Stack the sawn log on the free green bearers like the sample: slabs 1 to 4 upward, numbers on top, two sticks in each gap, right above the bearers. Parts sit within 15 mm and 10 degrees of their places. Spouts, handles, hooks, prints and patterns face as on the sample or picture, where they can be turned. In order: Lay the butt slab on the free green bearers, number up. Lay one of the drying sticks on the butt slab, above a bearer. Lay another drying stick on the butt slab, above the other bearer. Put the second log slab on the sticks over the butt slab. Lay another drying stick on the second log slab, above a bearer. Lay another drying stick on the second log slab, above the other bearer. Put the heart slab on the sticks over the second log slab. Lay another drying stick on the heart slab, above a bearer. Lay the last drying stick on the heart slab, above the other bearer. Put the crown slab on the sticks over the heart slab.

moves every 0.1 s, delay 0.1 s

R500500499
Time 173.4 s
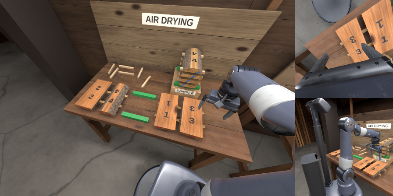C549 R582620323500600501413500550110e554530250

R500497499
R500490500e500491500
R501482500e500482500
R501476499e500478500
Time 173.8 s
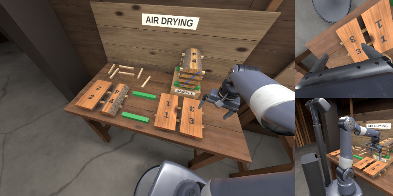C549 R582620324500600501413500550110e554532249

R500474499e499479499
R500477499e500480499
R500480500e500480500
R500482499e500480501
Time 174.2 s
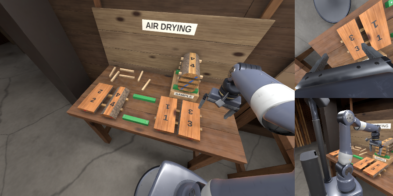C549 R582618323500600501413500550110e554531249

R500485499e501479502
Re501488502
hold
hold
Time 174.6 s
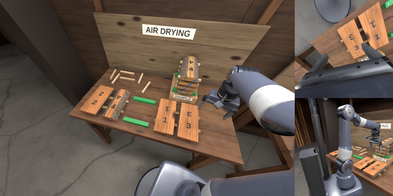C549 R582621323500600501413500550110e554530250

hold
hold
hold
B497504501
B492510504
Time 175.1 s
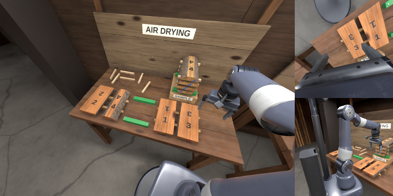C549 R582620323500600501413500550110e554530250

B486518507
B481525510
B476532513
B471538515
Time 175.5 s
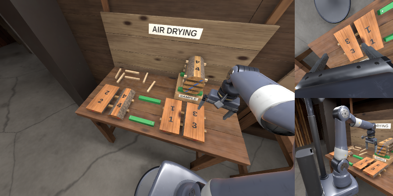C549 R582620323500600501413500549110e556530250

B466543517
B464547519
B461551521
B459553522
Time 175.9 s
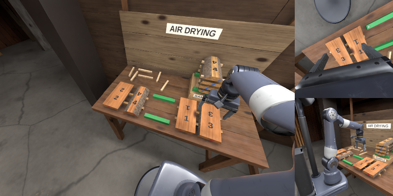C549 R582620323500600501413500549110e558530250

B456555522
R500499499 B456555522
B457555522
B459553522
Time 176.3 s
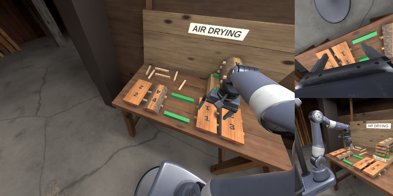C549 R582620324500600501413500550110e559530250

B461550520
B464547519
B468542517
B471537515
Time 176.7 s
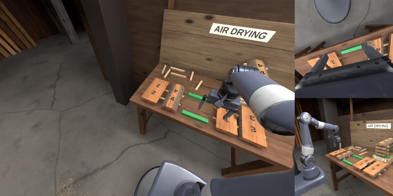C549 R582620324500600501413500550110e558530250

B476531512
B480526511
B486518508
B492510504
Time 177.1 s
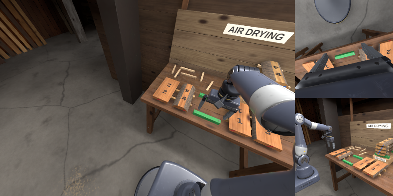C549 R582620323500600501413500550110e557530250

hold
hold
R503502500501501499500
R506504499503503497500
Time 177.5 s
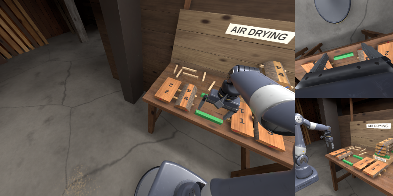C549 R582620323500600501413500550110e554530250

R511508498506506495500
R516512497508508493500
R519515497510509492500
R522518496512510491500
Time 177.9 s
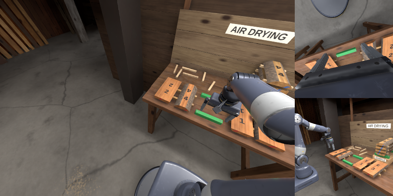C549 R587625323509599510418502558110e554530247

R524519496513511491500
R525518496513511492500
R526519495514511493500
R526520495514511493500
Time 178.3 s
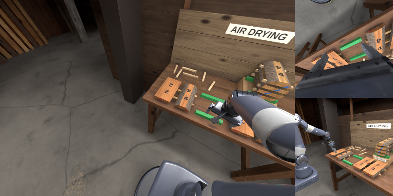C549 R598633322524594526429498571110e553530245

R526521495514511495500
R526521495515511496500
R526521494515511498500
R525520493515511499460
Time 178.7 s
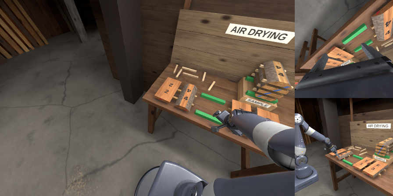C549 R609642320535584541441486580110e557530248

R524518494514510500460
R520516495513508502460
R520515495513507502460
R521516494515508503460
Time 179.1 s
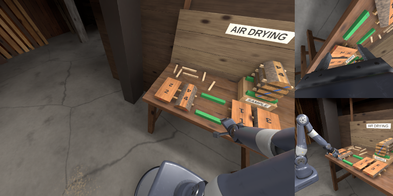C549 R618650318540576552453469583083e566533255

R522517494516509505463
R521517494516509506500
R521516494516508506500
R520515495516508505500
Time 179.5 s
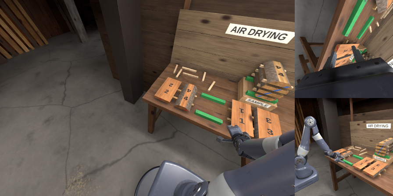C549 R628658315542565563467446578047e580539262

R518514495516507505500
R518514495516507506500
R518513495517506507500
R517513495517506506500
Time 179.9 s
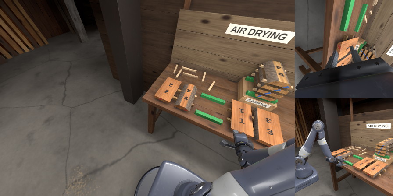C549 R636665313544553573480427565041e598549264

R516512494517506506500
R516511495517505505500
R516511495518504505500
R516511494518503504500
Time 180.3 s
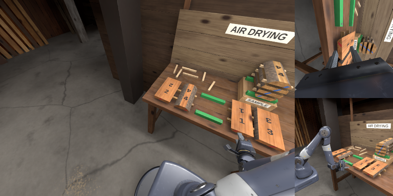C549 R643670311545537581492411545041e614562263

R515510494518503504500
R514510494518502503500
R514509495518502502500
R513508495517501502500
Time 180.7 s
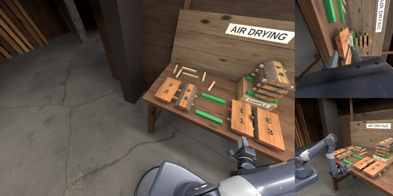C549 R650675309547517587499402520041e627579260

R510507495514500501500
R506504496509500500500
R503502498505500500500
hold
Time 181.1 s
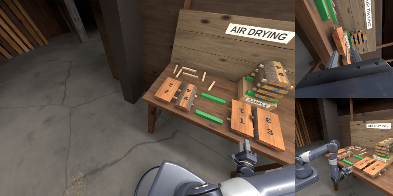C549 R654677307547501588500400501041e633592257

R500500500501500500500
hold
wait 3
R499499500
R498499500
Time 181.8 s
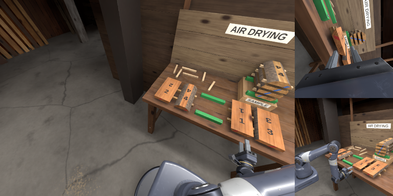C549 R654678307547500588500400500041e634594257

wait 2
R500499499
R500499500
R502501504
R505504510
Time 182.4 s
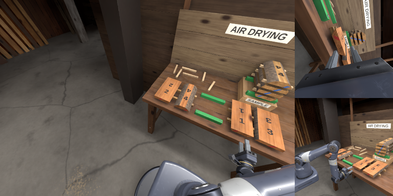C549 R654677307547500588500400500041e634594257

R510509518500501500500
R515512527
R517512530500501499500
R516508529
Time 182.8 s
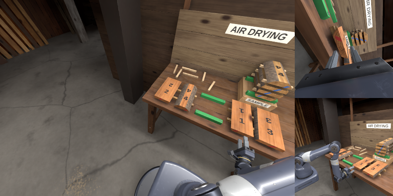C549 R658681315547500588501400500041e633597264

R513505524
R511501521
R508500515
R506499510
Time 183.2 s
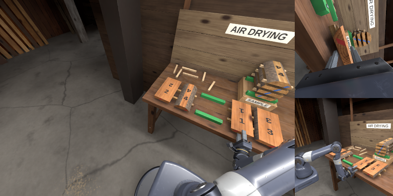C549 R664683326548499588500400500041e630600272

hold
R500499501
R499500499500500500460
hold
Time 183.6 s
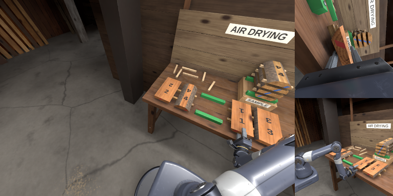C549 R666683329548500588500400500041e630600273

hold
hold
hold
R500497500
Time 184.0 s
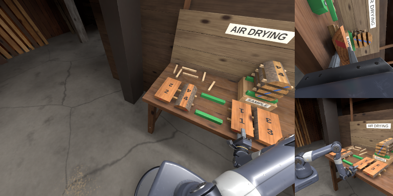C549 R666684329548499588500400500027e630600273

R500496500
R498493501501500499500
R495490502
R490486505503500498500
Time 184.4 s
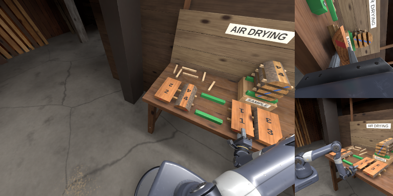C549 R666683329548501588500400501027e629599273

R485485508505500497500
R478485512
R472486515504500498500
R468488517
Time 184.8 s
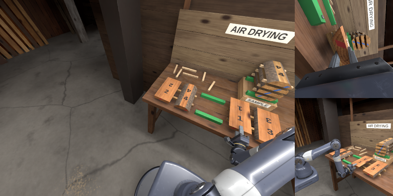C549 R659678333549499587499400500027e626595278

R465491519
R465493519
R465495519502500498500
R465497519503500498500
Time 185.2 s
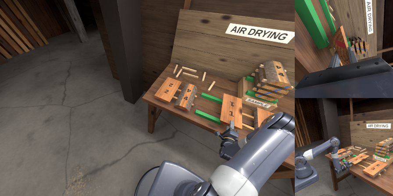C549 R645675340549499587499400499027e617592289

R465499519504499498500
R466501518504499498500
R468501517
R472500515
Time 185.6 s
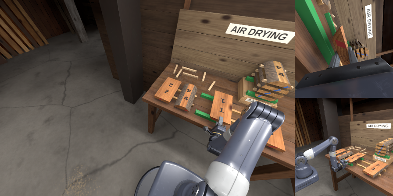C549 R630676348550497587499400498027e606593302

R478500512503499498500
R486500508504500498500
R491499505
R495498502
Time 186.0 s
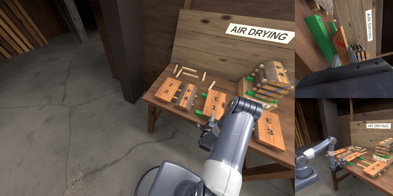C549 R621677354550496587498400497027e596595310

hold
R500497499
hold
hold
R500497499503501498500
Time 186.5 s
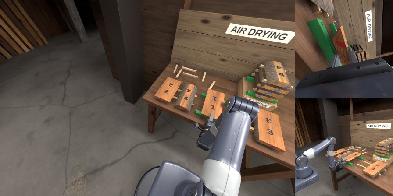C549 R619677355550496587498400497027e595596311

R500498499
R499502499502500499500
R499506499501500499500
R499508499501501499500
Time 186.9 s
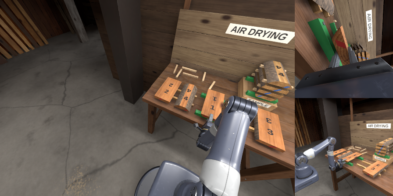C549 R619679355550497586498400498027e594596311

R499507499502501499500
R499508499501500500500
R499509499
hold
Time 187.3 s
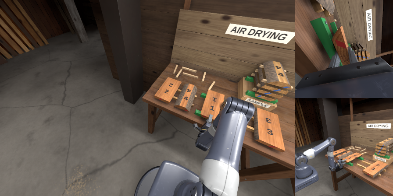C549 R619680355551496586498400496027e594599313

R499510500496500502510
R499509500495500502507
hold
hold
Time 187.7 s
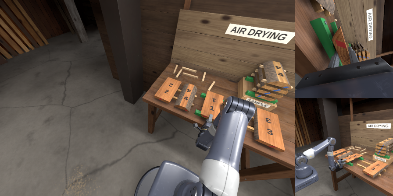C549 R619680355551497586498400498029e594598313

hold
hold
hold
hold
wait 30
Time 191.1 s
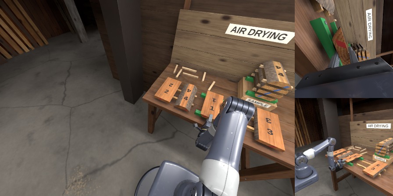C549 R619680355552496586498400497030e594598313

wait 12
R499510498
R497510496
R494510490
R489510482
R484510475
R485502478494499501500
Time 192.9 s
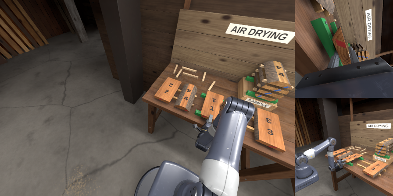C549 R617681352552498586499400498035e594600313

R490499486491499501500
R496497494487499500500
R498495500483499499500
R500494504482498498500
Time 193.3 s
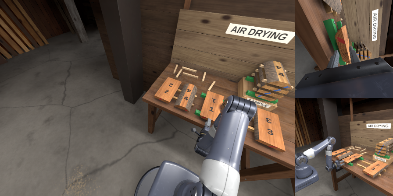C549 R613681346551508586499401510034e593594312

R500494506481496498500
R501493507481496498500
R501492506481496497500
R501492507481495497500
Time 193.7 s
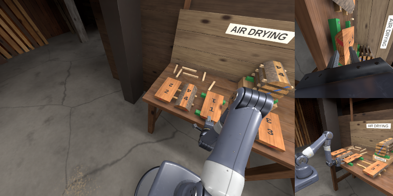C549 R613679349548530583495407537034e589577306

R501492506482493497500
R501492506482493497500
R502492507482493497500
R501491507483492498500
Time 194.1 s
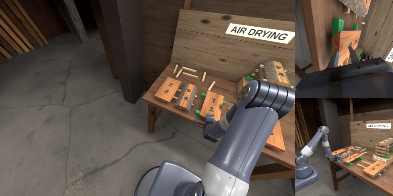C549 R614675352543550575486422560034e583562298

R501491506483491498500
R501491506483491498500
R501492506483491499500
R500493505483490499500
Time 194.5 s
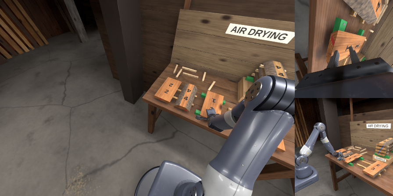C549 R614671355536567565474440576034e579553290

R500494506484490500500
R500496507484490501500
R501498508484489501500
R501501508484489501500
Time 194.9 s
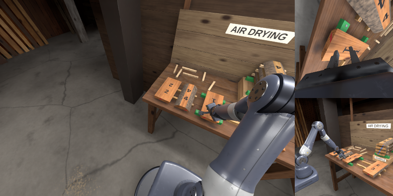C549 R614669358528581552462460583034e577550287

R501504508484489502500
R501504508484489503500
R501504508485488503500
R501503508486488504500
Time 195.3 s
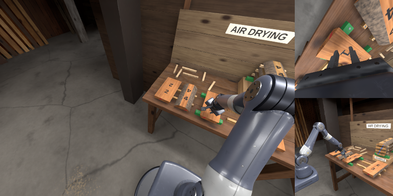C549 R615670362518592535448479583034e578554291

R501503508485488504500
R501503508486488504500
R501503508486488505500
R501502507488489505500
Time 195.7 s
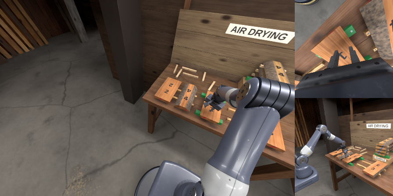C549 R615671366508598516434493575034e581561298

R501501505490491504500
R500501503493494503500
R500501501496497502500
R500500500
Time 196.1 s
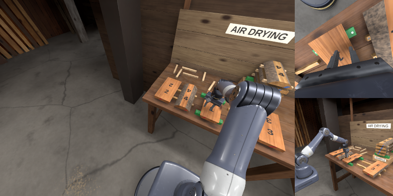C549 R615672369501600501425500566034e583569303

hold
R500499499500500500500
hold
hold
R500499499
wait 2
R501499498
hold
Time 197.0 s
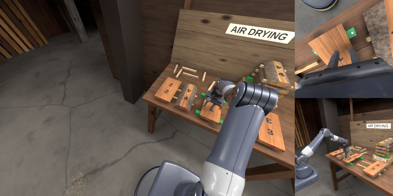C549 R615672369500600500424500565034e583570304

R500499499
hold
hold
B504501500
B512501500
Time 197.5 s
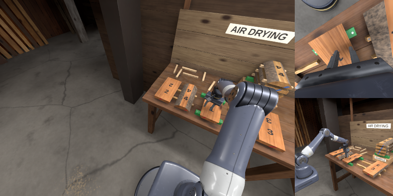C549 R616672369500600500424500565034e583570304

B523500500
B534499500
B543499499
B551500499
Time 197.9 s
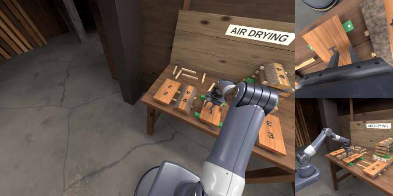C549 R616672369500600500424500565034e584570305

B558500499
B562500500
B566499499
B568499499
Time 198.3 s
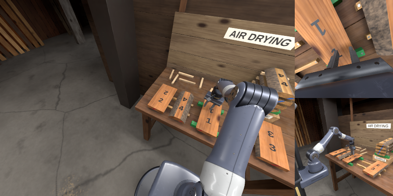C549 R616672369500600500424500565034e583570304

B566500499
B565500499
B561500499
B556499500
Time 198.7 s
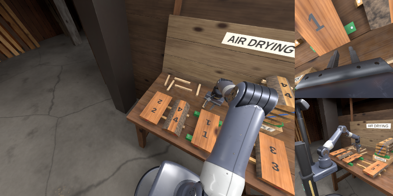C549 R616672369500600500424500565034e583570304

B550500500
B541500499
B533500499
B523500500
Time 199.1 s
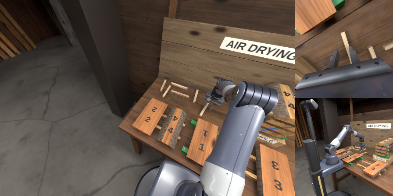C549 R615672369500600500424500565034e583570304

B512500500
hold
hold
hold
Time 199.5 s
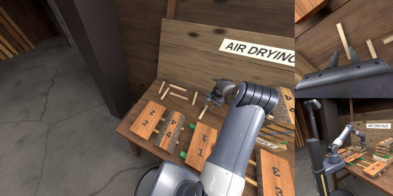C549 R615672369500600500424500565034e583570304

hold
R500507500
R498516499500499500500
R497528499
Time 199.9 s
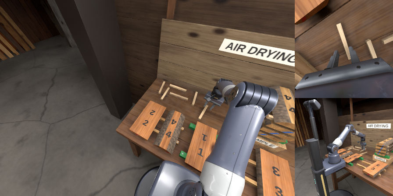C549 R616673369500600500424500565034e584571305

R497535499500499500500
R498533499
R498526499501499500500
R499517499
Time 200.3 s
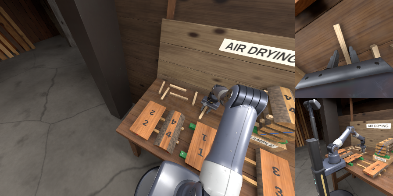C549 R615687369500600499423501564034e585578308

R500509499
hold
R500500499
R500499499500500500466
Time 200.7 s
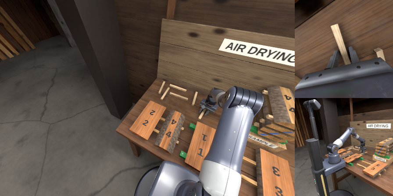C549 R614692369500600500423500564034e585581310

hold
hold
hold
hold
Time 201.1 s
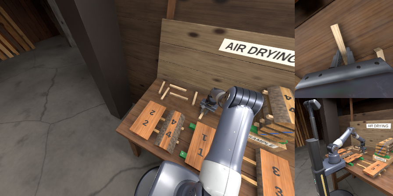C549 R614692369500600500423500564018e585581310

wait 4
R500496499
R500491498500501500500
R499485496500504500500
R497482493500507500500
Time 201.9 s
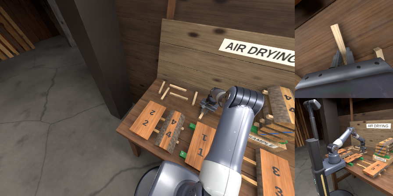C549 R614691369500600500423500564017e585580309

R495482488500512500500
R494483484500516500500
R494485482500518500500
R494486482500519500500
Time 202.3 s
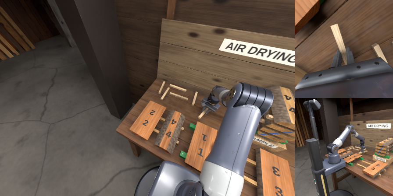C549 R613683365500600500435500576017e584572305

R493486481500520500500
R493486481500520500500
R493486482500519500500
R493487482500519500500
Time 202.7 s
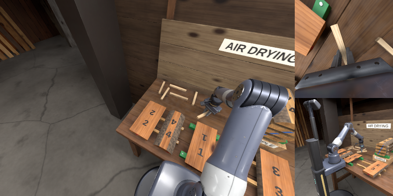C549 R610678357500600500460500592017e581564300

R493488481500519500500
R493490480500519500500
R493493479499519500500
R492496478499519500500
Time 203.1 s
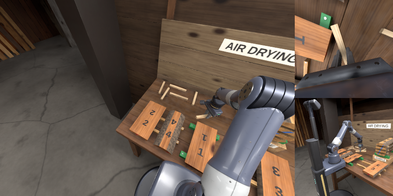C549 R607673349500600500488500599017e579557294

R492498478500519500500
R492498478500519500500
R492499478500519500500
R492499478500519500500
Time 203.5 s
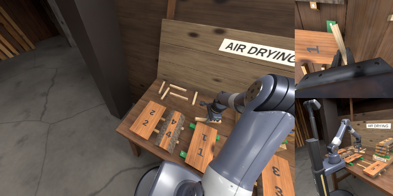C549 R603672340500600500517500599017e577552289

R492499480500518500500
R493499482500516500500
R495499486500512500500
R497500491500506500500
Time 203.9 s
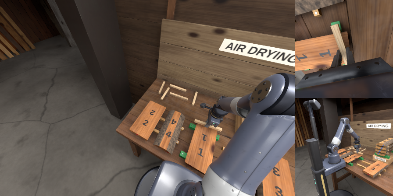C549 R600672332500600500543500590017e575548285

R499500496500503500500
hold
hold
hold
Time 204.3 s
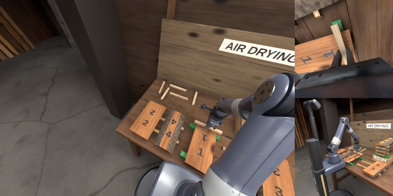C549 R600672330500600500549500587017e575547284

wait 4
R501503499
R501508498
R501512497
R501513497
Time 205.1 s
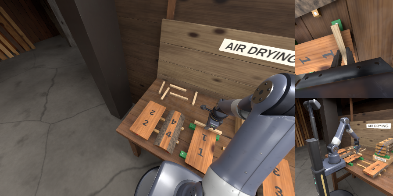C549 R600674329500600500549500587017e576548285

R501510498
R500506499501500500500
hold
R500501499500500500516
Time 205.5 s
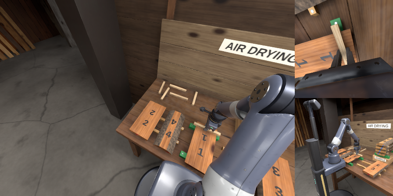C549 R600678329500600501549499587017e577550287

hold
hold
hold
R500498499
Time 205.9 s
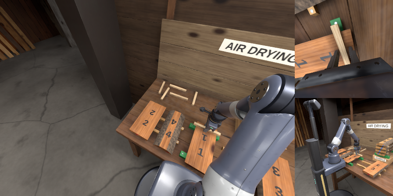C549 R600679329500600500549500587033e578550287

R500495499
R500492500500499500500
R500489504500497500500
R501487510501494499500
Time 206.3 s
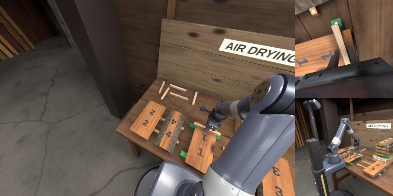C549 R600676329500600500548500588033e577549286

R502490517501489499500
R503495523500485498500
R503499527500483498500
R504501528501482497500
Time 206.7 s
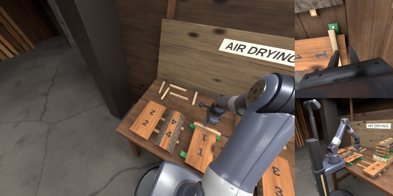C549 R601673338502600501532498595033e576550287

R504501529501481497500
R503501530502481497500
R503501529502482498500
R503501530501481498500
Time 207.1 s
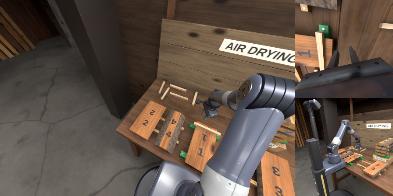C549 R602674351506600504504496600033e575554293

R504501529501481497500
R504501530501481497500
R503501529501482498500
R503501530501481498500
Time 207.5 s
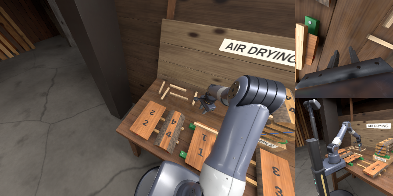C549 R604674364508599506475496597033e575560300

R503501529502482497500
R503501529502482497500
R503501529501481497500
R503501529501481497500
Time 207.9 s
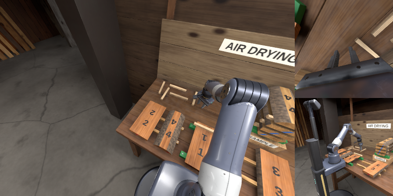C549 R605675377510599510449496586033e575567305

R503501529501481498500
R503501529501482498500
R503501530502481497500
R503500529502482497500
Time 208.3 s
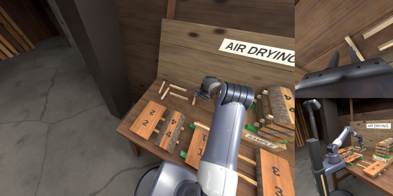C549 R606676391510598514427498568033e576577311

R503500527501483498500
R502500524501485498500
R501500516501489498500
R501499510501493499500
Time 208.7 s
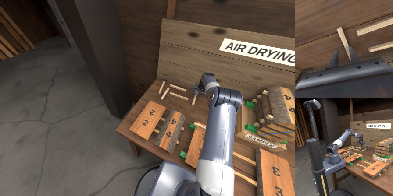C549 R607676402510598518413500548033e576587316

hold
R501500500
hold
hold
R501505500
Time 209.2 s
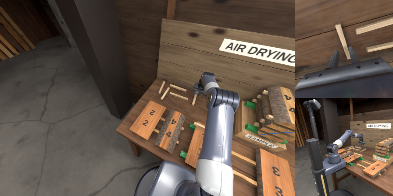C549 R607676404509598519411500545033e577590317

R501512502
R501521503
R501526503
R501525502
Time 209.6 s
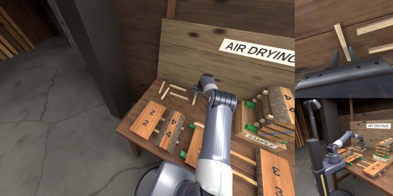C549 R607682405509598518411500545033e577595319

R500519501
R500512500
R500507499
hold
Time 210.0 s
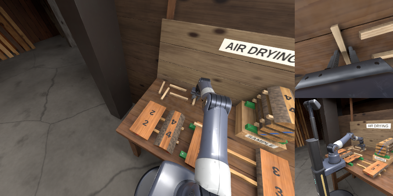C549 R607691406509598518411500545033e578602321

hold
R500499499500501500467
hold
hold
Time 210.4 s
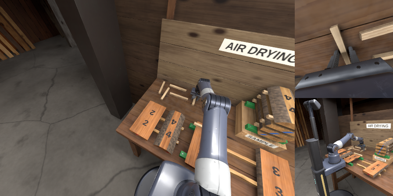C549 R607692406510598518411500546029e578602321

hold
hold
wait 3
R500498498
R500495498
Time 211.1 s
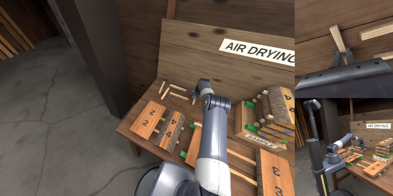C549 R607692406510598518411500546017e578602321

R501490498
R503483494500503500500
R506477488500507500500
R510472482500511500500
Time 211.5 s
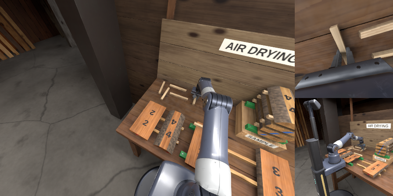C549 R608688405510598518412500547017e577599320

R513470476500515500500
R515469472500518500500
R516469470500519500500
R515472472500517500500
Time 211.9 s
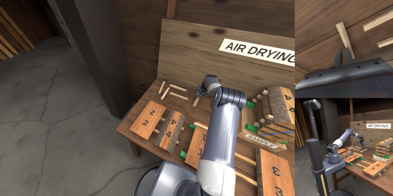C549 R613676396513598516424500564007e579584314

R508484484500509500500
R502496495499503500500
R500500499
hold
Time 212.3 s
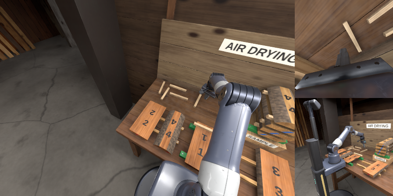C549 R617669389516598514435500576000e579576310

R500499499
R498501501500498500500
R497503503500496500533
R494506508500493500500
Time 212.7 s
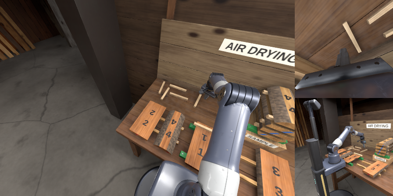C549 R616669390516598513433500575000e579576310

R491510513501489500500
R489512515501487500500
R490511514500487500500
R492508510500490500500
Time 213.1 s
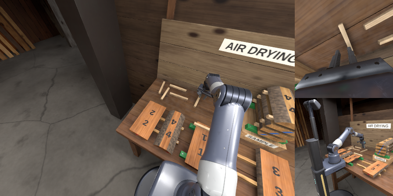C549 R613674395513598516422500563030e578581313

R495505506500494500500
R498501502501497500500
R499500500
hold
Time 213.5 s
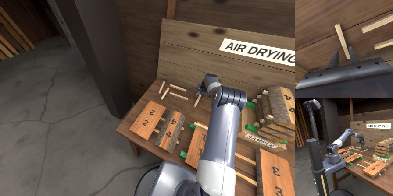C549 R611676398512598518417500556033e578585315

hold
R501505500
R502513501
R503522502499501501500
R503527502
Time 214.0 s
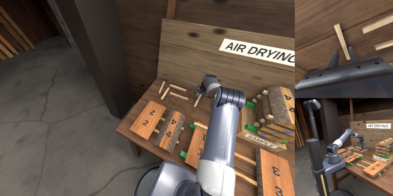C549 R611679399512598517417500556033e578587316

R502526501500500500500
R501520500
R500513499
R500507499
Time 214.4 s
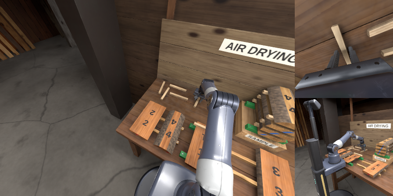C549 R612689400511598517418500557033e579595318

R500502499
hold
R500499499500500500467
hold
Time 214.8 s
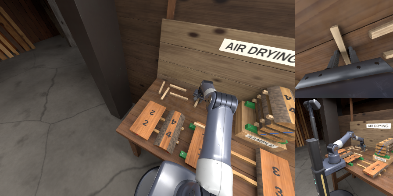C549 R612692400512598517418500557033e580596319

hold
hold
hold
hold
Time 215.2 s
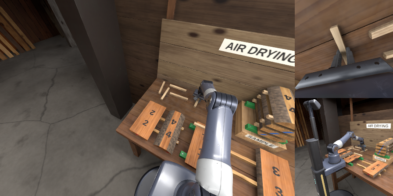C549 R612692400512598517418500557017e579596319

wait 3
R500495498
R501490498500501500500
R503482494500504500500
R506476489500507500500
R510471482500511500500
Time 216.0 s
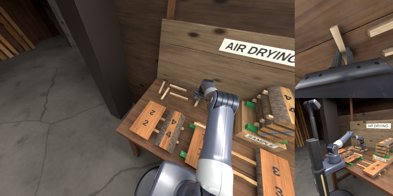C549 R612688399512598516419500559017e579593317

R513467476500515500500
R514466472500518500500
R515466470500519500500
R516468471500518500500
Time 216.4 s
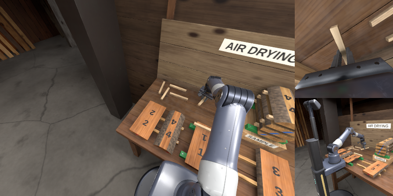C549 R617674390515598514433500575017e580579311

R516466471499519500500
R515467470499519500500
R515467470500519499500
R516466469500519499500
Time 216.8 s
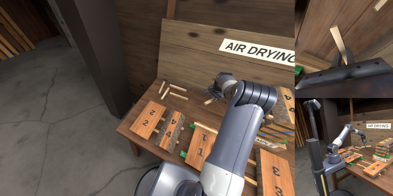C549 R624661377518598509457500590017e581567303

R515467470499519500500
R515467471499519500500
R515467471500519500500
R515466470500519500500
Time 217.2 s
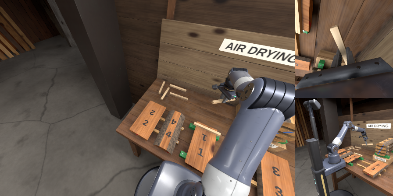C549 R631647365520598503484500599017e581558294

R515467469500519500500
R515467470499519500500
R514467471499518500500
R514468471500518500500
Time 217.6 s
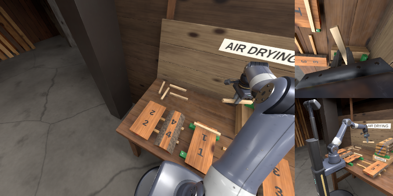C549 R638632352520598497513500599017e582551286

R514467470500519499500
R513470473500517499500
R512474477499515500500
R508481483499511500500
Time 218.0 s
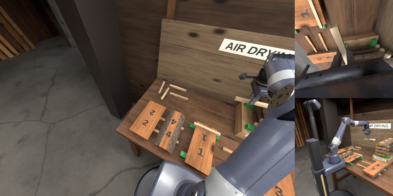C549 R644619340519598492539500592017e582547279

R505488489500507500500
R502494494
hold
hold
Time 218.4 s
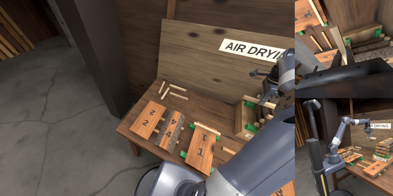C549 R646613335517598489550500587017e583546277

hold
B495502500
B486506501
B476510501
B467514501
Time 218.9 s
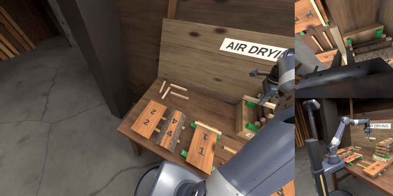C549 R646613335517598489550501587017e583546277

B459518501
R499499499 B452521502
B446524502
B442525502
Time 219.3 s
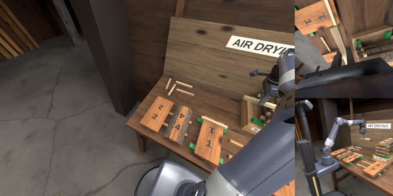C549 R646613335517598489550501587017e585546278

B440526502
B439526502
B438527502
B440526502
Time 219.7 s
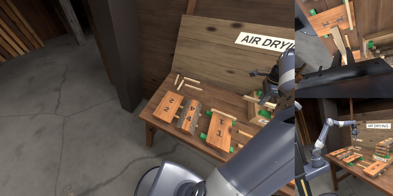C549 R646613335518598489550501587017e586546279

B443525502
B450522502
B456519502
B463516502
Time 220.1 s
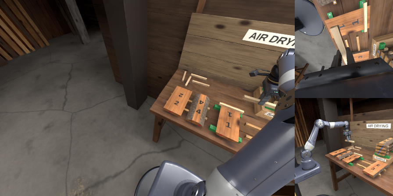C549 R647613335518598489550500587017e585546278

B472512501
B481508500
B491504500
hold
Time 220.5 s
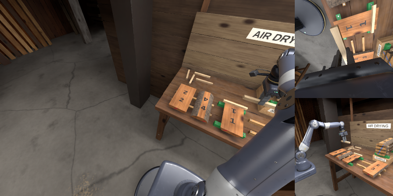C549 R647613335518598490550500587017e584546277

hold
hold
hold
R499504499
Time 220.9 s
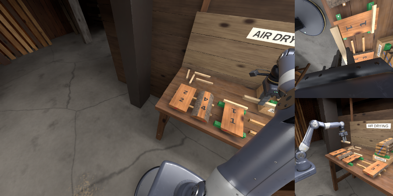C549 R646613335518598489550501587017e583546277

R500510499
R500518498
R500524498
R500528499
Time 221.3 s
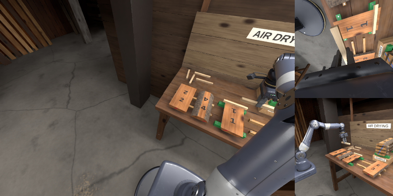C549 R647619335518598489550501587017e583546277

R501528499
R501528499
R500528499
R500528499
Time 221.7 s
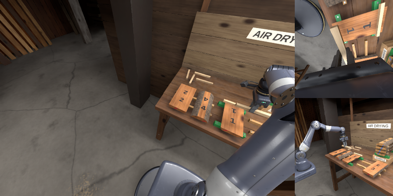C549 R647632335518598489550501587017e585549279

R500527499
R500527498
R501528498
R501528499501501500500
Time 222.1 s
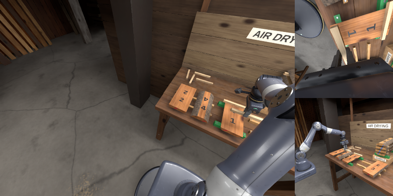C549 R647644335518598489550501587017e588552282

R500528499
R500528499
R500528499
R501528499
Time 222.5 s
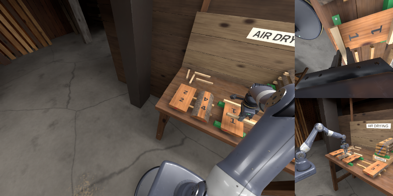C549 R648657335517598490551500586017e591556285

R501527499
R500528499
R500527499
R500524499
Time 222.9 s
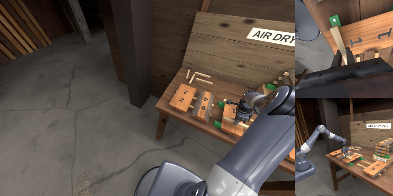C549 R648669335517598490551500586017e594561289

R500519499
R500512499
R500506499
R500502499
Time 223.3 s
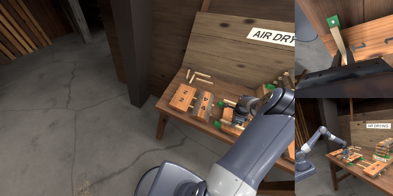C549 R648677335517598490551500586017e596565291

R499500499500500500516
hold
hold
hold
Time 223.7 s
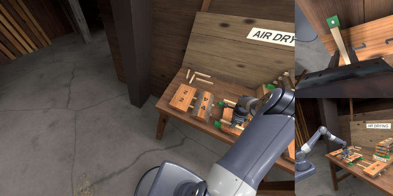C549 R648677335517598490551500586033e596566292

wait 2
R500495500
R499490500501500500500
R494487501504500500500
R487486503507500500500
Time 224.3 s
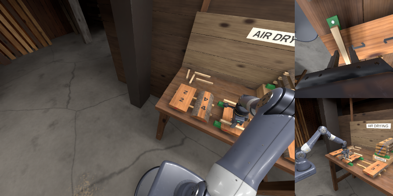C549 R648675335517598490551500586033e596565291

R478488506512501500500
R471491509516501499500
R467495510518502499500
R463496512519502499500
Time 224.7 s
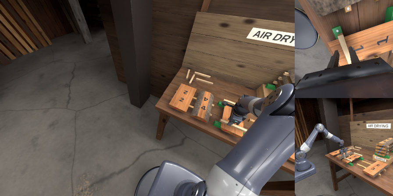C549 R640671338518598506551485585033e590556286

R462496512519503498500
R461495511519503497500
R461494511518503496500
R459494512519503496508
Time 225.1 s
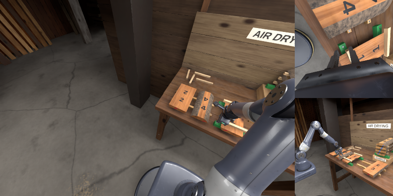C549 R623669343522592533554461575033e581548282

R457495513519503495500
R455497513518503493500
R453501514517502492500
R453506514516501490500
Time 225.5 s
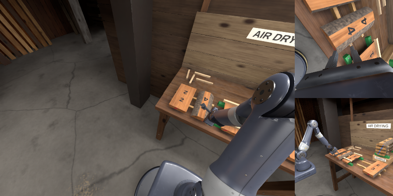C549 R605668349531578555553438558041e572546284

R453511513515500488500
R455512512515499487500
R459511511514499486500
R461511510513498486500
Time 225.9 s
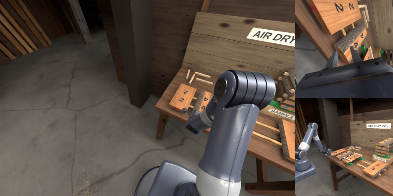C549 R584672354542557570541419542041e558555299

R465510509513498486500
R467508509514498485500
R469506508514498486500
R471506507514498487500
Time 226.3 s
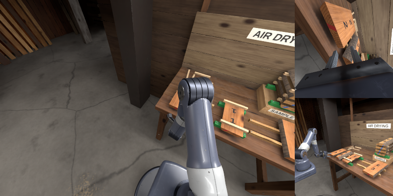C549 R568677358550533580521406525041e539573313

R475505506514499488500
R479504504513499490500
R485502502510499493500
R491501501506500496500
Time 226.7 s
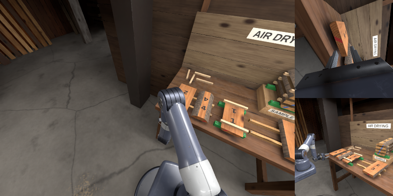C549 R557679361552507585504400506041e524592319

R496500500503500498500
hold
hold
hold
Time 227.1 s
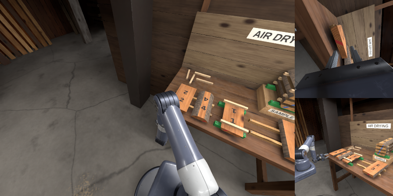C549 R554680361552500585500400500041e521596319

hold
hold
R502499500
hold
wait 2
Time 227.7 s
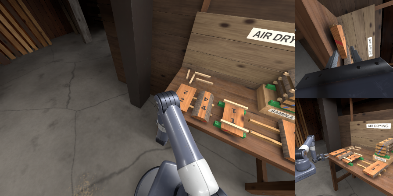C549 R554680361552500585500400500041e521596319

R503502505
R506504511
R511507519500500501500
R514509525500501501500
R515507525
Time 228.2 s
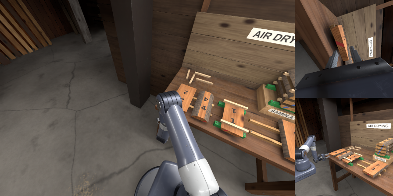C549 R557681367552500585500400500041e525598321

R514503523
R513500520
R512500517
R509500513
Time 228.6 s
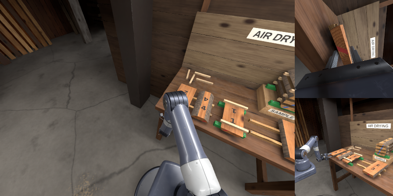C549 R563684377553500585500400500041e533600323

R506499508
hold
R501499500
R501499499500500500460
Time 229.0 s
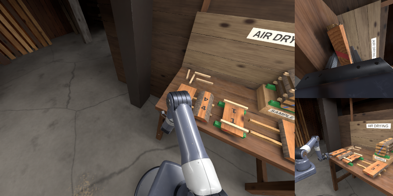C549 R565684382553500585500400500041e536600324

hold
hold
hold
hold
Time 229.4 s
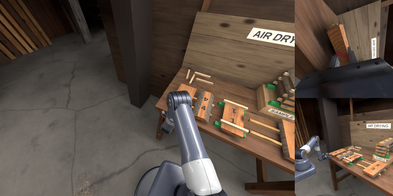C549 R566684382553500585500400500027e536600324

hold
hold
R500498499
R500495499
R502491497500500500500
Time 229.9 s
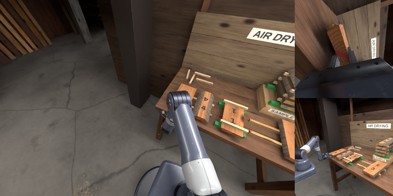C549 R566683382553500585500400500027e536600324

R505487495501500499500
R511481493503500498500
R515476491
R521473487
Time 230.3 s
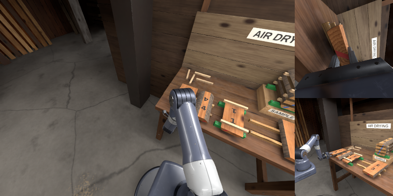C549 R569678379552502585501400502027e538594322

R525473484504500498500
R529474482
R530476481
R531480481
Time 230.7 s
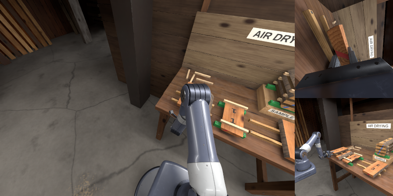C549 R580669373552501586501400501027e548585320

R533483480
R534488479
R535492478
R534495477
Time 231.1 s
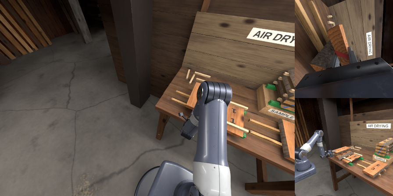C549 R594664365551501586501400501027e562579316

R536496477
R535497478504501498500
R536497478505501498500
R536498477505501498500
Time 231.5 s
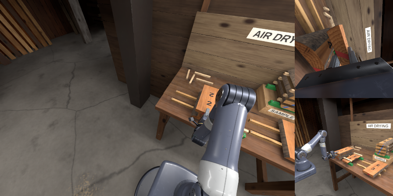C549 R609663355551500586500400500027e579579311

R535497477
R534498478
R536498477
R535499478504501498500
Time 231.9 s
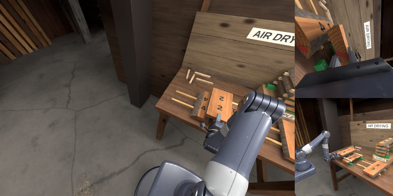C549 R624664346551499586500400499027e597580303

R534499478
R534501479
R532502480
R527502483
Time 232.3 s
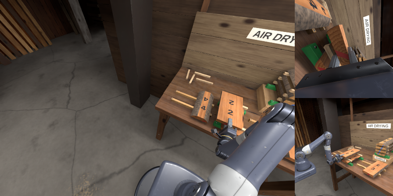C549 R639665337551498586500400498027e611582290

R521500486
R514499490504500498500
R508498494
R504498497503500498500
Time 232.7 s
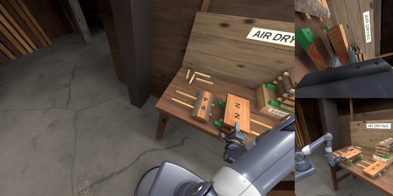C549 R647667332551498586500400498027e618583282

hold
hold
hold
R499496499503499498500
R499497499
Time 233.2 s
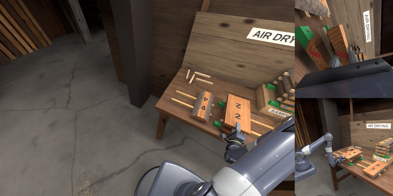C549 R648667332551498586500400498027e619584281

R500500499
R500503499
R500505499502500498500
R500506499
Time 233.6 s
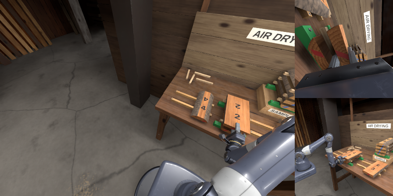C549 R648669331550498586499400498027e620585281

R500504499502500499500
R499502499
hold
R500500499499500501510
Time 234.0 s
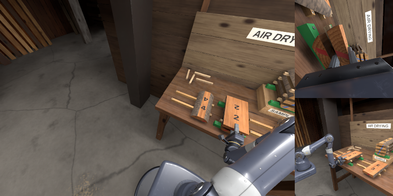C549 R648671331550499586499400499027e621587282

R500499500499500501508
R499499500
hold
R499500498
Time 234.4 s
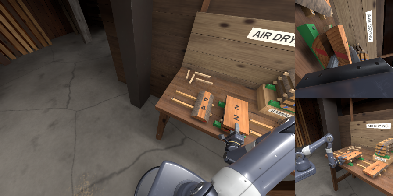C549 R648671332550500586500400500035e621587282

R498500496
R496499493
R492499488
R489499483
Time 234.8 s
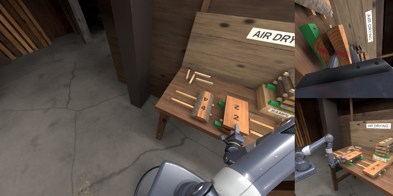C549 R647671330551500586500400500035e621587281

R488499480499500500500
R487497480498500500500
R488492486495499501500
R489486495492499502500
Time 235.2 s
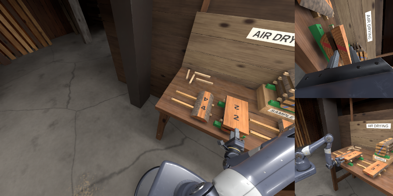C549 R642670322550502586500400503035e623586277

R491480504488499503500
R491476512484499503500
R491475518482498504500
R490481521482498504500
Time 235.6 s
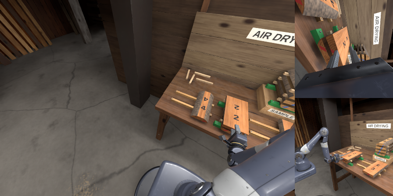C549 R638661325549521585504403522035e613568275

R488488526482498504500
R486495530482497505500
R485500533482497506500
R484503535482498506500
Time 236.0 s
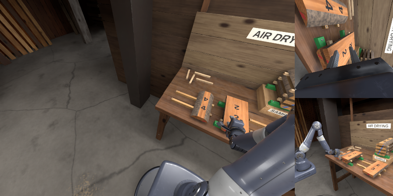C549 R633657337543546578509412547035e593550275

R484504536483499507500
R484504535483500508497
R487503527486501507497
R489502522489501505500
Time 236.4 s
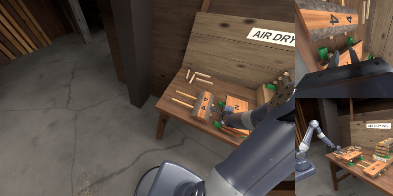C549 R626658352537568564517428567032e581546279

R492502519490501504500
R490503522489502506500
R486505527487502508500
R484507530485503509500
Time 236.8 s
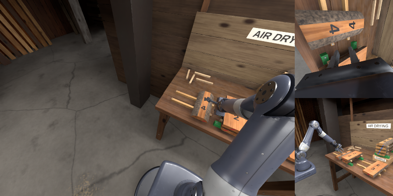C549 R622660362532580550524442578032e577548284

R485509530484503509500
R485511529485504510500
R485512528485504510500
R485512529486504510500
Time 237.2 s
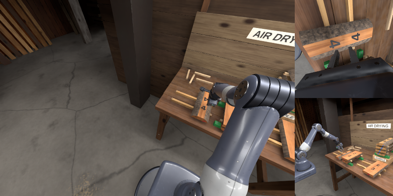C549 R615664376522593529535465587032e576557295

R485513531486504511500
R485512531487503511500
R485511530489503510500
R487508525492502508500
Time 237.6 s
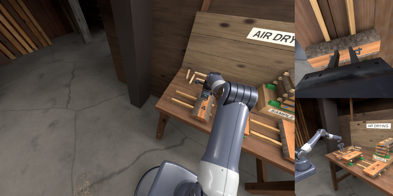C549 R608670389507599507543490590032e577575310

R491505517495501505500
R496501509497501503500
R498500504
R500499500
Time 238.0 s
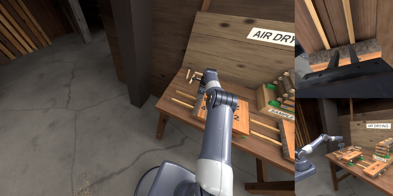C549 R604672396500600499545501589032e578593318

hold
hold
hold
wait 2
R500499498
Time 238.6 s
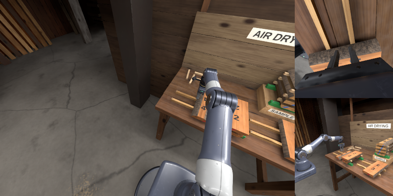C549 R604672396500600500545500589032e578594318

hold
hold
hold
B503500500
B510500500
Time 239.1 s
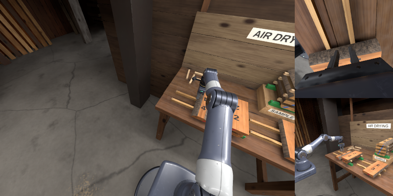C549 R604672396500600500545500589032e578593318

B521500499
B533500498
B543500498
B550500498
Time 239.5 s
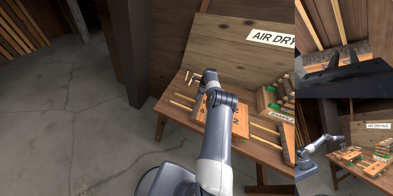C549 R604672396500600500545500589032e577593317

B556500498
B563500498
B565500498
B567500497
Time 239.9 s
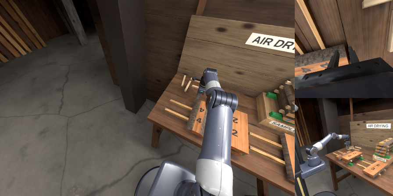C549 R604672396500600500545500589032e576593315

B566500497
B564500497
B557500498
B550500498
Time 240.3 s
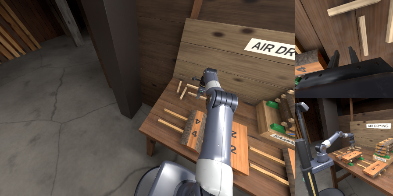C549 R604672396500600499545500589032e576593315

B542500498
B534500499
B523500499
B511500499
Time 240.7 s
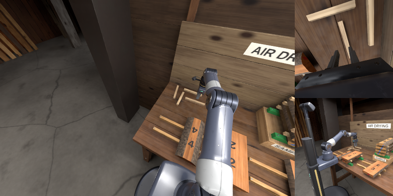C549 R604672396500600500545500589032e577593316

hold
hold
hold
hold
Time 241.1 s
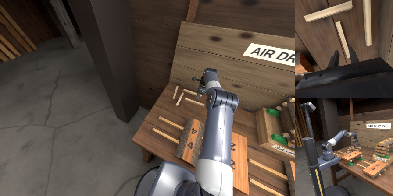C549 R604672396500600500545500589032e578593318

hold
hold
R500500499
R499507500
R497515501
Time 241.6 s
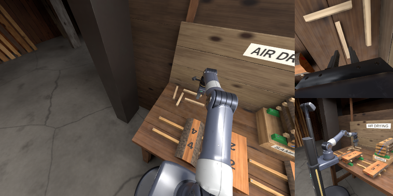C549 R604673396500600500545500589032e578593318

R496526501
R495534502501499500500
R496534502
R498527500
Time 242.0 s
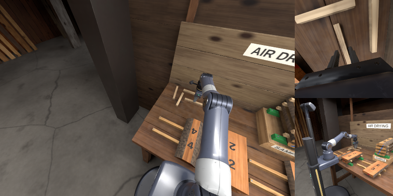C549 R602685397500600500545500589032e577600320

R500518499
R500510499
hold
hold
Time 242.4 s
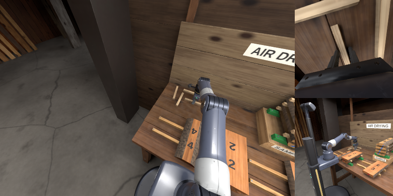C549 R602692397500600500545500589032e577605321

R501499499500500500468
hold
hold
hold
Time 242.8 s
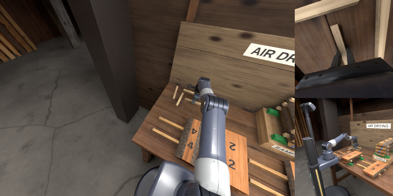C549 R602692398500600500545500589018e578606321

hold
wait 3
R500498498
R500495498
R500491497
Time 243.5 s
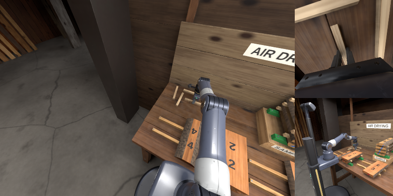C549 R602692397500600500545500589017e578605321

R502486492
R505481484
R509479472
R512478462
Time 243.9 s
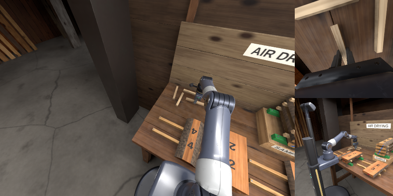C549 R604686393500600500545499589017e578597319

R514478456500501500500
R515479453
R515480452499501501500
R516480451
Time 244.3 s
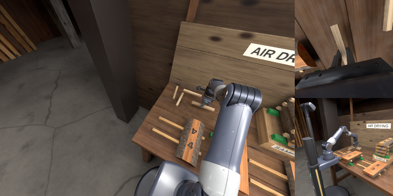C549 R610677374500600501546499589017e581576309

R515481452499501500500
R515481453
R515480453
R515481453500501500500
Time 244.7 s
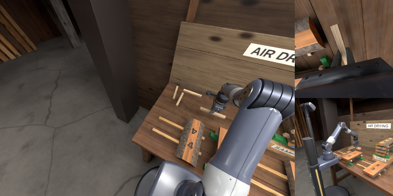C549 R617669354500600500547500588017e583561297

R515482451
R515484451
R515488451499501500500
R515493452
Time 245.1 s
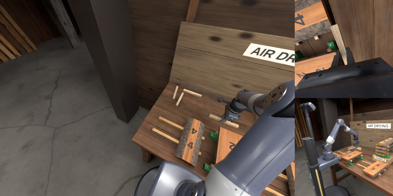C549 R624662333500600501547499588017e584550283

R515496454500501500500
R512498461
R508499472
R505500482
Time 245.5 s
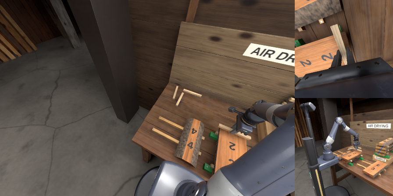C549 R630661315500600501549499587017e586545273

R502500492
R501499497
hold
hold
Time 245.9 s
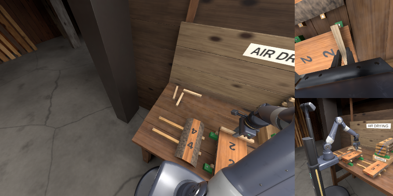C549 R631661312500600500548500587017e586544270

hold
hold
R499500500
hold
hold
R500500499
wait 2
R501503499
R501508499
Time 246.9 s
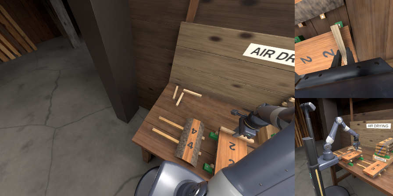C549 R631661312500600500549500587017e586544270

R502512499
R502513499
R501510499
R500506500
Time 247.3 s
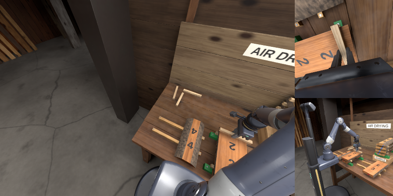C549 R632666312500600500549500587017e589547272

hold
R500501499500500501516
hold
hold
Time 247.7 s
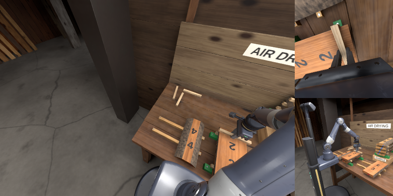C549 R632667312500600500549500587020e590547273

hold
R499498500
R499495500
R499492501
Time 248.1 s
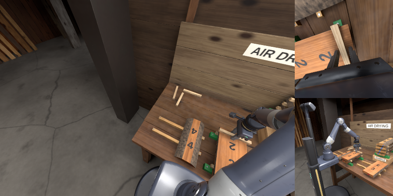C549 R632667312499600500549500587033e590548273

R497488505500497500500
R493486511500494500500
R487487520500490500500
R482489528500486500500
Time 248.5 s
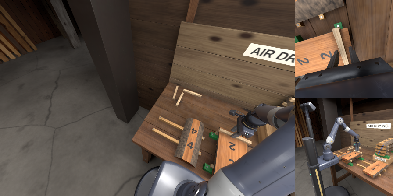C549 R630663315499600500545500589033e587546273

R478492534500484500500
R477495536500483500500
R476498538500481500500
R477501537501482500500
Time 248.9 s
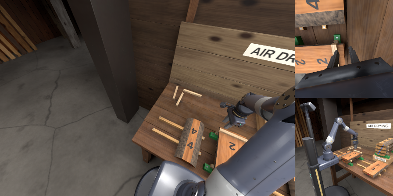C549 R621659329500600499523501597033e582546278

R476505537501482500500
R477507537501482500500
R477509537500481501500
R477510536500481501500
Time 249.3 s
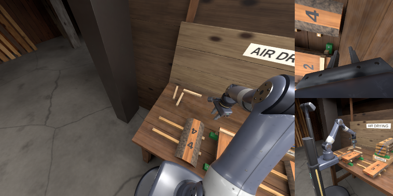C549 R611661345500600500496500600033e578551287

R477510536501482500500
R477509536501482500500
R476509536500482500500
R477509536500482500500
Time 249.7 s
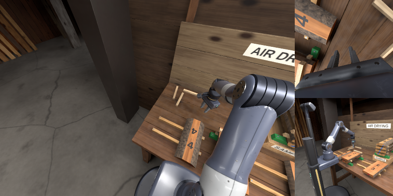C549 R601666362500600500468500595033e575558298

R478509536501482501500
R478510536501482501500
R477510535501482500500
R476509536501482500500
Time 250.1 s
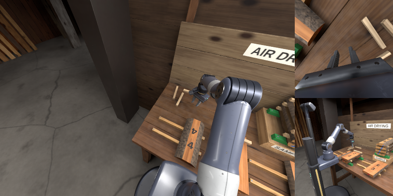C549 R591670378500600499443500582033e571569308

R477509537500482500500
R478509536500482500500
R479509532501484500500
R482507528501486501500
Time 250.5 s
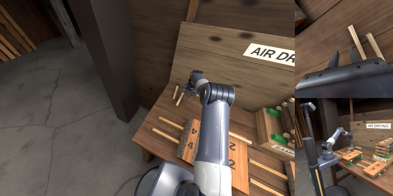C549 R580674394500600499423501564033e566583317

R488504520501490501500
R493503512501493500500
R497500505
hold
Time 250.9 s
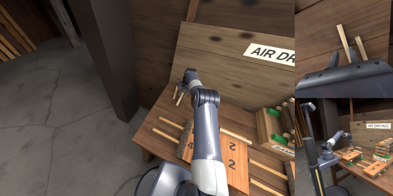C549 R574677403500600500414500550033e563595322

R500499499
hold
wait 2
R501498498
hold
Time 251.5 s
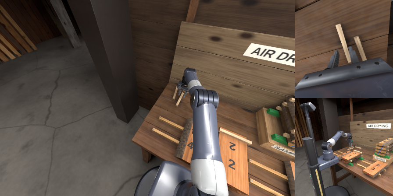C549 R574677404500600500413500550033e562596323

hold
hold
R499505498
R499512498
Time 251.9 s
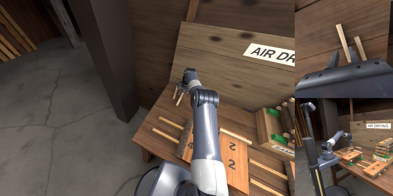C549 R574677403500600500413500550033e562595323

R498521499
R498526500500500500500
R498525499
R499519498
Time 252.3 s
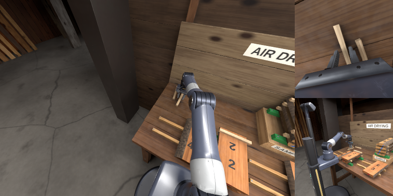C549 R573687403500600500413500550033e562600324

R500511498
R500506498
R501502499
hold
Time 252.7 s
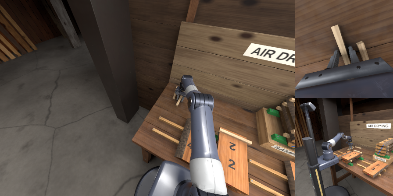C549 R573692403500600500413500550033e562604325

R500499499
R500499499500500500467
hold
hold
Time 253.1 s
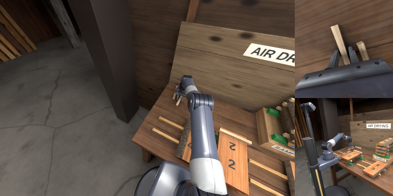C549 R573692403500600500413500550027e562604325

hold
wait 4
R500498499
R500495498
R501491497
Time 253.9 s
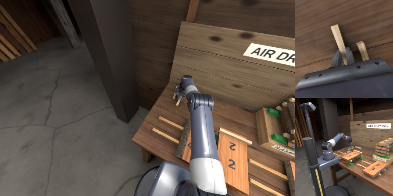C549 R573692403500600500413500550017e562604325

R506487493500503500500
R512484488500506500500
R520482481500511500500
R526483473500514500500
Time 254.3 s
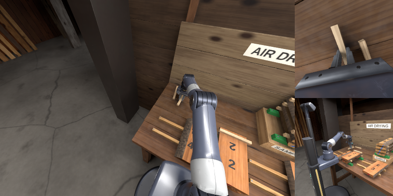C549 R575687401500600500416500554017e563598323

R531484469500517500500
R532486467500518500500
R532487466499518500500
R532487467499518500500
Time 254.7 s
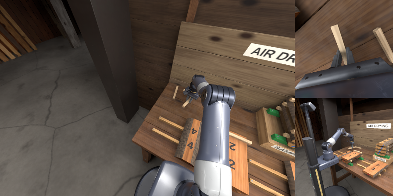C549 R588681389500600500431500573017e570583316

R534486466500518500500
R534486466500518499500
R532486466500518499500
R533487466500519500500
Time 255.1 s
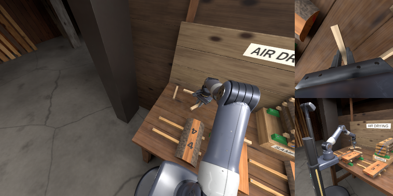C549 R602676375500600500453500588017e577572308

R533487467500518500500
R533487467499518500500
R532487467499518500500
R532487467500518500500
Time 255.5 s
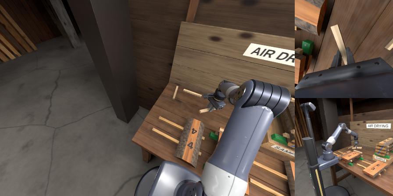C549 R617670361500600500480500598017e584565299

R533486466500518499500
R533486467500518499500
R532487467499518500500
R533487466499519500500
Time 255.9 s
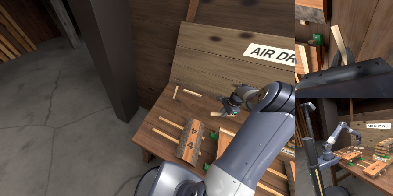C549 R631665347500600500507500600017e590559290

R532487467500518499500
R532487468500518499500
R529488470500516500500
R526490474500514500500
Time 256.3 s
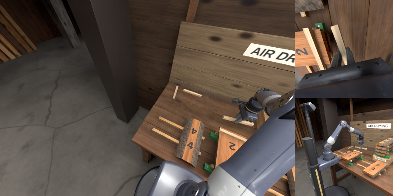C549 R646659333500600500534500594017e595557282

R518493481500510500500
R511495488500506500500
R505497494500503499500
hold
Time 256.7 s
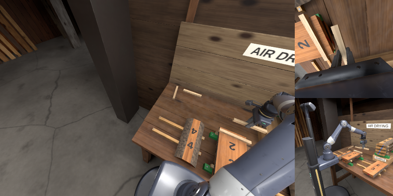C549 R654656325499600500549500587017e599556277

hold
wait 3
R499499500
R498500500
hold
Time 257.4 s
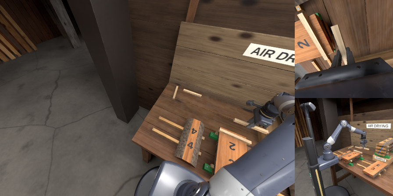C549 R655656324500600500549500587017e598556277

hold
hold
B497500500
B489502500
B478504501
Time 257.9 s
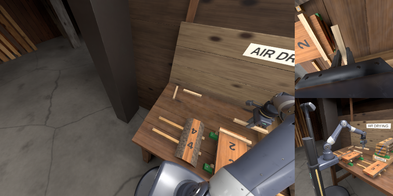C549 R654656324500600500549500587017e598556277

R498498498500500500500 B467505501
B457506501
R500499499 B449508501
B442509502
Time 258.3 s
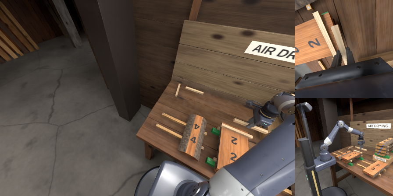C549 R654656324500600499549501587017e598556277

B437510502
B436510502
B437510502
B437510502
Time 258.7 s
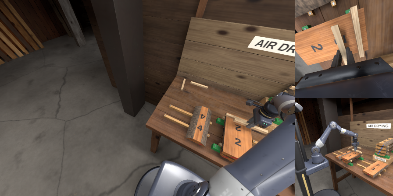C549 R655656325500600500549500587017e599556278

B442509502
B446508501
B456507501
B464506501
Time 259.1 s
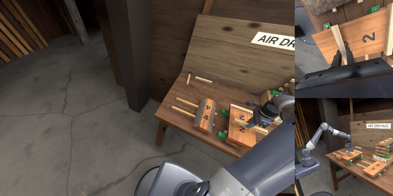C549 R655656325500600500549500587017e599556278

B475504501
B487502500
hold
hold
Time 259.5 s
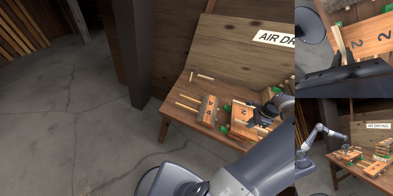C549 R655656325500600500549500587017e599556278

hold
hold
hold
R500503499
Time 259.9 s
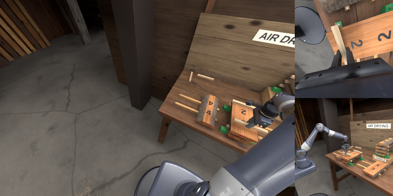C549 R654656325500600499549501587017e599556277

R500507499
R501514499
R501517499501500500500
R501517499
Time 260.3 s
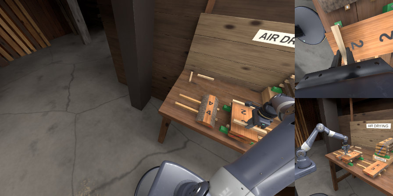C549 R655660325500600499549501587017e600557278

R500514499
R500509499
R500504499
hold
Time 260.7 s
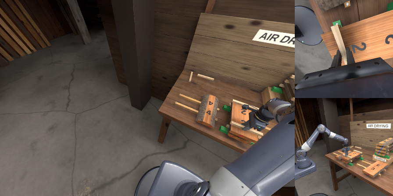C549 R655666325500600500549500587017e602560280

R499500499500500500516
hold
hold
hold
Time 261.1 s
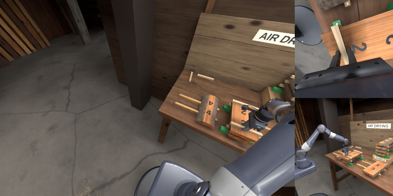C549 R655667324500600500549500587028e602560280

hold
R500495499
R500491499
R503487496501501497500
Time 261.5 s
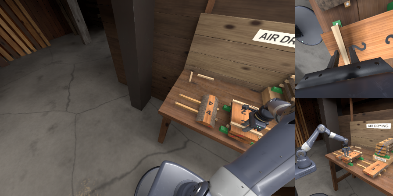C549 R655665324500600500549500587033e602560280

R508486491501502494500
R514487485501504490500
R520490481502505486500
R524492477504506484500
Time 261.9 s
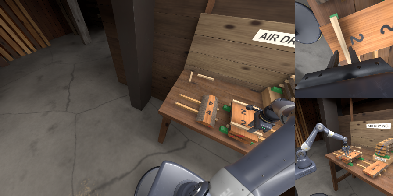C549 R660660320511599502553493585033e599556276

R525494476505506483500
R526495474505506483500
R528497473506505483500
R529501472508504483500
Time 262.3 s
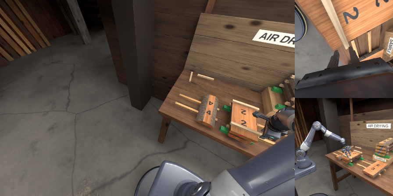C549 R672658310536593507556473578033e597550269

R530506470510504484500
R531510469512504486500
R530513471512503487508
R520509480509501491500
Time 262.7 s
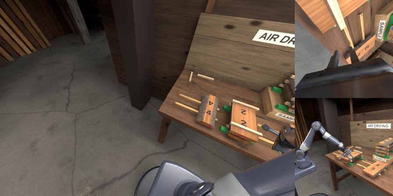C549 R685662297556581518552449569033e601550263

R510504490505500496500
R508501492503501497500
R508501492503501497500
R505502494503500498500
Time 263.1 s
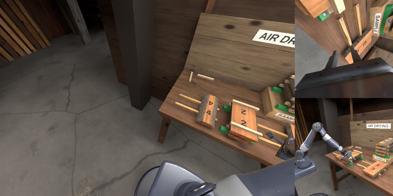C549 R691664292562575524548440564041e606553259

R504503495504500499500
R505503494504500499500
R506502493503499499500
R506501494503499498500
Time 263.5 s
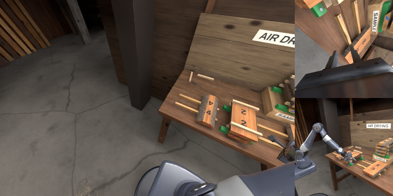C549 R693665290564572527547436561041e609555258

R507502493505500498500
R515506485510500496500
R523510477515499494500
R525511474517499493500
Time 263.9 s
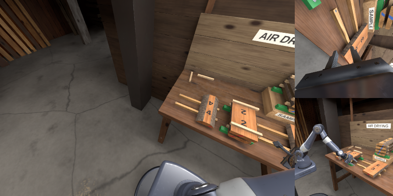C549 R699668285567565535543427553041e613558254

R524511475518498493500
R523510477518496494500
R522510477518495494500
R521508478517494494500
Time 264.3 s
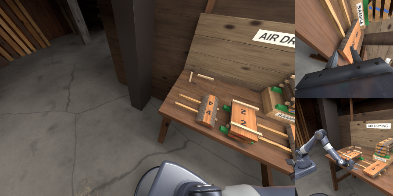C549 R709673274570547554534412533041e625570242

R520507479516493493500
R519508479515492492500
R518507481514491492500
R517507481513490491500
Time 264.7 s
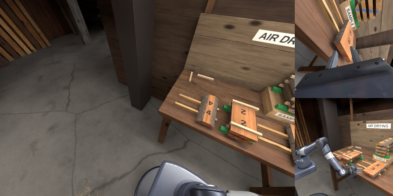C549 R718676265567526570522403515041e634587229

R515506482511489490500
R512505484508489490500
R510504487506490490500
R507503491504493492500
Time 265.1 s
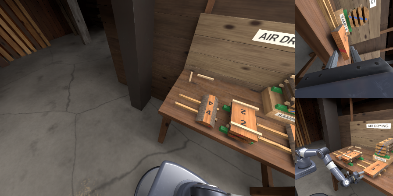C549 R724679258556506583507400503041e638609220

R504502494502496495500
hold
hold
hold
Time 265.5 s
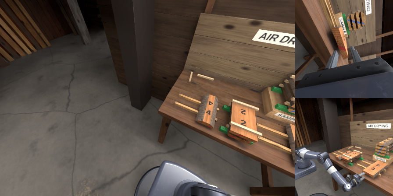C549 R726680256551500586500400500041e638620217

hold
hold
hold
R499499501
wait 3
R502500506
R506502512500500499500
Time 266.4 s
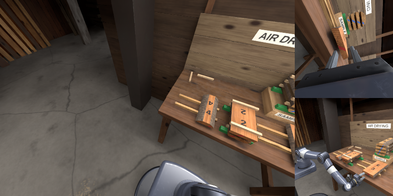C549 R726680256552500586500400500041e638620218

R511505520
R515506524
R515504525
R513501523500501500500
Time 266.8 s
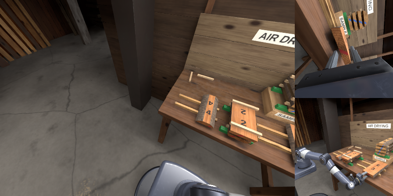C549 R732683265551500586500400500041e639626223

R512500521
R511500518
R508499514
R504499509
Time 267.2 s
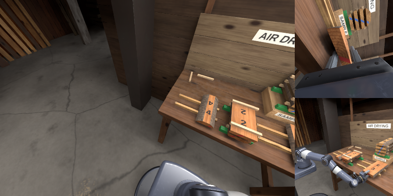C549 R737683274552500586500400500041e639632228

R501498504
R500499501
R499499500500500500460
hold
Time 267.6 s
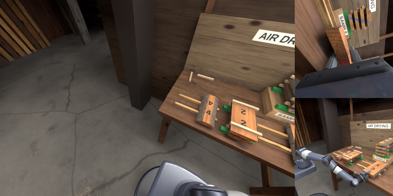C549 R738683275552500585500400500040e639634230

hold
hold
hold
R499496500
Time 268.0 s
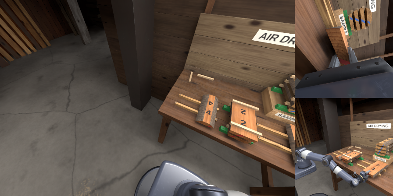C549 R738683276552500585500400500027e639634230

R499494500
R497491501501500499500
R494487503
R488482506503500498500
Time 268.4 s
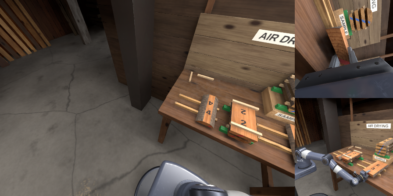C549 R737682276552502585501400502027e639631230

R483478509
R476478513504499497500
R471478516
R467479518
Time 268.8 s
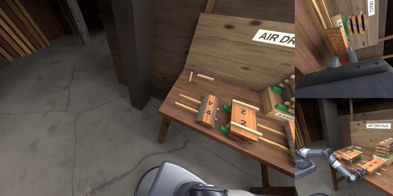C549 R729675280552501585500400501027e640616232

R466479518
R466480519
R466479520
R465479519504498498500
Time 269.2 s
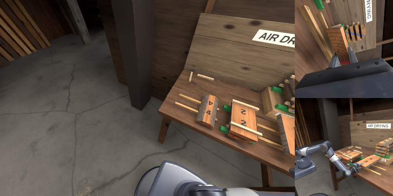C549 R715668288552501585500400501027e637599236

R466480518
R467481518503499498500
R466480520
R465479520
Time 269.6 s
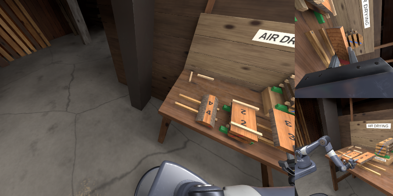C549 R701660295552501586500400501027e633586241

R465480519503498498500
R466481518
R466482518
R466485519
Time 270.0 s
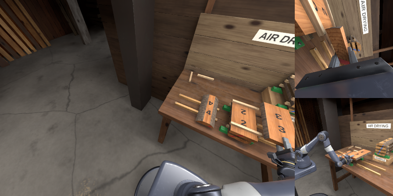C549 R686653304551501586500400501027e627575247

R465488519
R466493519
R465497519
R466503519503498498500
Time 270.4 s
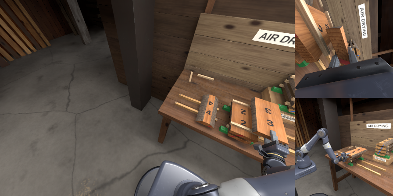C549 R672650312551500586500400501027e622569254

R467505517
R473505514
R478504512
R485502508
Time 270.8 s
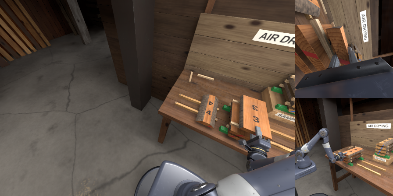C549 R659653318550500587500400500027e620570263

R490499504504499498500
R495498501
hold
R500497500504500498500
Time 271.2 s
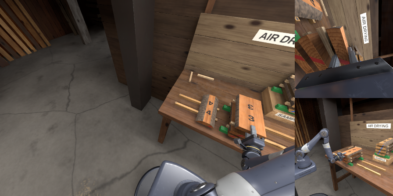C549 R655655320549500587500400500027e620571266

hold
R499497499504500497500
R499497499
hold
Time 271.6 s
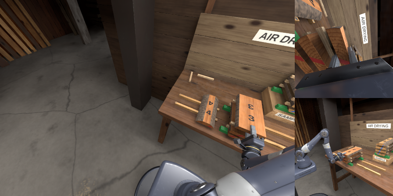C549 R655655320549498587498400498027e620572266

hold
hold
R500496499
R500495499
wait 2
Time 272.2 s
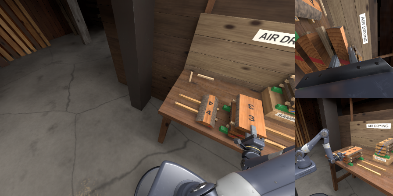C549 R656654320549498587498400499027e620572266

R499497499
hold
R499498499
R499501500
R499504500503500499500
R499507500
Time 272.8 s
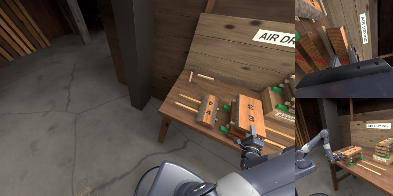C549 R655655320549498587499400499027e620572266

R500507500503500499500
R500506500502500499500
R500503499
R499501499
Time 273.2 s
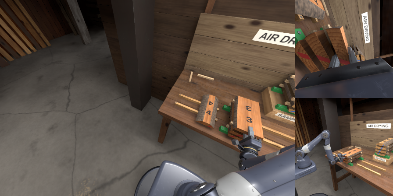C549 R656659321549499587500400500027e622576267

hold
R499498500502500500500
R499499499499500501510
R499499499499500501508
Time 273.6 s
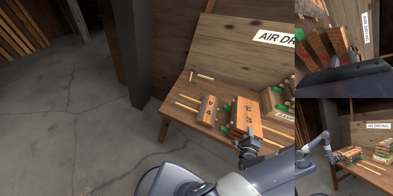C549 R656660321549499587499400499027e623577267

hold
hold
R498500498
R497499495
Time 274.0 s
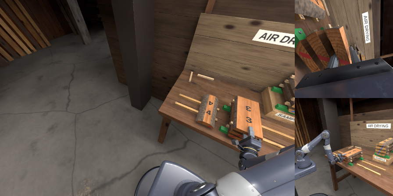C549 R656660321549500587500400500035e622576267

R494499490
R491499485
R488498481
R487496480499500500500
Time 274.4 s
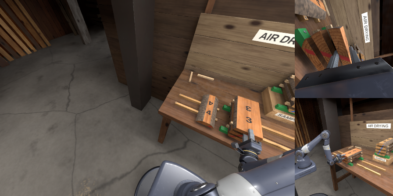C549 R653660316549500587500400500035e623576265

R486490487496500500500
R487481499492499499500
R489474513488499499500
R490471524485499499500
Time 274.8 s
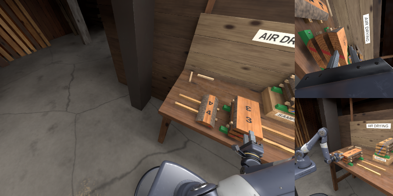C549 R647654312549507587499400509035e620568260

R489474534484498500500
R487483541485497501500
R486492547485497502500
R486499549485497503500
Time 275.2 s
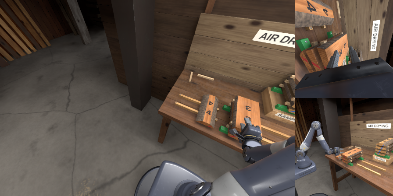C549 R642645328546527585499405531035e598549265

R485502550486497504500
R485503551486498505500
R485503551486500505500
R485503550487501505500
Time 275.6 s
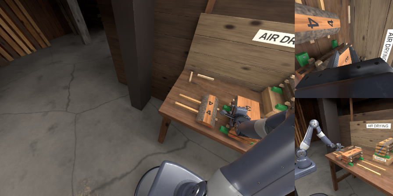C549 R636645351541547578503414550035e585545273

R485506548488502507495
R486510548488503508500
R487515546487504508500
R487521543487505509500
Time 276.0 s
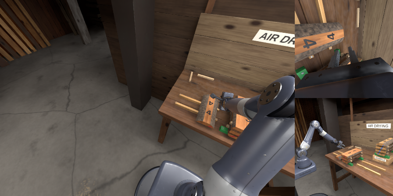C549 R630649372538565566514425565030e579548283

R486526542487505510500
R486529542487505511500
R486529542488506511500
R486528542489506511500
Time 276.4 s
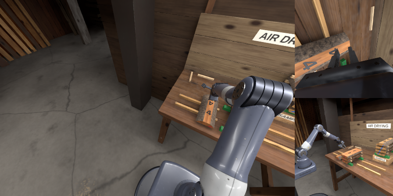C549 R623660391531582549530443577030e578560298

R487527541490505511500
R488523537493505509500
R491518529495504507500
R493511520498502505500
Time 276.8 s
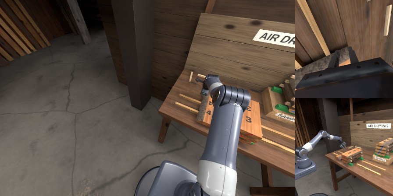C549 R617672408521591535543459580030e578582313

R498504510500501503500
R499500504
hold
hold
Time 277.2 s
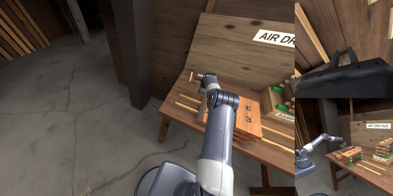C549 R616675413518593533546463580030e579593318

R501499498
hold
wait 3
R501500499
hold
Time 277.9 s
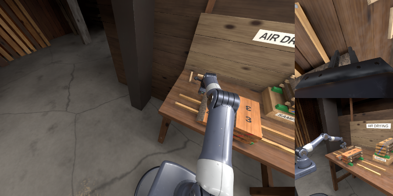C549 R616675412518593533546462580030e579592318

hold
hold
B503500500
B511500500
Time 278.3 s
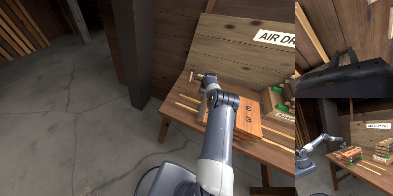C549 R616675412518593533546462580030e579593318

B522500500
B533500500
B543500501
B552499501
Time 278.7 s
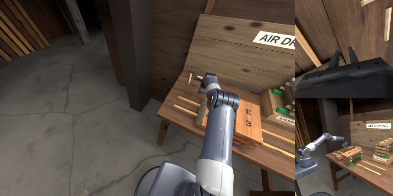C549 R616675413518593533546462580030e578593316

B558499501
B563499500
B566500500
B566500501
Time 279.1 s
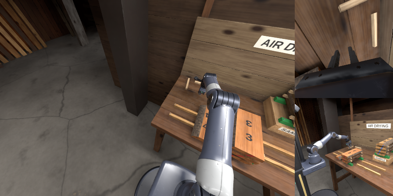C549 R616675413518593533546462580030e577593315

B564500501
B560499501
B554499500
B547500500
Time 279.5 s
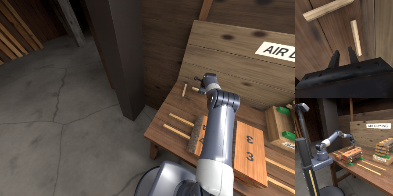C549 R616675412518593533546462580030e577593315

B538500500
B528500501
B517500501
hold
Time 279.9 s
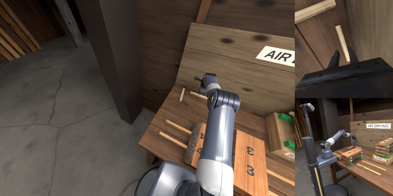C549 R616675412518593533546462580030e578592316

hold
hold
hold
hold
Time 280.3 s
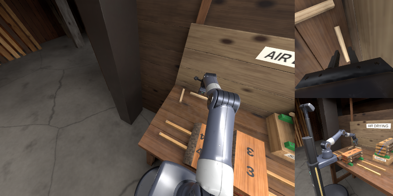C549 R616675412518593533546462580030e579592318

hold
hold
R502505501
R504512503
R506522506500501500500
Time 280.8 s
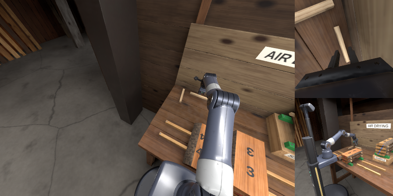C549 R617676413518593533546462580030e579594318

R506526507
R505526505
R503520501
R501513499500500500500
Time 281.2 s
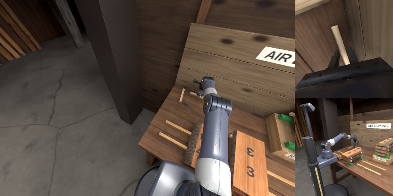C549 R619686416518593533547462580030e580607320

R500507499
hold
R500501499
R500501499500500500470
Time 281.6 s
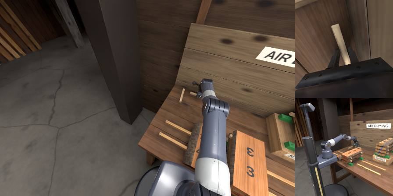C549 R619690416518593532547463580030e581610321

hold
hold
hold
hold
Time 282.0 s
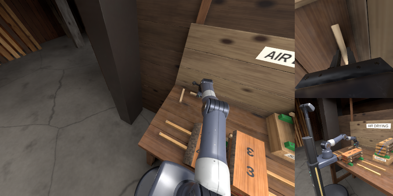C549 R619690416519593533547463580020e581610321

hold
R500501499
R500498499
R500494497
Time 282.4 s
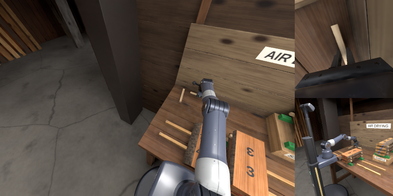C549 R619690416519593532547463580017e581610321

R502485491
R505476483499500501500
R508472471497500502500
R509472461496500502500
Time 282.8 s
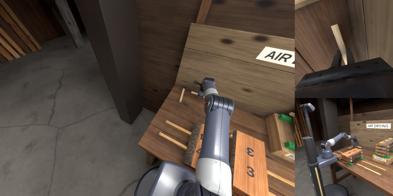C549 R620685413518593532547463580017e581602319

R510472455496500502500
R511473452496500503500
R512474451495500503500
R511476451495500503500
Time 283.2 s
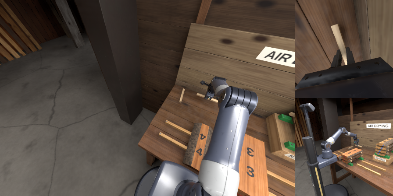C549 R625673395515595527548469582017e584580310

R511476451495500503500
R511477450495500502500
R510478449495500502500
R509480448495501503500
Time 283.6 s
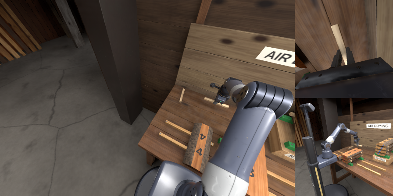C549 R630664374512597520549476584017e586565298

R510481448495501503500
R510483447496500503500
R509485447496500503500
R509487446495500503500
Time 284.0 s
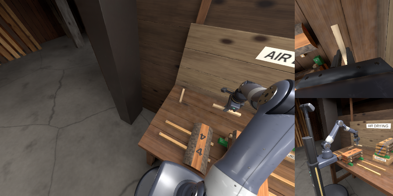C549 R634656351508599514550484585017e586554285

R509489447495500502500
R508491446495500502500
R508492445495500503500
R508493445496500503500
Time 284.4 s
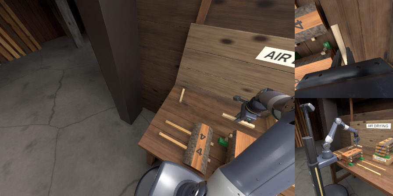C549 R638651329504600508550491586017e586546274

R506495451496500502500
R505496457496500502500
R504497468
R503498480498500501500
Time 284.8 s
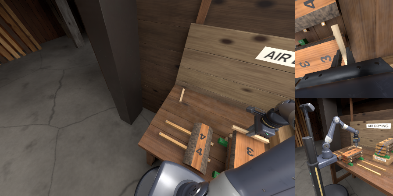C549 R641649307501600502551498586017e586542264

R501499491
hold
hold
hold
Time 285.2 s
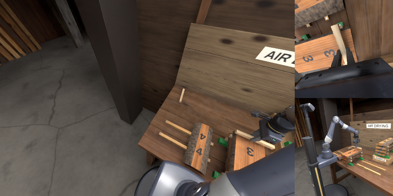C549 R642649302500600500551500586017e586541262

hold
hold
R499500500
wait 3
R501503499
R502508498
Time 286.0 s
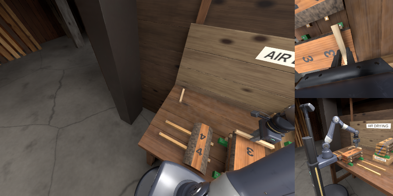C549 R642649302500600500551500586017e586541262

R503512498
R502513498
R501510499
R500505499
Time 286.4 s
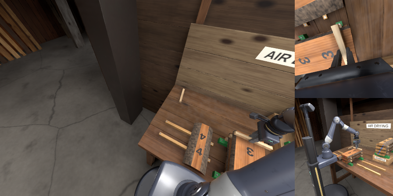C549 R643654302500600500551500586017e589543264

R500502499
R500501499500500500516
hold
hold
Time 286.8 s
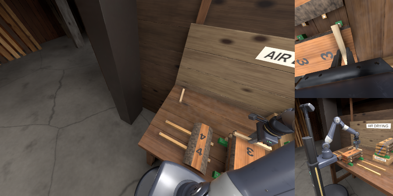C549 R643655302500600500551500586017e589543264

hold
hold
R499496500
R499491501
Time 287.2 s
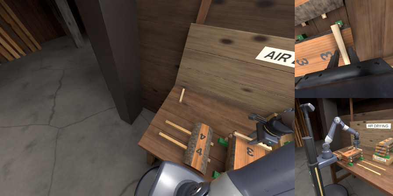C549 R643655302500600500551500586033e589544264

R497485506500497500500
R493481512500494499500
R487480522501490498500
R483483530501486498500
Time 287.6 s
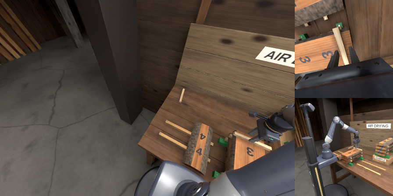C549 R642650304501600500547500588033e586542264

R480492537501483498500
R478501539501482498500
R477508541501481498500
R477511542501481498500
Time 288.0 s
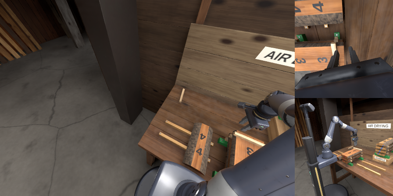C549 R633646319504600502525498597033e581541268

R477513541501482498500
R477513541502482498500
R477514541502482498500
R478514541501482498500
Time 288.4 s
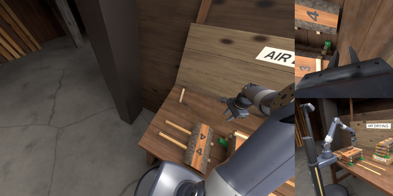C549 R623651338506600504496496600033e579545278

R478513541501482497500
R477513541501482497500
R476514541501481498500
R477514541502482498500
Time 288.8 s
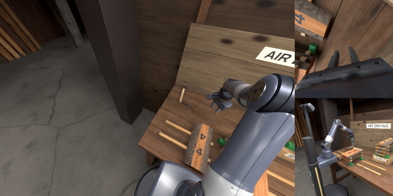C549 R613657356509599507469496595033e576552290

R477513542502482498500
R477513541501482498500
R477514541501482498500
R476514542502481498500
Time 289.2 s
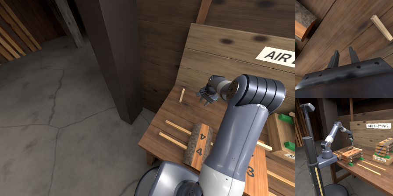C549 R603664374510599511445496583033e573561301

R476513542502481498500
R477513541501482498500
R477513542501481498500
R477513540502482498500
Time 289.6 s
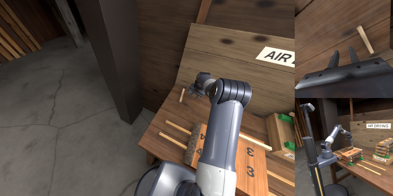C549 R592670393509599514424498564033e569573312

R478512537502484498500
R482510532501486498500
R488507523501489498500
R492504514501493499500
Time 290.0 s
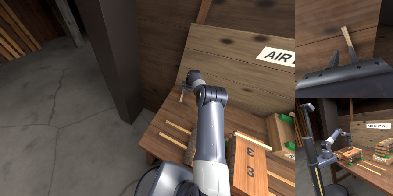C549 R583675409508598518410500544033e564589320

R497500506
hold
hold
hold
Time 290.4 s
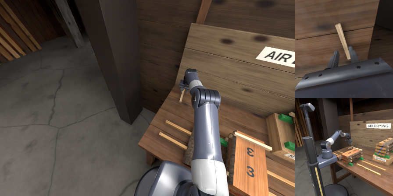C549 R580677413508598519407500538033e563594322

hold
hold
R501499498
R501499497
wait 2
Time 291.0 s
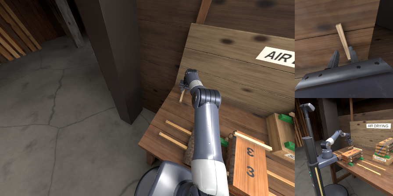C549 R581677413508598519408500538033e563594322

hold
R500504501
R500512503
R500521504
R500527505
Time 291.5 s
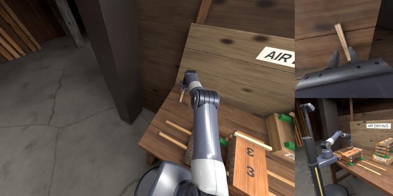C549 R581680414508598519408500538033e564597323

R500525503501500500500
R500520501
R500512500
R500507499
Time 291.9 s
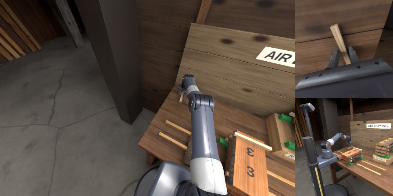C549 R581691416508598519408500538033e564606325

hold
hold
R501499499500500500467
hold
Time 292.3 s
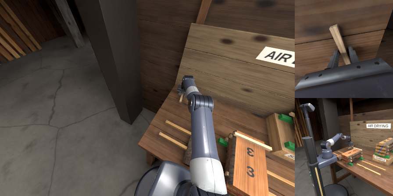C549 R580692416508598519408500538033e564607325

hold
hold
hold
hold
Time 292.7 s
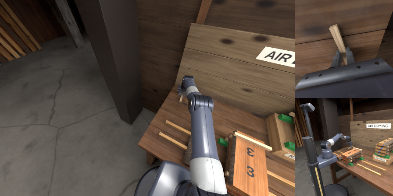C549 R581692416508598519408500538017e564608325

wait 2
R500498499
R500495498
R501491498
R505486494500503500500
R509483489500506501500
R516481483500510500500
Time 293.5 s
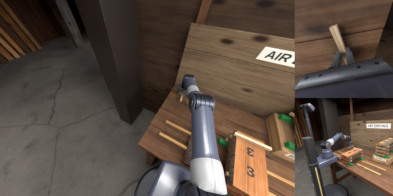C549 R581689415509598519408500540017e564604324

R521481478500514500500
R524482475500517500500
R527483472500518500500
R527483471500518500500
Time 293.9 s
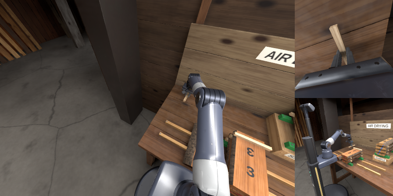C549 R590681407512598518418500557017e567591320

R526483472500518500500
R527483472499518500500
R527484472499518500500
R527484472500518500500
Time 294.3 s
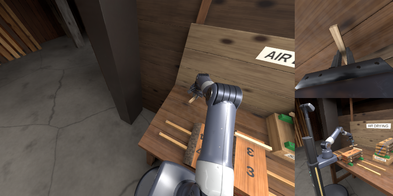C549 R602674395516598514436500577017e572579314

R527484471500518499500
R526484472500518500500
R525484472500518500500
R527483471499519500500
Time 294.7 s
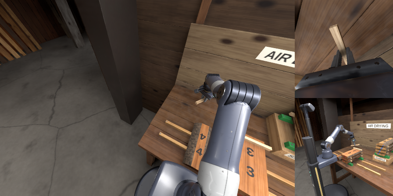C549 R613668383519598509459499591017e576571308

R526483472499518500500
R526484472500518500500
R526484472500518500500
R527484471500519500500
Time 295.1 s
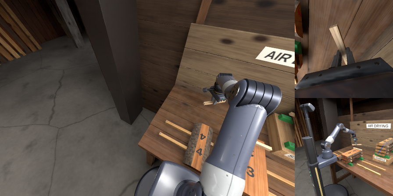C549 R625661372520598503486500599017e581565302

R526483472500518499500
R525484472500518499500
R526484471499518500500
R526484472499518500500
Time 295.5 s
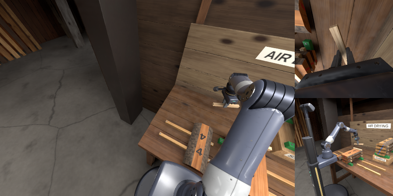C549 R636654360521598498514499599017e585561295

R525484473500518500500
R522485475500516500500
R520487478500514500500
R514491484500510499500
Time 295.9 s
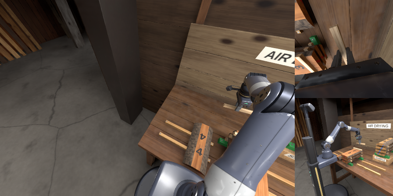C549 R647648348519598492539500592017e590559290

R508494489500506500500
R503496494500503500500
R501498498
hold
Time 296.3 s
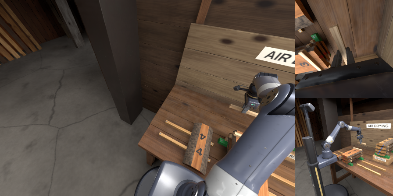C549 R652645344518598490549500587017e591559288

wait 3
R499500499
R498500500
hold
hold
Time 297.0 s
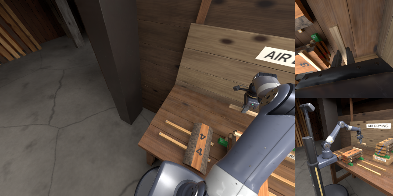C549 R651646344518598490549500587017e591559288

hold
B498500500
B491499500
B480498500
B470496499
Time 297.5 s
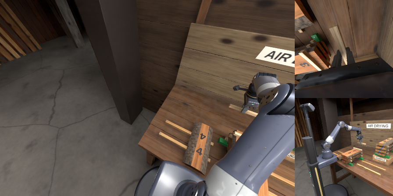C549 R651646344518598490549500587017e591559287

B461495499
B453494499
B447494499
B440493499
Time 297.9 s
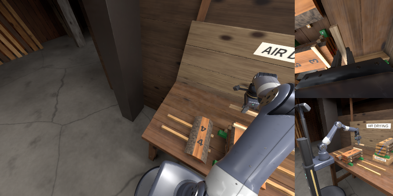C549 R651645344518598490549500587017e591558288

R500499499 B436493499
B434493499
B432492499
B434492499
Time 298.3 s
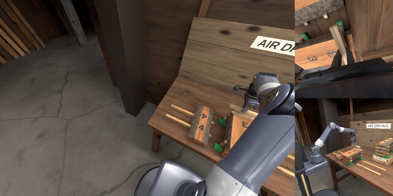C549 R651645344518598490549500587017e591558288

B436492499
B439493499
B445494499
B452495499
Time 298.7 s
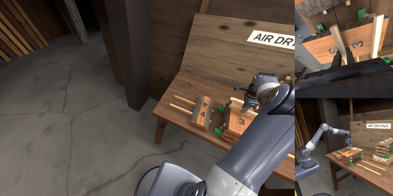C549 R651645344518598490549500587017e591559289

B459495499
B468496499
B477497500
B488499500
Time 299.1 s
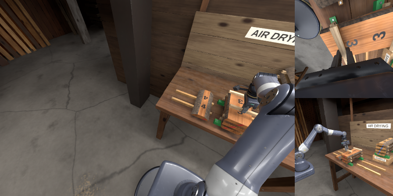C549 R651645344518598490549500587017e592559289

hold
hold
hold
hold
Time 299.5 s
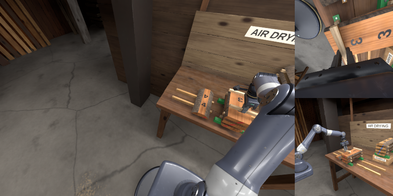C549 R651645344518598490549500587017e591559288

hold
R500502499
R500507498
R501513497
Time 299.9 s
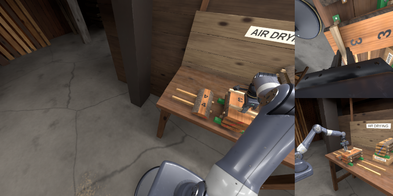C549 R651646344518598490549500587017e592559288

R501516497
R501515498
R500513499
R500508499
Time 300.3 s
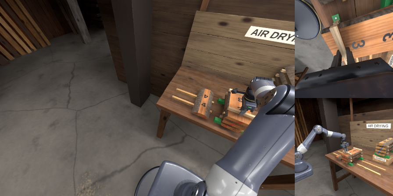C549 R652652344518598490549500587017e593561289

R500504499500500499500
hold
R499499499500500500516
hold
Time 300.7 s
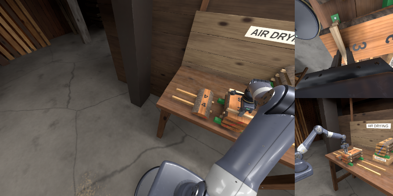C549 R652655344519598490549500587017e593562290

hold
hold
hold
R500496499
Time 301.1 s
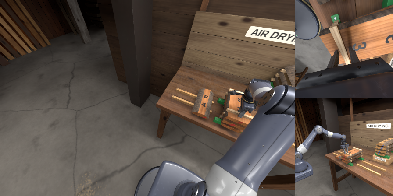C549 R652655344518598490549500587033e593562290

R499492499
R496488499503499499500
R491486500506499498500
R485488500510498496500
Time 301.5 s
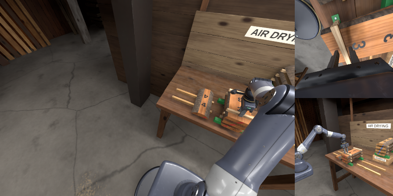C549 R651652343519598491549498587033e592560289

R481493501513497495500
R477496501516497495500
R475497502517497495500
R475497502518497494500
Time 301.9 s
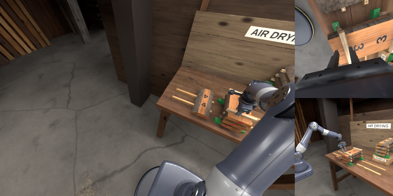C549 R644649344525596510545479587033e585549281

R475498502518498494500
R475498501518498494500
R475498502518498494517
R475500502518499494500
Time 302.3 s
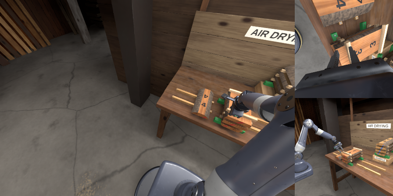C549 R633648345532588536539453579033e576542273

R476504502518500495500
R477511502518500495500
R477518502519500495500
R477522502518501494500
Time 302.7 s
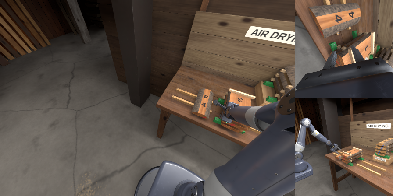C549 R623651346538572558534431564050e573540272

R476525502518501494500
R477526501518500493500
R477526500518500492500
R477525500517499491500
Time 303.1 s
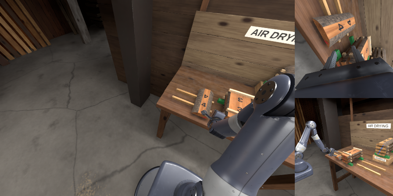C549 R613662347545551574527414543050e577550286

R478523500517499490500
R480521500517499489500
R481519500516498489500
R483516500515498490500
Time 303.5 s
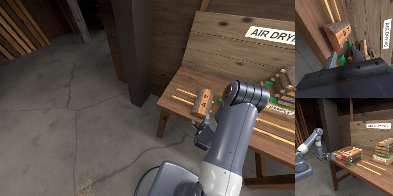C549 R603672347549525583514403521050e579574309

R486512499513498491500
R490508499510498493500
R495504498506499496500
R498501499503500498500
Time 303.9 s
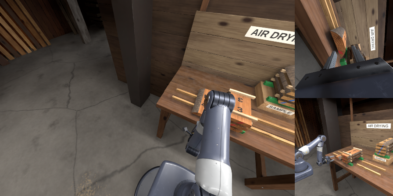C549 R597678346548503588501400503050e577597320

hold
hold
hold
hold
hold
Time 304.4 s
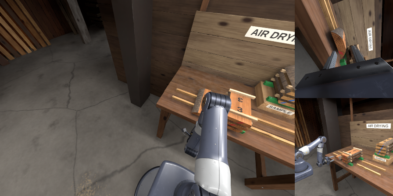C549 R596679346548500588500400500050e576599321

R501499500
R502499500
hold
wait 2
R503502504
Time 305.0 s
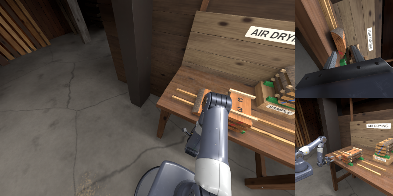C549 R597679347548500588500400500050e577599320

R506504510
R511507518500500501500
R515508524
R515506525
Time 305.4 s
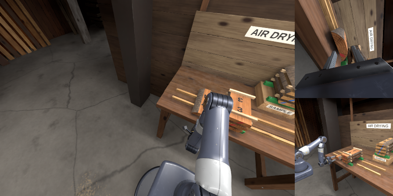C549 R600681353548500588500400500050e578599320

R513503523
R512500520
R511499517
R508499513
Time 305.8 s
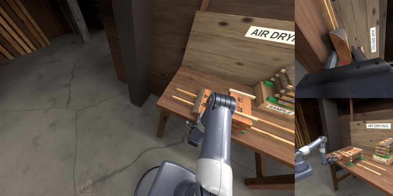C549 R606682363548500588500400500050e580599319

R505499508
R502499503
hold
hold
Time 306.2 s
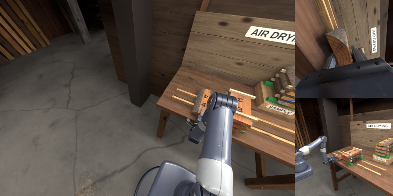C549 R607682366548500588500400500050e581598319

R500500499500500500460
R500500499500500500460
R500499499500500500460
R500499499501500500460
hold
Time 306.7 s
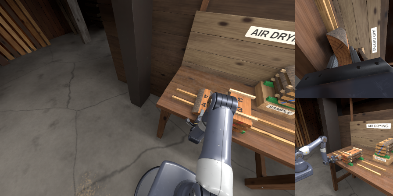C549 R607682366548500588500400500036e581598319

hold
hold
R500497499
R500495499
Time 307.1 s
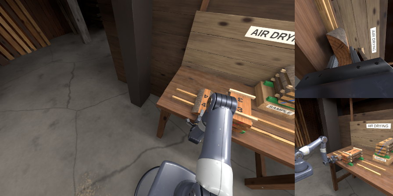C549 R607682366548499588500400499036e581599319

R500490498
R501484497502500499500
R504476497
R506469497505501498500
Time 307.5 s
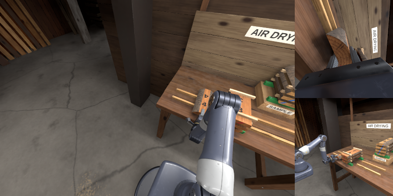C549 R608679365548503588501400502036e581594317

R508463495
R510459494
R511457493
R511459494
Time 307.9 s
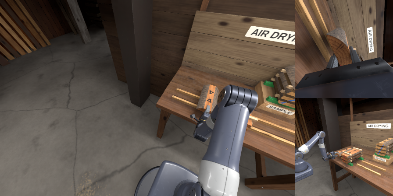C549 R611664364549502587502400501036e582580311

R511458493
R511459493
R514460491
R516466490
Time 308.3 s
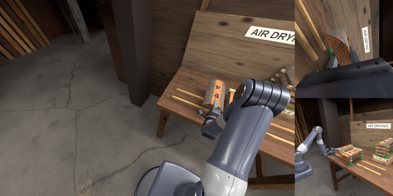C549 R616647361549502587502400501036e582564300

R520475487
R524483485504501498500
R529491481
R532497480
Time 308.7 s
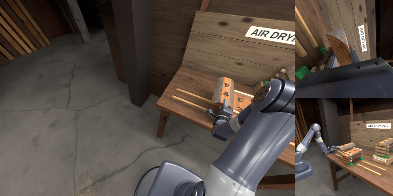C549 R625639355549501587501400501036e585556289

R534502478
R534503478504502498500
R533503478505502497500
R531503480
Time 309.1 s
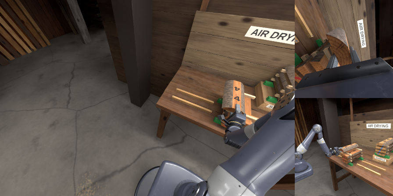C549 R640640347549500587500400499036e596558283

R526502483
R521501486
R514500490
R508499494504501498500
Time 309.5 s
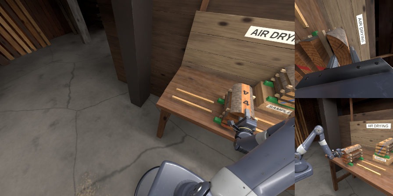C549 R651643340550499587500400499036e605561277

hold
R500497499
R499497499503499498500
hold
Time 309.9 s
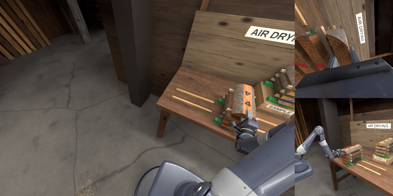C549 R652643339550498586500400498036e606562277

R500497499
hold
hold
R498496500
R498495499
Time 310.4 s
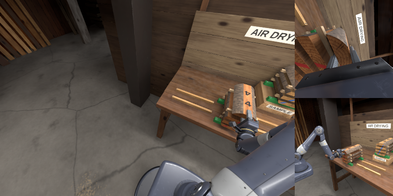C549 R652643339550498587499400498036e607562276

hold
hold
hold
R500500500
R500504501502500499500
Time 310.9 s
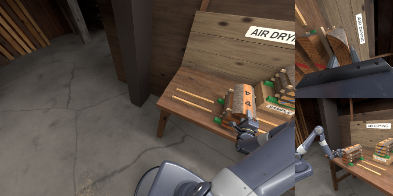C549 R652643339550498587499400498036e606562276

R500507500
R500507500
R500505499502500498500
R500503499
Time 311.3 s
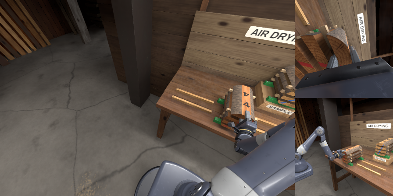C549 R652646340550499587500400499036e608565278

R500499499502500499500
R500499499499500501510
R499499499499500501507
R499499499
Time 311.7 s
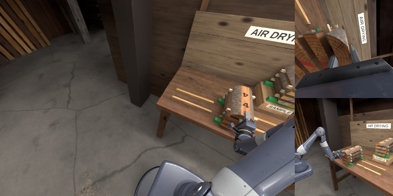C549 R652647340550500587500400500038e608565278

hold
R499500499
R497500496
R495500491
R491499485
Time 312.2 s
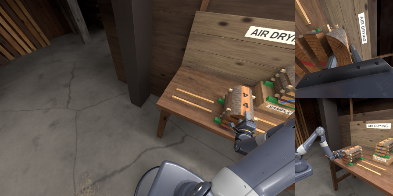C549 R652647339550500587500400500043e608565278

R488499479
R486497475
R485493474500500500540
R484484474500500500540
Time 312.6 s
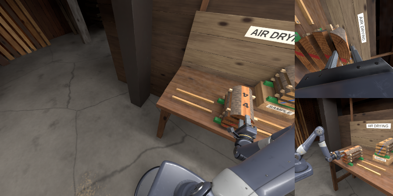C549 R647647331550500587500400500043e609563274

R485477474500500500540
R489478480501500500537
R492484487
R496492494
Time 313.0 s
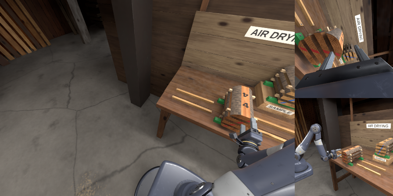C549 R642639321550500587500400500071e606555266

hold
hold
hold
hold
R500501499
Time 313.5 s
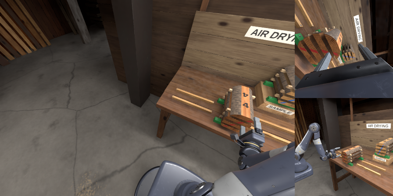C549 R641637319550500587500400499090e604554265

hold
hold
R500500500
hold
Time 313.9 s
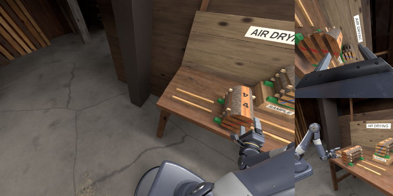C549 R641638319550500587500400499090e605554265

hold
hold
hold
hold
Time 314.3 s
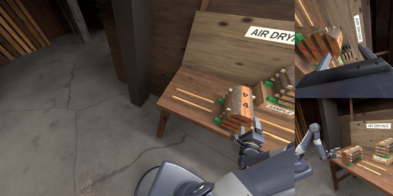C549 R641638319550500587500400499090e605554265

hold
hold
hold
hold
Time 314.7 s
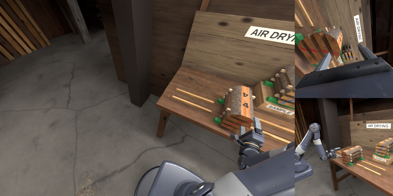C549 R641638319550500587500400499090e605554265

done
